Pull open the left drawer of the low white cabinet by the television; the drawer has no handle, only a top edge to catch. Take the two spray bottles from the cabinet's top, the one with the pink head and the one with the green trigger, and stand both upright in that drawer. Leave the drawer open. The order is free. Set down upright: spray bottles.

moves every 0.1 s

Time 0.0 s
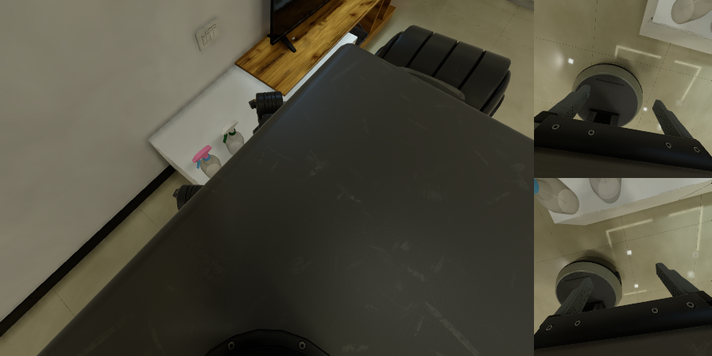C568 R502688361500600500564500577110e550640305 L458689292500600500564500577110e456639215 E450569

hold
E510492
E535473
E563450
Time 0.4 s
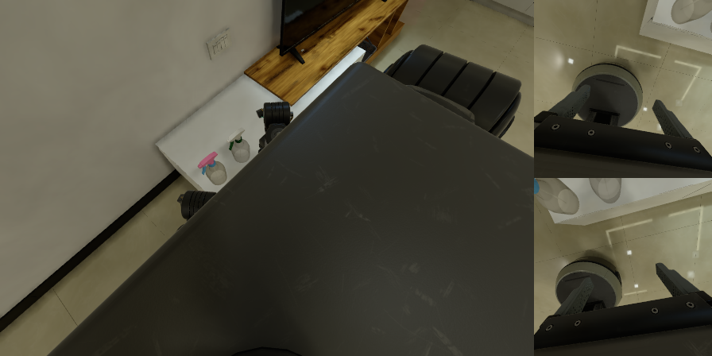C565 R511689359500600500570500572110e554641300 L462689294500600500570500572110e454640217 E454565

E580437
E575441
E550461
hold
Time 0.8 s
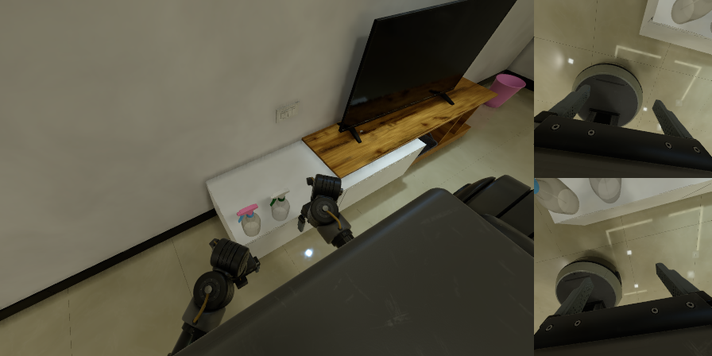C552 R545692347500600500587500549110e570644279 L480692299500600500587500549110e450643228 E470552

hold
hold
hold
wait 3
R500503500 L500503500
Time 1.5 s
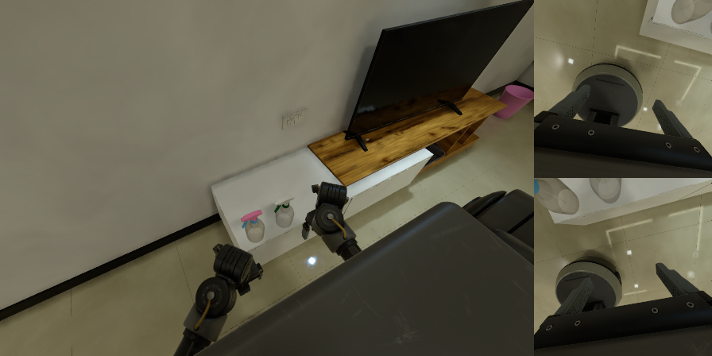C551 R547692346500600500588500547110e570644277 L481693299500600500588500547110e449643228 E471552

R500508500e500508500 L500508500e500508500
R500513500e501515500 L500513500e500515500
R500518500e503521501 L500518500e500521500
R500522500e500522500 L500522500e500522500
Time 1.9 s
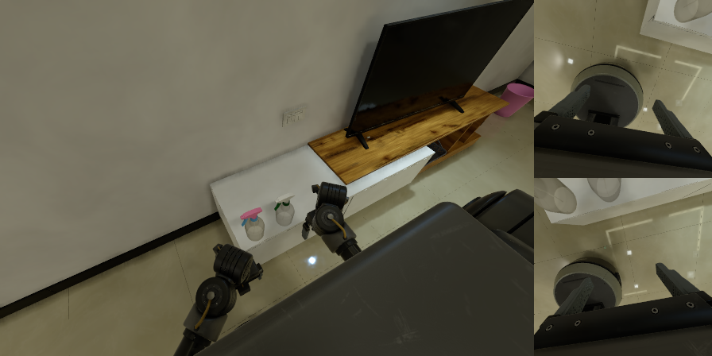C551 R547692346500600500588500547110e570643277 L481693299500600500588500547110e449642228 E471552

R500528500e496523499 L500528500e500523500
R500528500e495524498 L500529500e500523500
R500525500e498523499 L500525500e500523500
R499523500e500523500 L500522500e500523500
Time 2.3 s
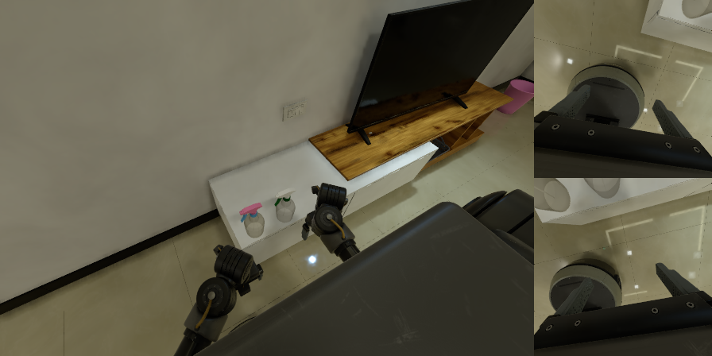C551 R547694346500600500588500547110e569643277 L481694299500600500588500547110e449642228 E471552

R500522500e500523500 L500522500e500523500
R500523500e500523500 L500523500e500523500
R500522499e501523500 L500522500e500523500
R500523499e501523500 L500522500e500523500
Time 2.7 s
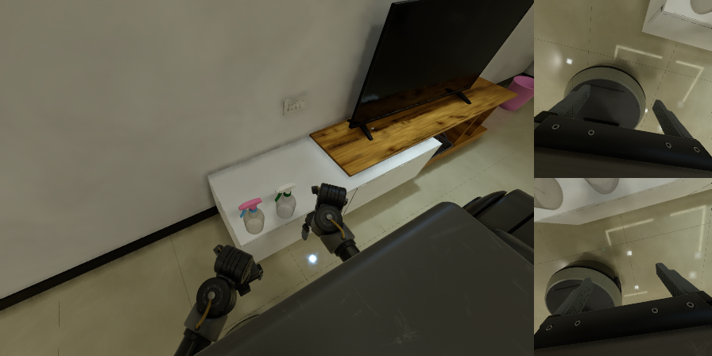C551 R547694346500600500588500547110e569643277 L481694299500600500588500547110e449642228 E471552

R500523500e500523500 L500523500e500523500
R500522500e500523500 L500523500e500523500
R499522500e500523500 L500523500e500523500
R500523500e500523500 L500522500e500523500
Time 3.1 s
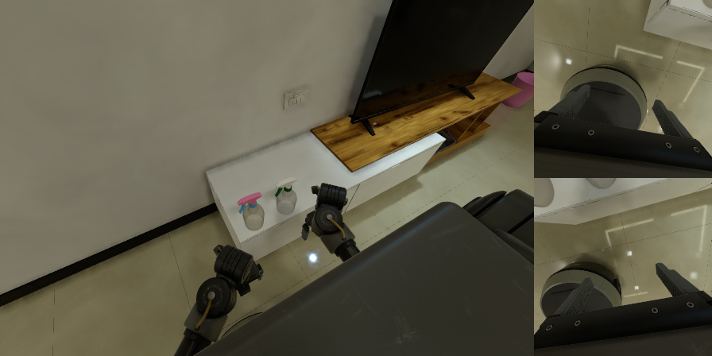C551 R547694346500600500588500547110e569643277 L481694299500600500588500547110e449642228 E471552

R500523500e500523500 L500523500e500523500
R500522500e500523500 L500522500e500523500
R500522500e501523500 L500522500e500523500
R500524500e500523500 L500523500e500523500
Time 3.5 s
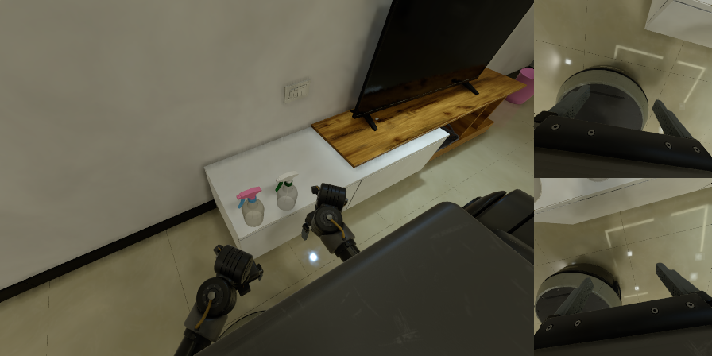C551 R547694346500600500588500547110e569643277 L481694299500600500588500547110e449642228 E471552

R500523500e500523500 L500523500e500523500
R500522500e500523500 L500522500e500523500
R500522500e501523500 L500522500e500523500
R500520500e502522501 L500520500e500523500
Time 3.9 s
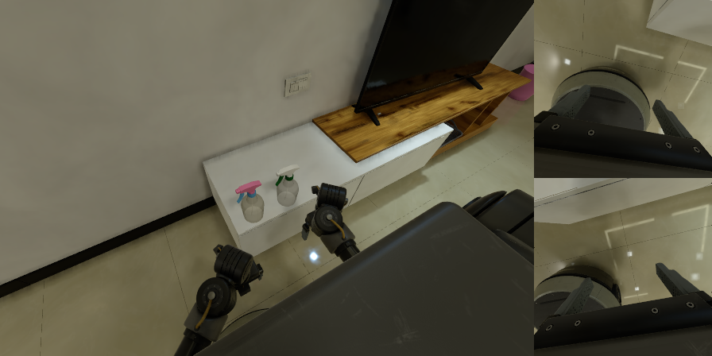C551 R547694346500600500588500547110e569643277 L481694299500600500588500547110e449642228 E471552

R500517500e505522502 L500517500e500523500
R500511500e505516502 L500511500e500517500
L500506500
hold
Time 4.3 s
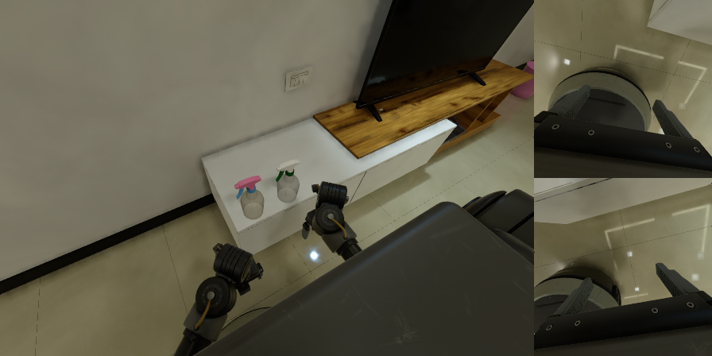C551 R547692346500600500588500547110e571644277 L481692299500600500588500547110e449643228 E471552

hold
hold
R500501500 L499502501501502500460
L498503503503505501460
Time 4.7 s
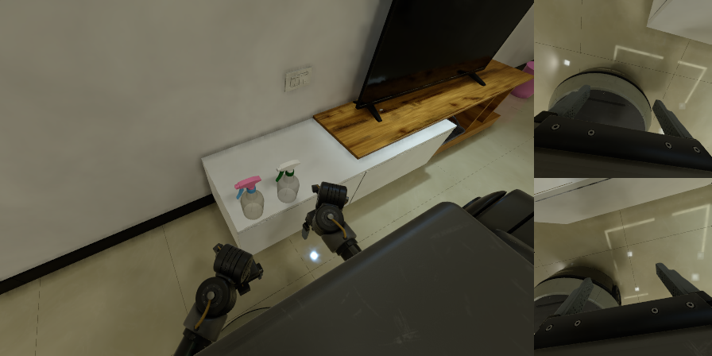C551 R547692346500600500588500547110e570644277 L481693300500600501589500546109e449643228 E471552

L495505506505509502460
L494507509507512502460
L493509512509515502460
L493509514510517502463
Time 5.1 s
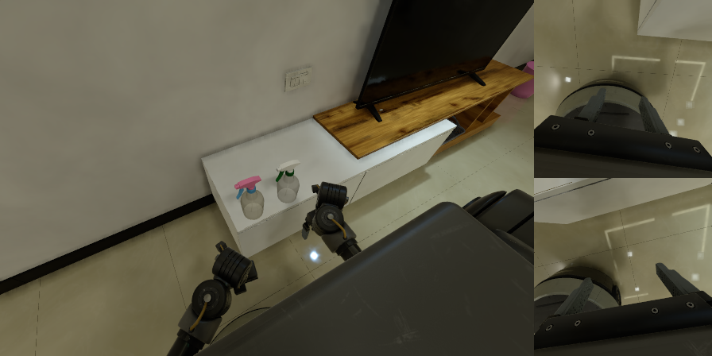C551 R547692346500600500588500547110e570644277 L478696304498599511596499530051e445643229 E471552

L492509515511518503500
L493509515511518503500
L493509515511518503500
L492509515511518502500
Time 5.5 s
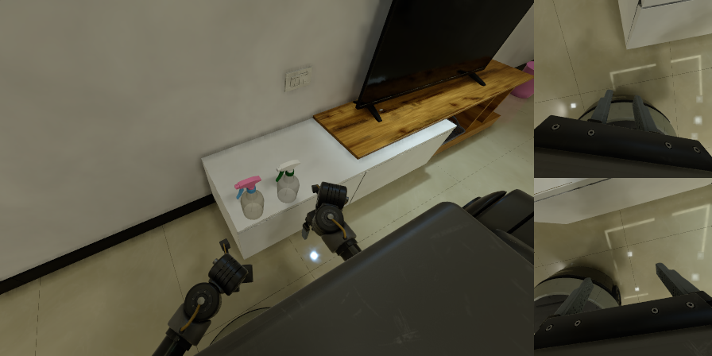C551 R547692346500600500588500547110e570644277 L476699310498596526600500505036e435643230 E471552

L493509516511518502500
L493509516510518503500
L493508517510518503500
L493508517511518502500
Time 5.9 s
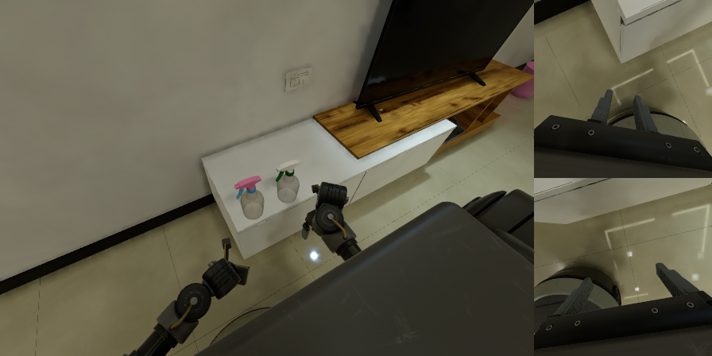C551 R547692346500600500588500547110e570644277 L473703316503592540598505480036e425641233 E471552

L493508517511518502500
L494508517511518503500
L494508518511518503500
L494508518511518503500
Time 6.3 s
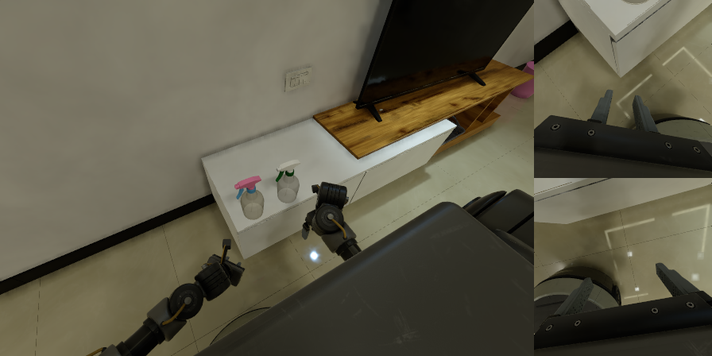C551 R547692346500600500588500547110e570644277 L470706323511585551590514458036e417638238 E471552

L494508519510519502500
L494508519510518502500
L494508519510518503500
L494508519511518503500
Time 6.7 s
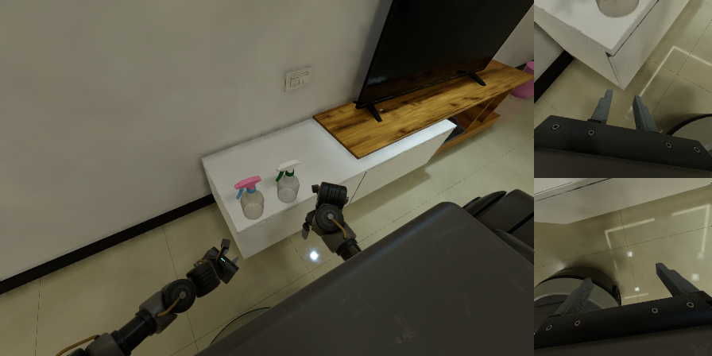C551 R547692346500600500588500547110e570644277 L468709331522578559576524440036e412635243 E471552

L494508519511518503500
L494508519511518502500
L495507520511518502500
L495507520510518503500
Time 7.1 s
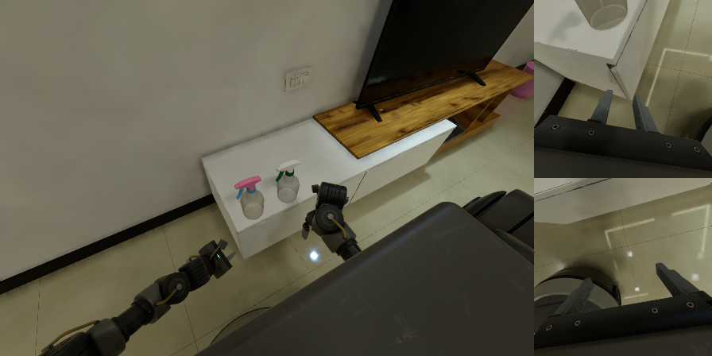C551 R547692346500600500588500547110e570644277 L466712339535570563559536428036e411631249 E471552

L495507519510517503500
L496506516509515502500
L497504511507511501500
L498501507504507501500
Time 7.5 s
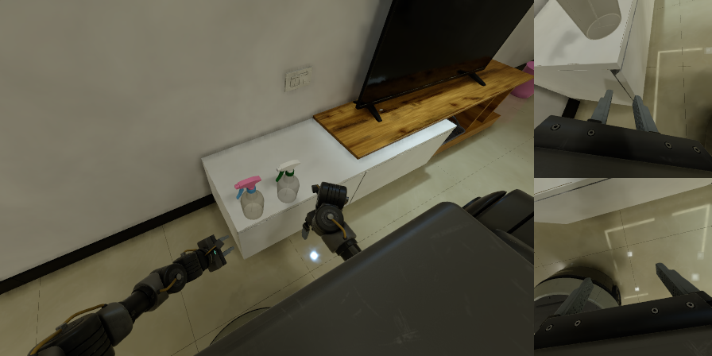C551 R547692346500600500588500547110e570644277 L464714345545564563544546423036e415629257 E471552

L499501503502504501500
hold
hold
hold
L508499504
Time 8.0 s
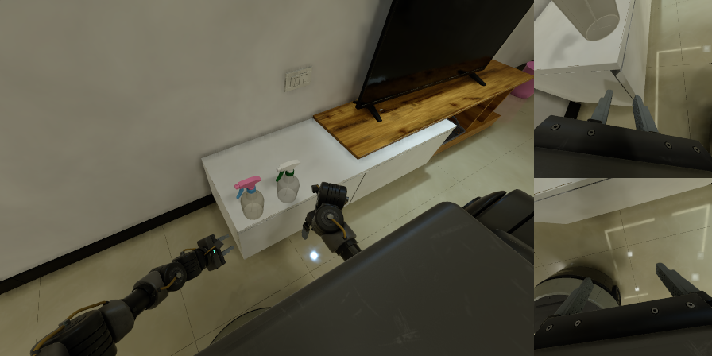C551 R547692346500600500588500547110e570644277 L464715345546563563541547422036e415628258 E471552

L516499508
L520498510
L517499508
L513499507
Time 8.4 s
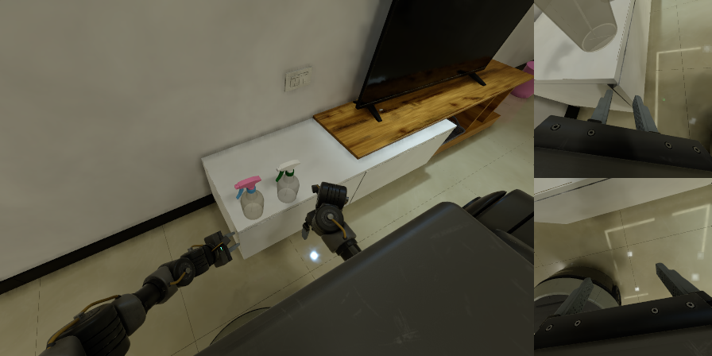C551 R547692346500600500588500547110e570644277 L471714348546563563541547422036e421628261 E471552

L511500505
L509501503
L510502501
L510502498
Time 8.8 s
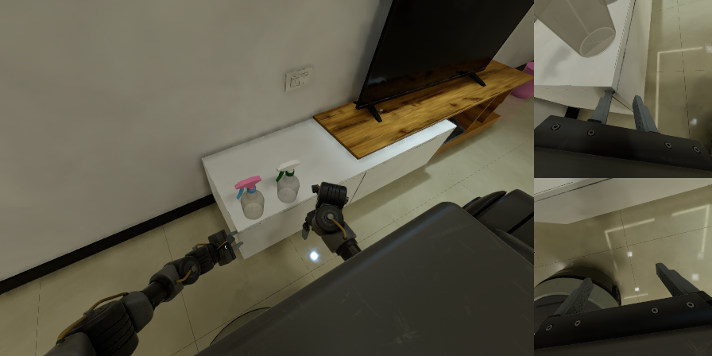C551 R547692347500600500588500547110e570644278 L473714350545563563542548423036e425628262 E471552

L511502496
L513502494
L514502491
L515502489
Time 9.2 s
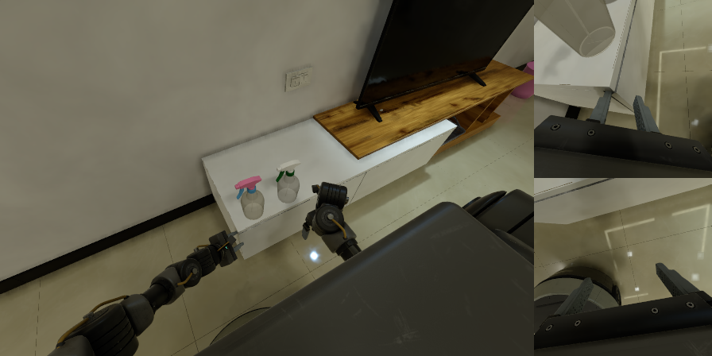C551 R547692346500600500588500547110e571644277 L474714349543563564543548424039e425629261 E471552

L516501487
L516501486498503499507
L517501485e497501498
L516502486
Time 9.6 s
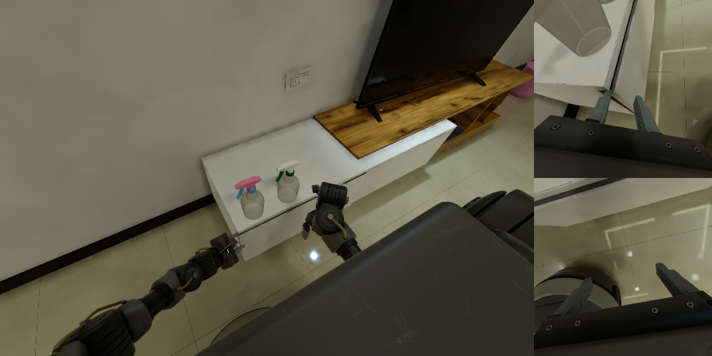C551 R547692346500600500588500547110e571644277 L475714346542564565544548424039e423630258 E471552

L515502489499505499500
hold
hold
L503502499
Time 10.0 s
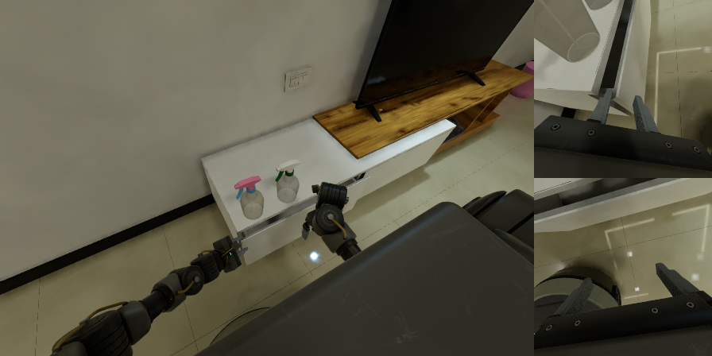C551 R547692346500600500588500547110e570644277 L478715344545563563542547422037e423630258 E471552

hold
L501501498
L501501497
L503502495
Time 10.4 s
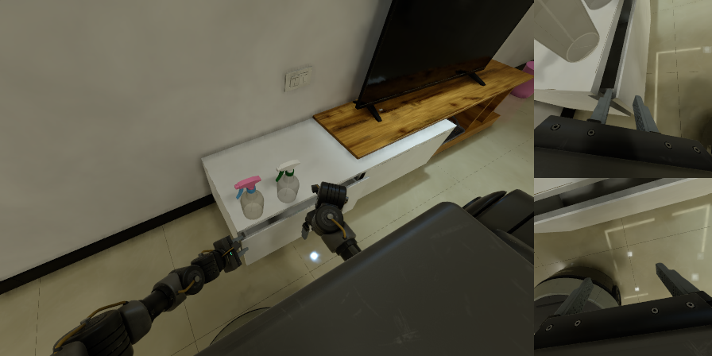C551 R547692346500600500588500547110e570644277 L478715344545563563542547422037e423630258 E471552

L506503490
L510504483
L514505475497501499500
L519506468495501498500
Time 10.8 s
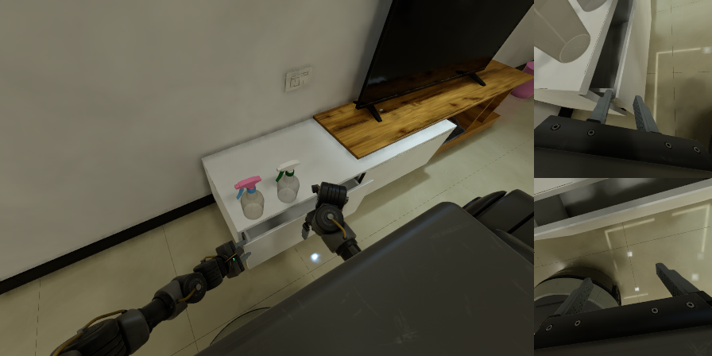C551 R547692346500600500588500547110e570644277 L482715338545564563542547422038e422632255 E471552

L523507461494501497500
L527507454493501496500
L529507449491501496500
L530506447491501495500e497509477
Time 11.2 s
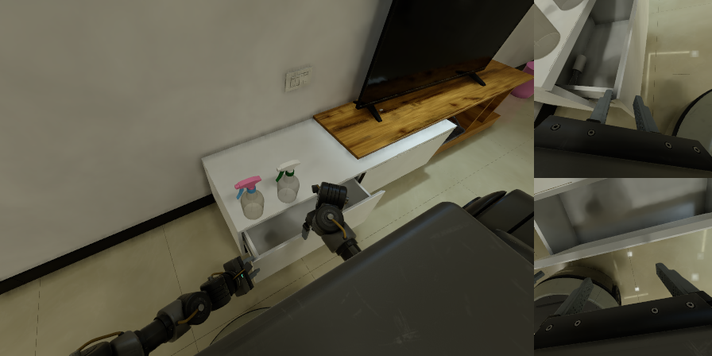C551 R547692346500600500588500547110e570644277 L491716322548567558545538419038e419636246 E471552

L528505450492501496500e498508479
L525504456493501496500
L520503463494501497500
L516502471495501497500
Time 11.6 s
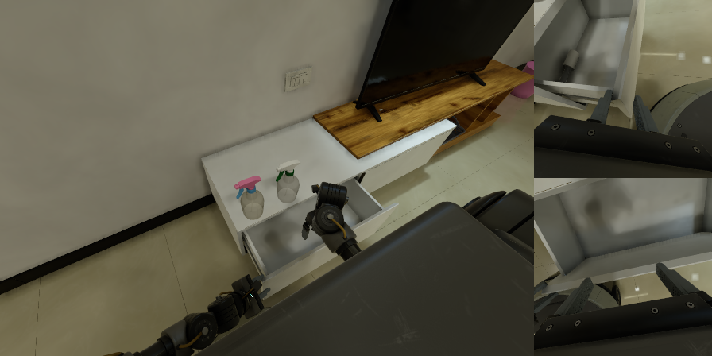C551 R547692346500600500588500547110e570644277 L500717307551569552545529416037e419638238 E471552

L512502478496501498500
L508502485
L505498491
L502490496499500500500
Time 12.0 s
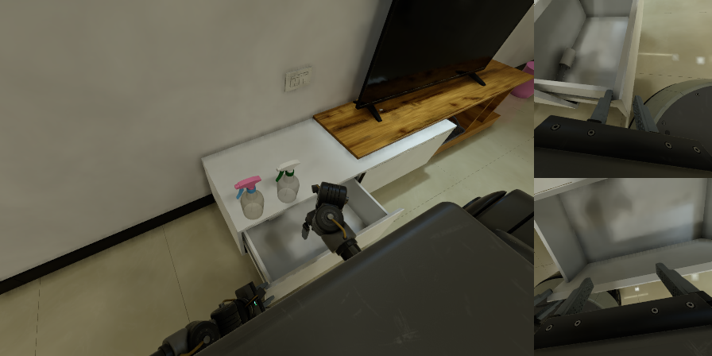C551 R547692346500600500588500547110e570644277 L503717301552569549545526415037e419639235 E471552

L500478501
L498465503
L498463504
L498470503
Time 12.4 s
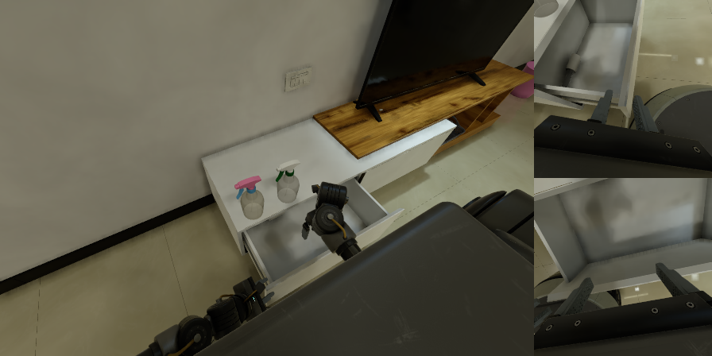C551 R547692346500600500588500547110e570644277 L502704302552570549546526415036e414638235 E471552

L499482502
L499492501
hold
hold
hold
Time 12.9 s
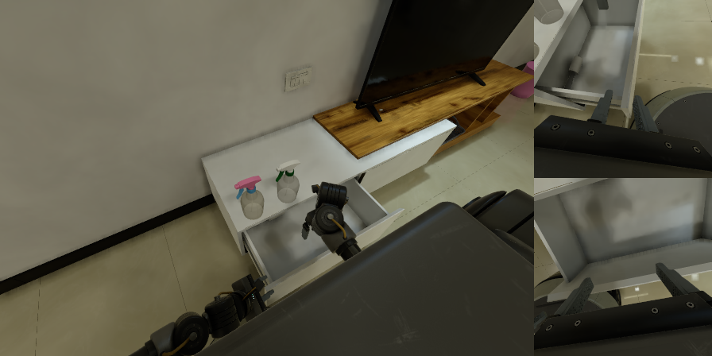C551 R547692346500600500588500547110e570644277 L502701303552570549546526415036e412637235 E471552

R499499501502499500460
R497497502505499500460
R494495503510497499460
R492493505514496499460
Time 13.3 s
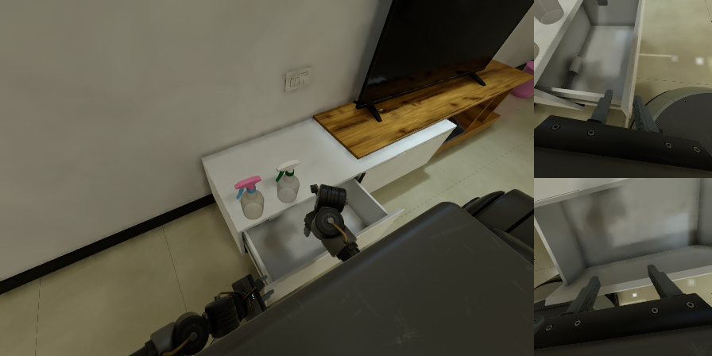C551 R546691347501600509587495550076e571644275 L502701303552570549546526415036e412637235 E471552

R490491506518495499471
R489489507520495499500
R489488507520495499500
R489488508520494499500
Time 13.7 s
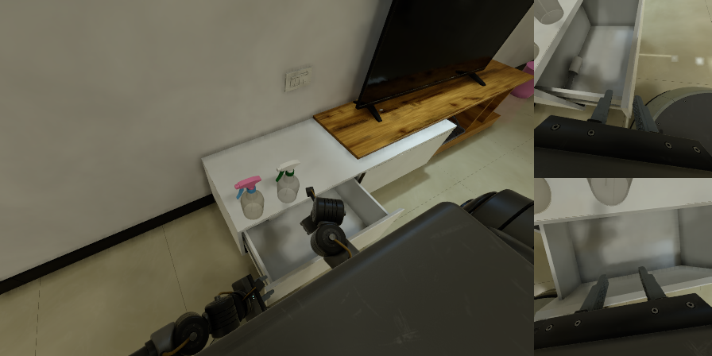C551 R542686350501594535583480552054e576643268 L502701303552570549546526415036e412637235 E471552

R489487508520494499500e505498480
R489486507521494499500e504498478
R488485507520494500500
R486482508518492500500
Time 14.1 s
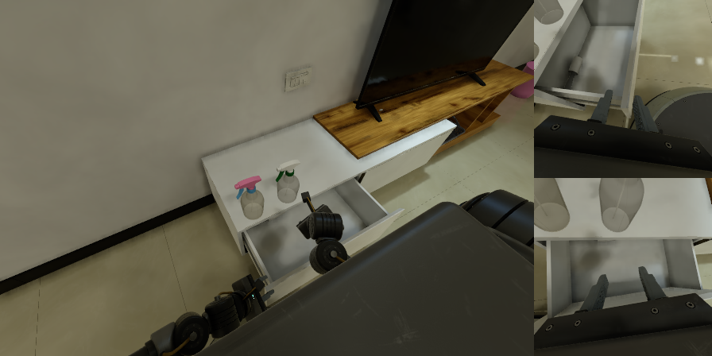C551 R537681353498581558578465552054e578642261 L502701303552570549546526415036e412637235 E471552

R482474509515488502500
R477466511512484503500
R475462511509482504500
R476460512508481504500e545485535
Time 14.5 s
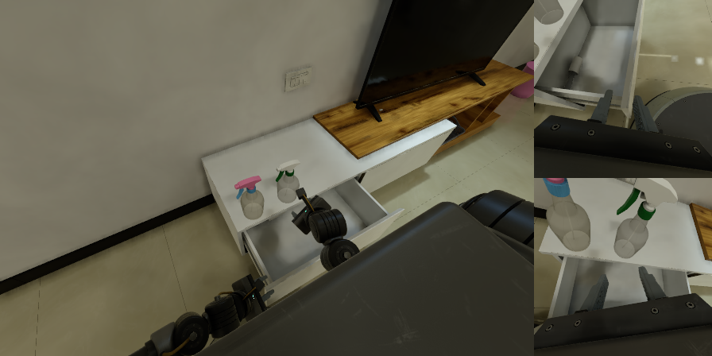C551 R528668358481570568568459561054e586640262 L502701303552570549546526415036e412637235 E471552

R476460512508481503500e551479547
R475463512508480503500e549474556
R473467513508480504500e541472559
R472470513508481504500e531472559
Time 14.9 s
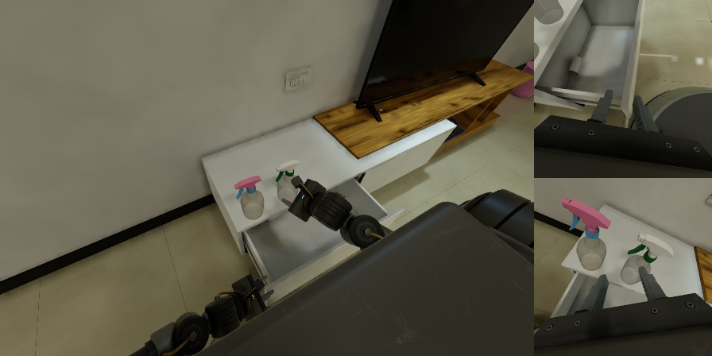C551 R518653363460561568552454572054e604632281 L502701303552570549546526415036e412637235 E471552

R472475512505481502500e523470562
R474479510502481500500e517466567
R478486508497481497500
R482492506492483494500
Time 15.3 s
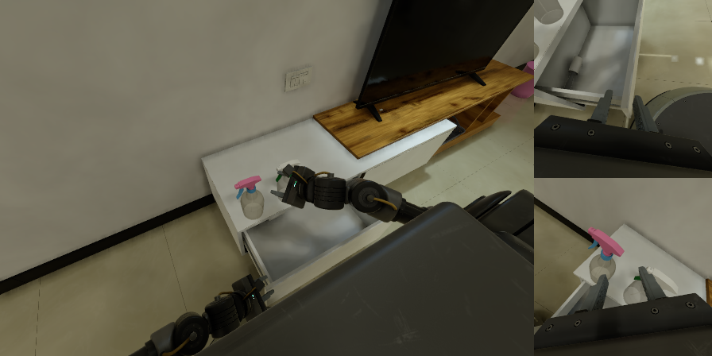C551 R507646366444560557532453582054e610619306 L502701303552570549546526415036e412637235 E471552

R486495506490484492500
R488496506489484491500
R487496506489483491500
R486496507489483492500
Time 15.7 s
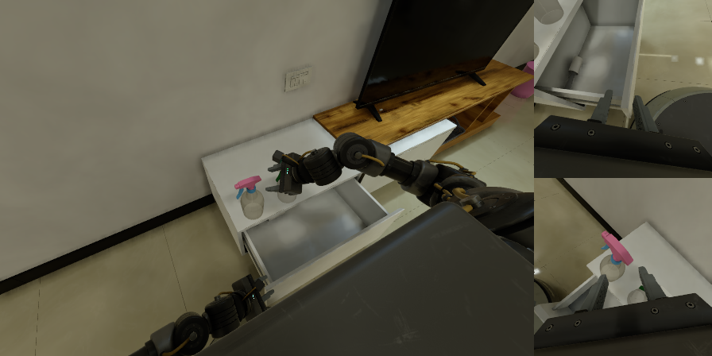C551 R502644367441573534508463593054e604607329 L502701303552570549546526415036e412637235 E471552

R485497506489484492500
R484497505489484492500
R483497505489483492500e464479534
R483498505489483492500e465472534
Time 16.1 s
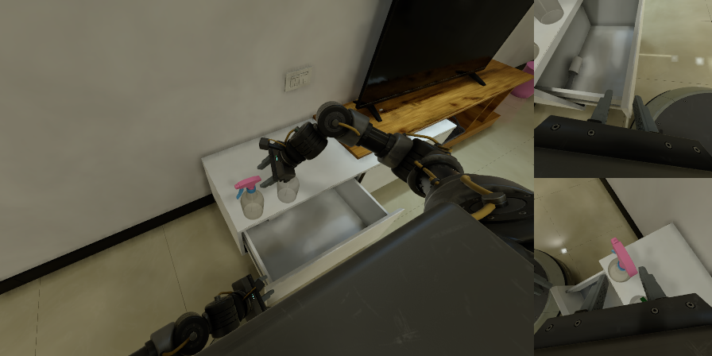C551 R495644369444583509483478596054e592600343 L502701303552570549546526415036e412637235 E471552

R483499505490484492500e465468533
R483499504490484492500e462469530
R484499504491484493500e459470527
R485499504491486494500e461474521
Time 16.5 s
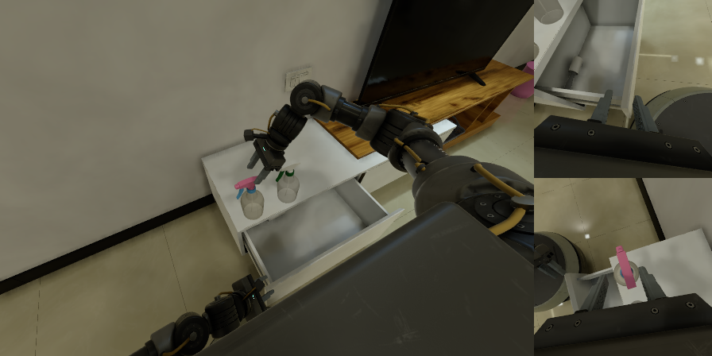C551 R489644371453587486460494592054e577588355 L502701303552570549546526415036e412637235 E471552

R489500503494490495500e469479515
R493500502496494497500e479486509
R497500501498497498500
hold
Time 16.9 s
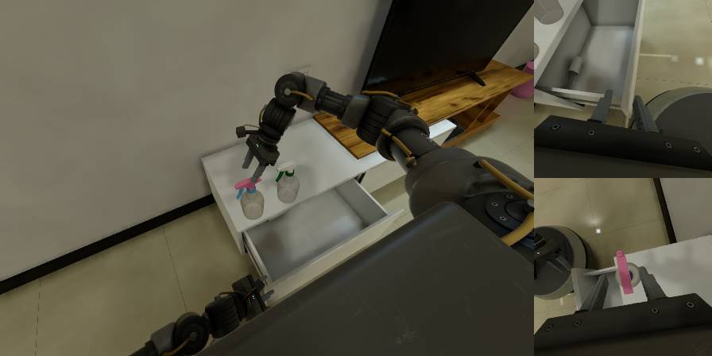C551 R486644372459588478453500588054e568582359 L502701303552570549546526415036e412637235 E471552

hold
hold
R499506500501500500492e502499500
R499514499500501500500e502499500
R499525499e502501499
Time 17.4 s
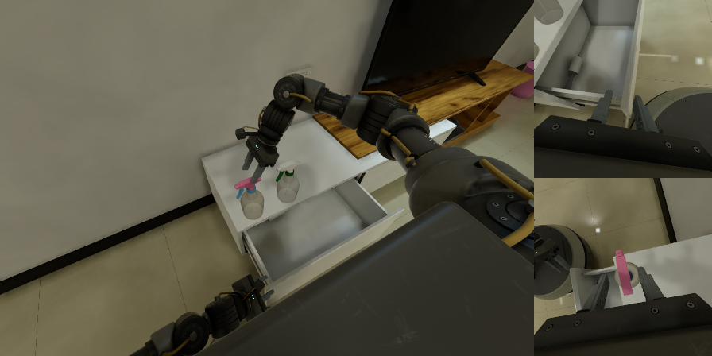C551 R486646372459588478453500588046e568581359 L502701303552570549546526415036e412637235 E471552

R499531499500502500494e500505498
R499529500e499508497
R500521500
R500511500
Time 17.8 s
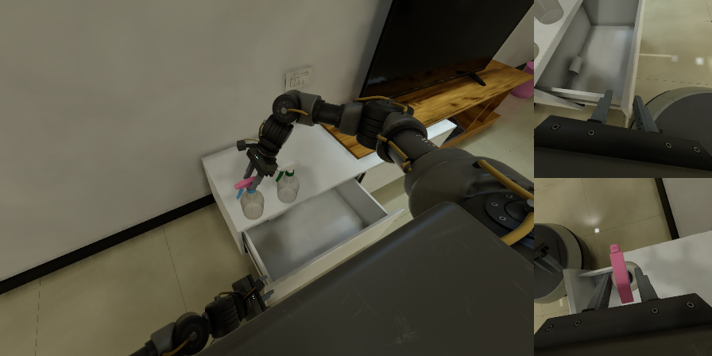C551 R486657372458588479455500589040e567584359 L502701303552570549546526415036e412637235 E471552

hold
hold
R500500499500500500460
hold
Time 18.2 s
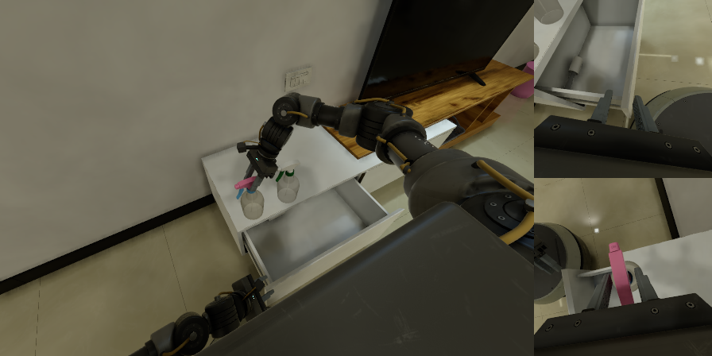C551 R486658372458588479455500589040e567584358 L502701303552570549546526415036e412637235 E471552

hold
hold
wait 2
R500499500
R500494500
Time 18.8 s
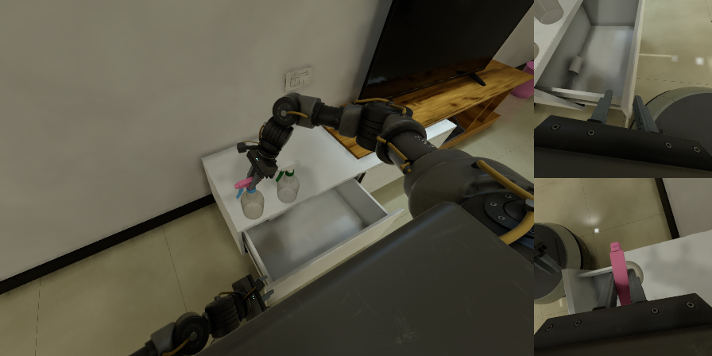C551 R486658372458588479455500589019e567584358 L502701303552570549546526415036e412637235 E471552

R500489500
R500484500
R500483500
R500487501
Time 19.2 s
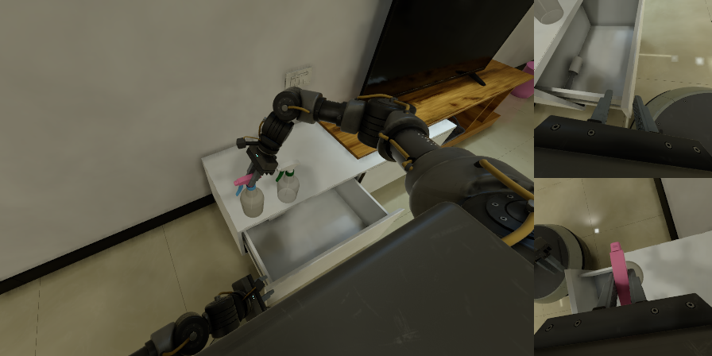C551 R486653372458588479455500589019e568582359 L502701303552570549546526415036e412637235 E471552

hold
R500499500
hold
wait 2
R504500496
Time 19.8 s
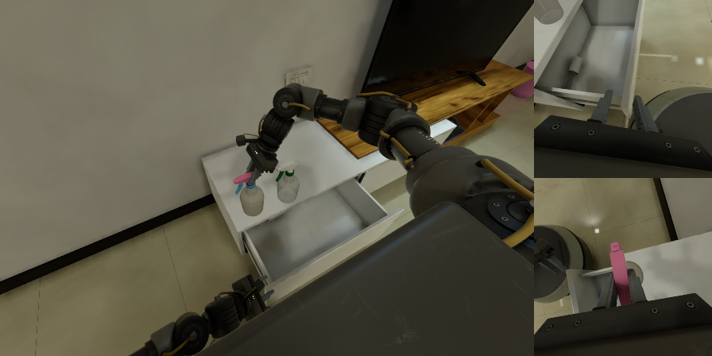C551 R486651372458588479455500589019e568581359 L502701303552570549546526415036e412637235 E471552

R511499491
R521499481
R530498473
R538499467
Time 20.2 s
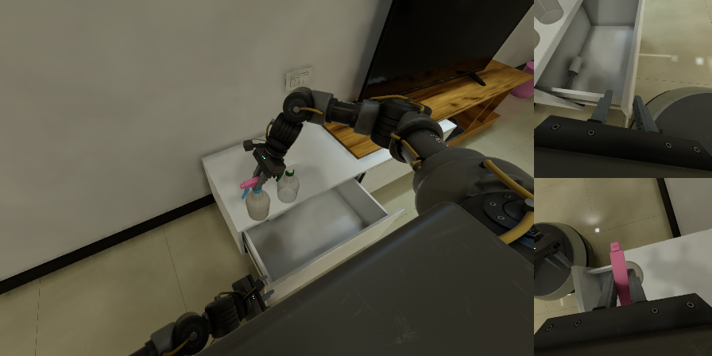C551 R493651365458588479455500589019e578582357 L502701303552570549546526415036e412637235 E471552

R542500464
R543508463
R540518464
R533532471
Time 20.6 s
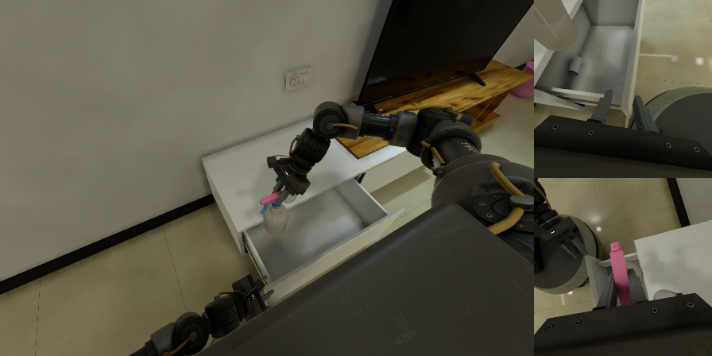C551 R509654351458588479455500589019e596584350 L502701303552570549546526415036e412637235 E471552

R524544479
R514553488e507519487
R507556494
R503558498
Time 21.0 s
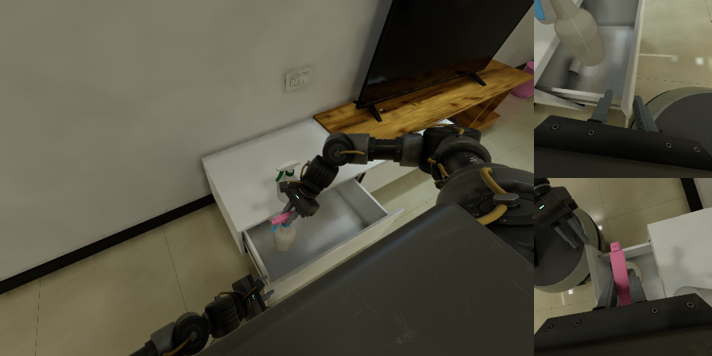C551 R516674345458588478455500589019e600591344 L502701303552570549546526415036e412637235 E471552

R501558500
R500558500
R500557500
R500558500
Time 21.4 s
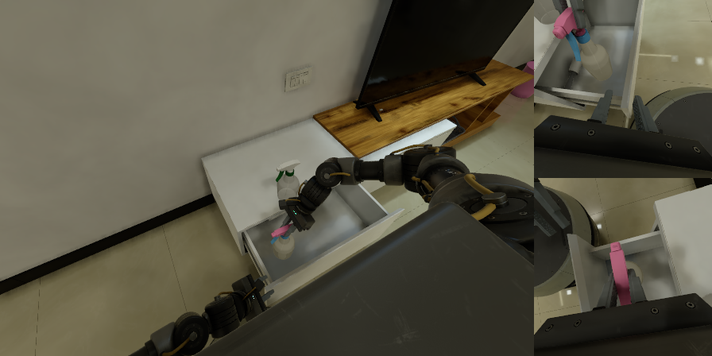C551 R516697345458588478455500589019e594603340 L502701303552570549546526415036e412637235 E471552

R500557500
R500554500
R500549500
R500537500
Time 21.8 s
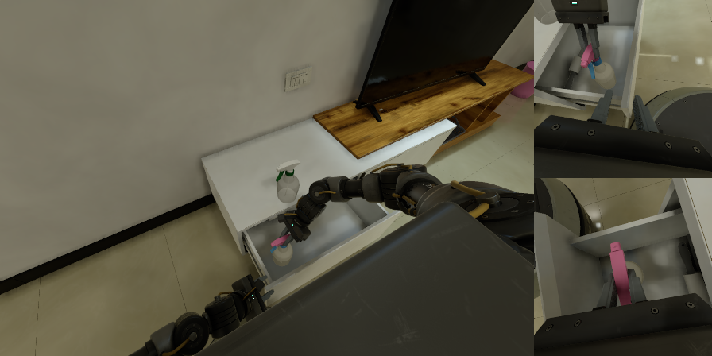C551 R516718345458588478455500589019e583614336 L502701303552570549546526415036e412637235 E471552

R500526499
R500515501
R500511500500500500527
hold
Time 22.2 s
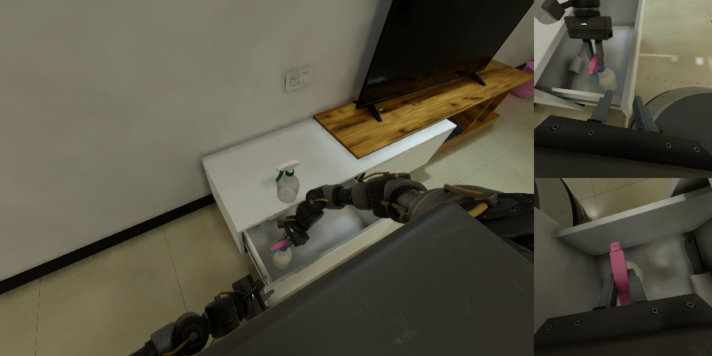C551 R516727345458588479455500589020e577618334 L502701303552570549546526415036e412637235 E471552

hold
hold
R500500500
hold
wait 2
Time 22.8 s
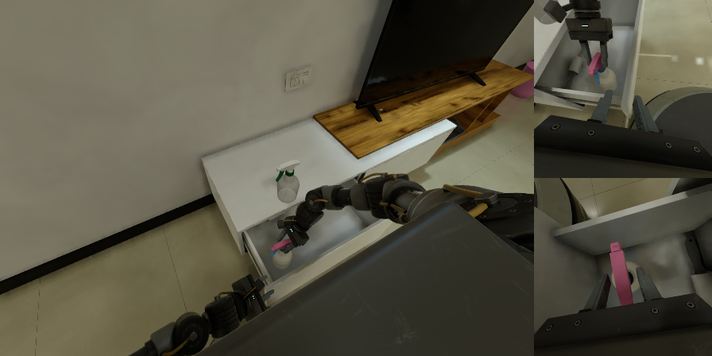C551 R516727345458588479455500589046e577618334 L502701303552570549546526415036e412637235 E471552

R500493500
R500485500
R500471500e521483509
R500458500
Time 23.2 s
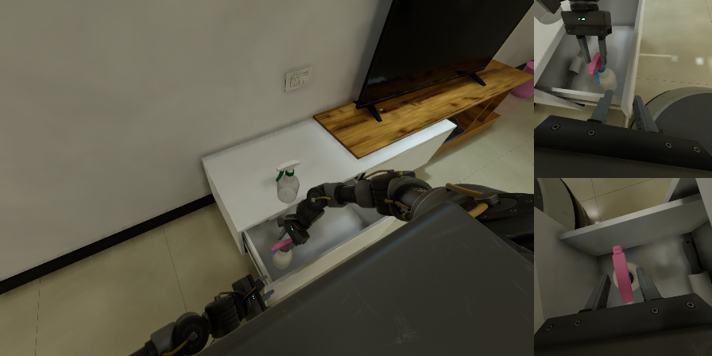C551 R516722345458588479455500589046e581615335 L502701303552570549546526415036e412637235 E471552

R500447502
R500442503500500500508
R501441506500500499500
R501441509501499498500
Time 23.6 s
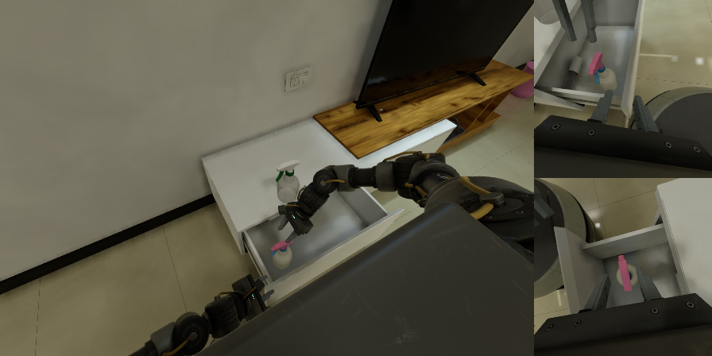C551 R516700346459589479455500589051e593604340 L502701303552570549546526415036e412637235 E471552

R501441512501499497500
R501442513501499497500
R502442514501500497500
R502442515501500497500e505467515
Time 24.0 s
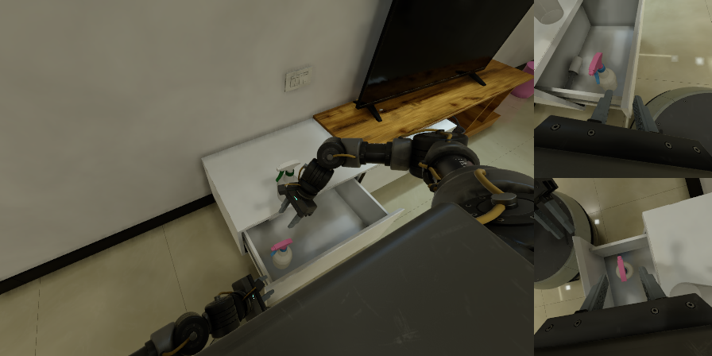C551 R517676351462591481455499589054e597592345 L502701303552570549546526415036e412637235 E471552

R502443519501499497500
R503445524501499497500
R503451532501499497500
R505457539501500496500e489469516
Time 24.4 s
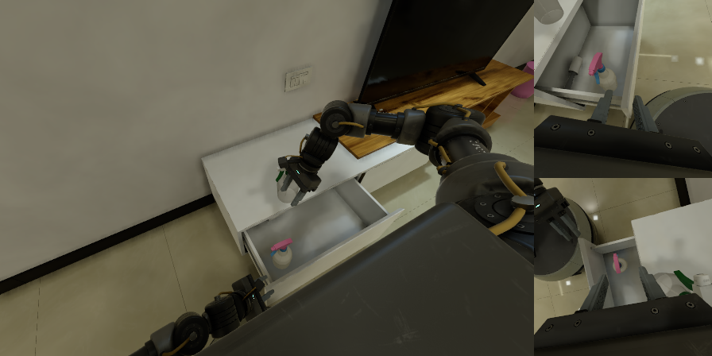C551 R518655360466592483454499589054e597580351 L502701303552570549546526415036e412637235 E471552

R505466547501500496500e484465518
R505475553502499496500e479462519
R505486553502499497500e477465517
R505493550502500497500e475473514
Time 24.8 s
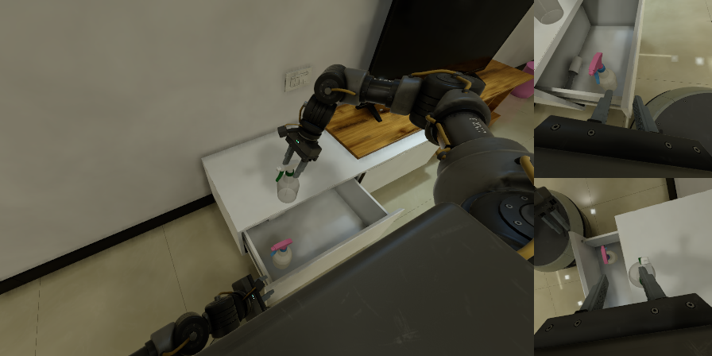C551 R521644380471594484453500588054e590566358 L502701303552570549546526415036e412637235 E471552

R505497538
R503499524
R502501511
hold
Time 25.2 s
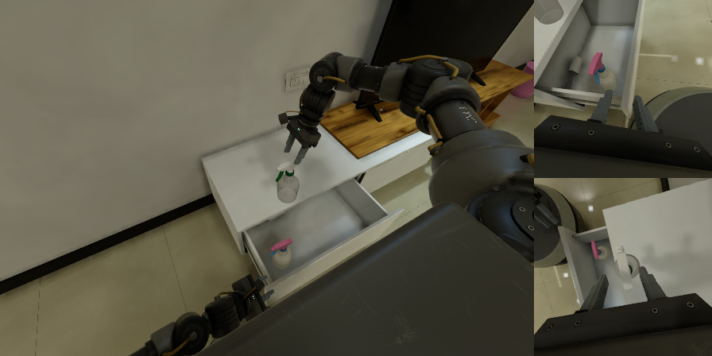C551 R522644391472595485453500588054e584562360 L502701303552570549546526415036e412637235 E471552

hold
hold
hold
R499506500500500500492
R499514500
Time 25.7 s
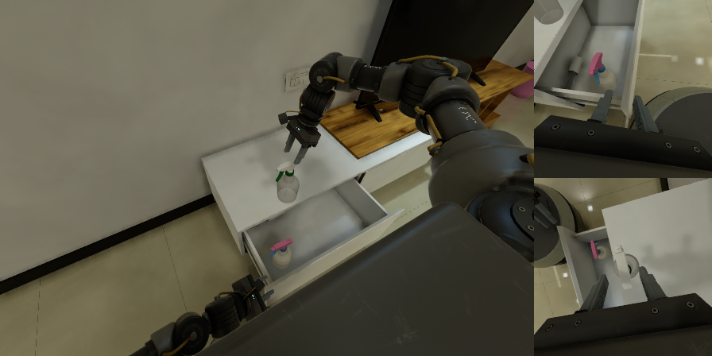C551 R522645391472595485453500589050e583563360 L502701303552570549546526415036e412637235 E471552

R499526499500501499500
R500532499500502499494
R499529500
R499521500
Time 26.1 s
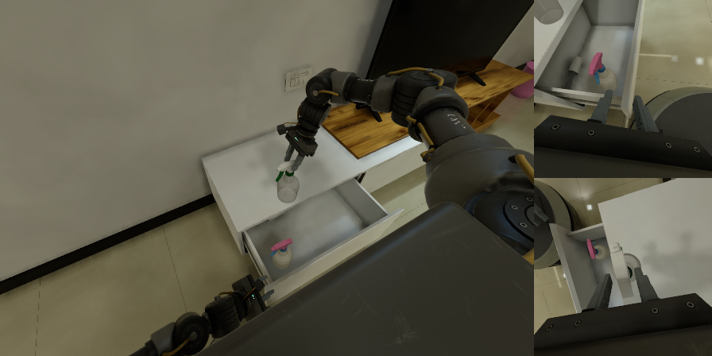C551 R522655391473595486455501589040e581568360 L502701303552570549546526415036e412637235 E471552

R500511500
hold
R500500500
R500500500500500500460
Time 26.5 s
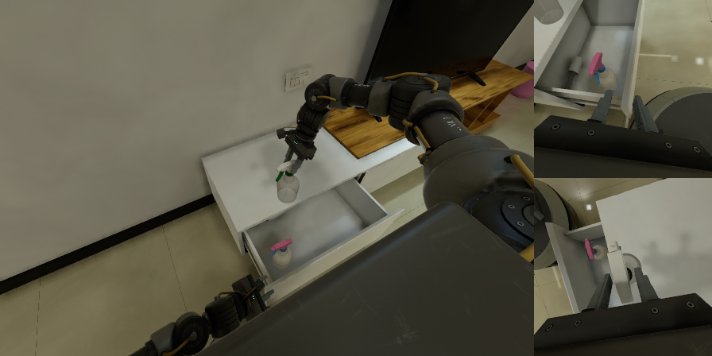C551 R522658391473595486455500589040e580570360 L502701303552570549546526415036e412637235 E471552

hold
hold
hold
hold
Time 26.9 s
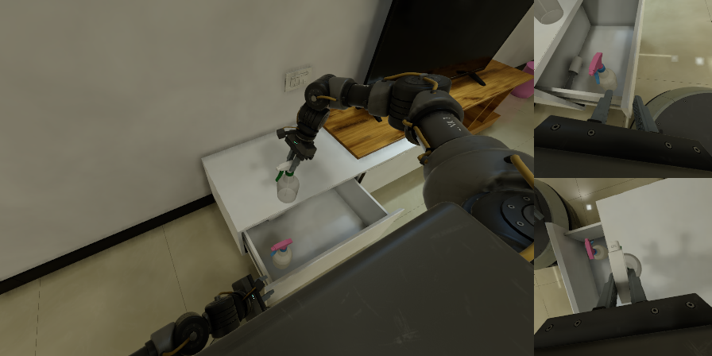C551 R522658391473595486455500589019e580570360 L502701303552570549546526415036e412637235 E471552

hold
R500499499
R500495499
R500489500
R500484501
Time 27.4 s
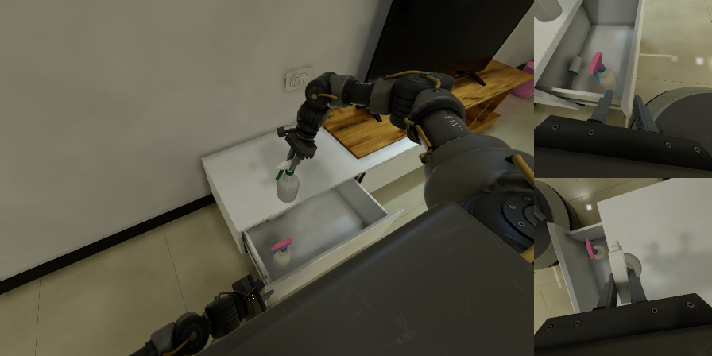C551 R522656391473595486455500589019e581569360 L502701303552570549546526415036e412637235 E471552

R500482500
R500487500
hold
hold
hold
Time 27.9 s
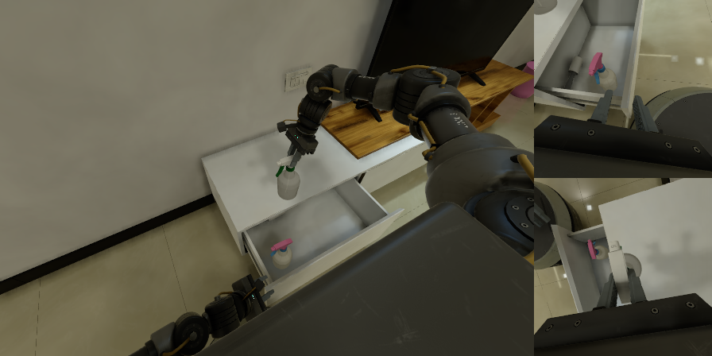C551 R522652391473595486455500589019e582567360 L502701303552570549546526415036e412637235 E471552

R504499495
R510499490
R520499481
R529499473
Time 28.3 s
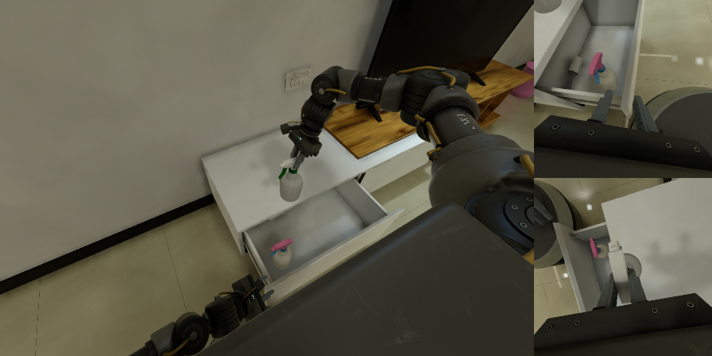C551 R525652387473595486455500589019e587567358 L502701303552570549546526415036e412637235 E471552

R536499465e547496480
R540500461500500501500e550494476
R541508460e547496474
R539519463
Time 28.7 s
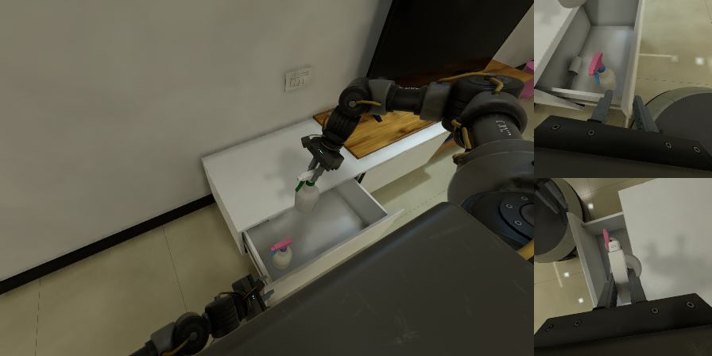C551 R540652373472595486455500589019e606565349 L502701303552570549546526415036e412637235 E471552

R531533470
R522544478
R513552488
R507556494
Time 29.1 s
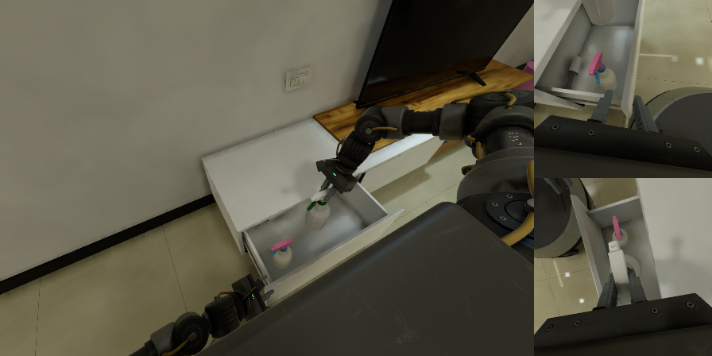C551 R550668364472595486455500589019e613570344 L502701303552570549546526415036e412637235 E471552

R502557498
R500558500
R500558500
R500558500e474533502
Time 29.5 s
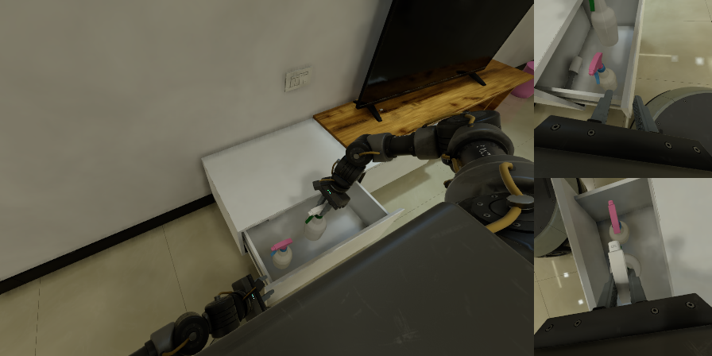C551 R550691363472595485455500589019e605583344 L502701303552570549546526415036e412637235 E471552

R500558500
R500557501
R500554500
R500548500
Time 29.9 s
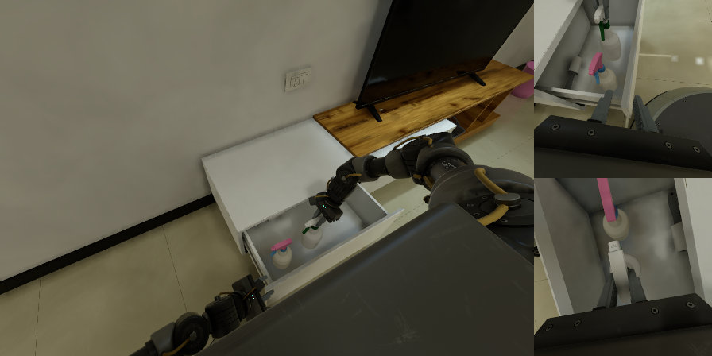C551 R550714363472595485455500589019e593598344 L502701303552570549546526415036e412637235 E471552

R500537500
R500525500
R500516500
R499511501501500499527
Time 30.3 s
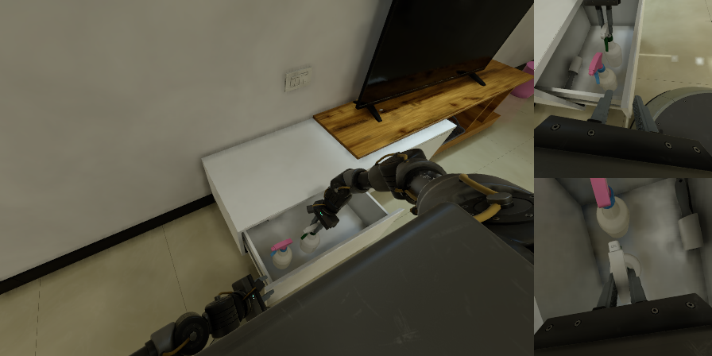C551 R550726363472595486455500589019e585607341 L502701303552570549546526415036e412637235 E471552

R500506500
R500502500500500500500
hold
hold
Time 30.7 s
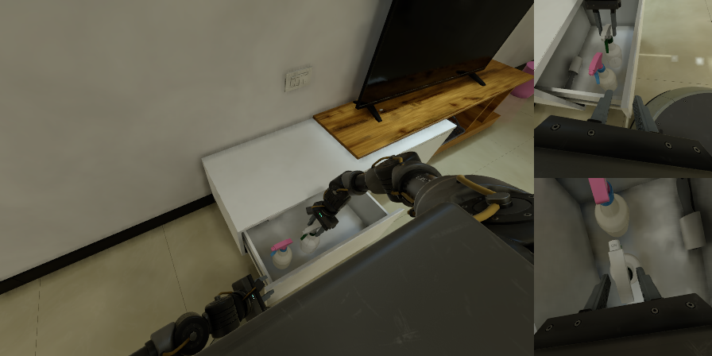C551 R550728363472595486455500589046e583608341 L502701303552570549546526415036e412637235 E471552

hold
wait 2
R500493500500500500508
R500485500
R500471500
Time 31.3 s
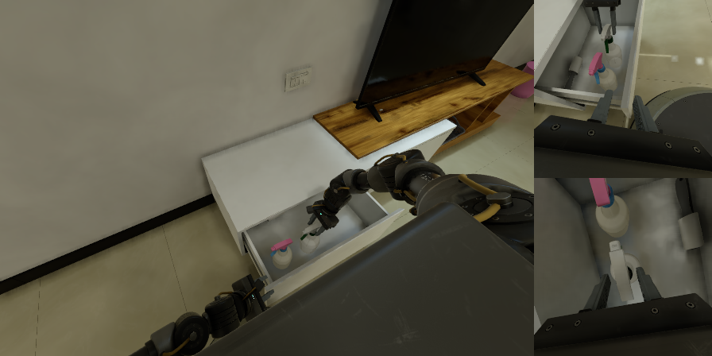C551 R551725363472595486455500589046e586606341 L502701303552570549546526415036e412637235 E471552

R499459500
R500447500e534460510
R500443500
R500445499
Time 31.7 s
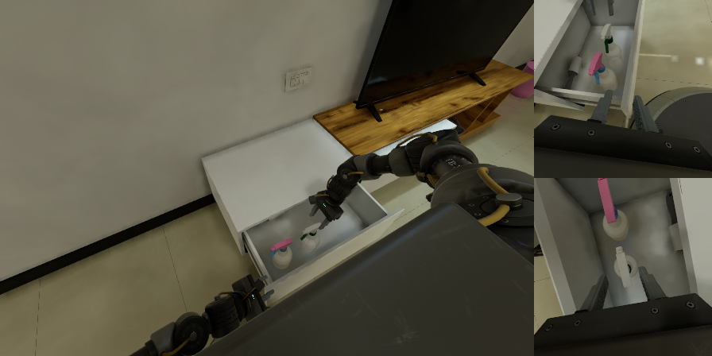C551 R550707363472595487455500589054e598592344 L502701303552570549546526415036e412637235 E471552

R500450500
R500463500
R500477500
R500490499
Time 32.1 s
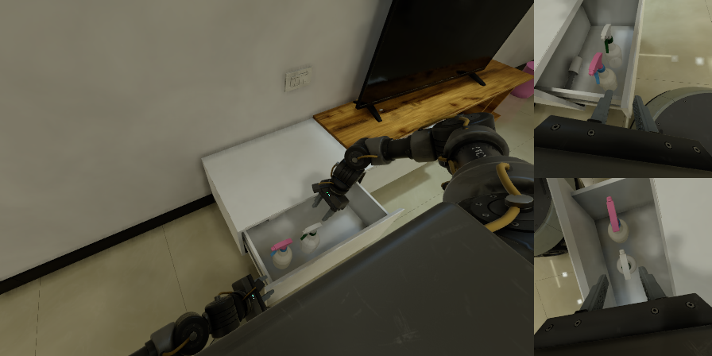C551 R551691363472595486455500589054e606582345 L502701303552570549546526415036e412637235 E471552

hold
hold
hold
hold
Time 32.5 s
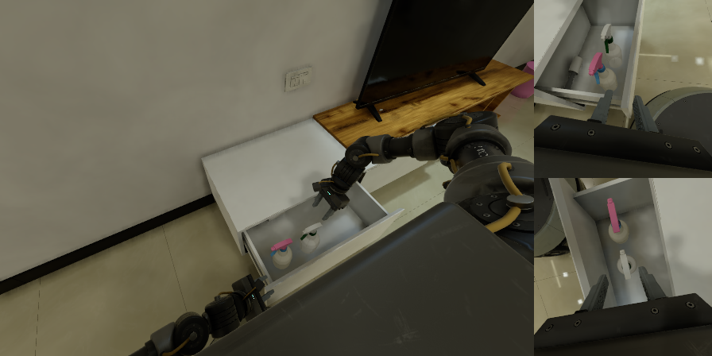C551 R550690363472595486455500589054e606582344 L502701303552570549546526415036e412637235 E471552

hold
hold
hold
hold
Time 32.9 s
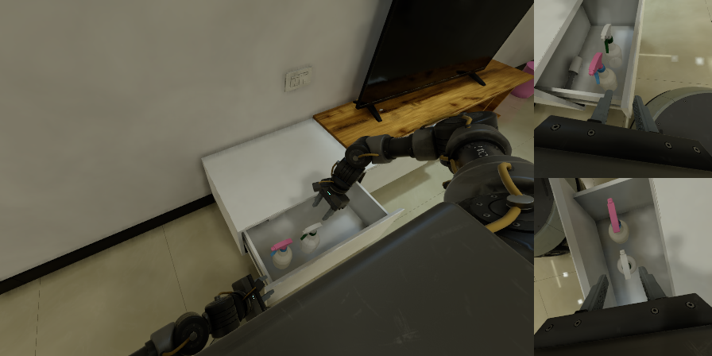C551 R550690363472595486455500589054e606582344 L502701303552570549546526415036e412637235 E471552

hold
hold
R500499500
done
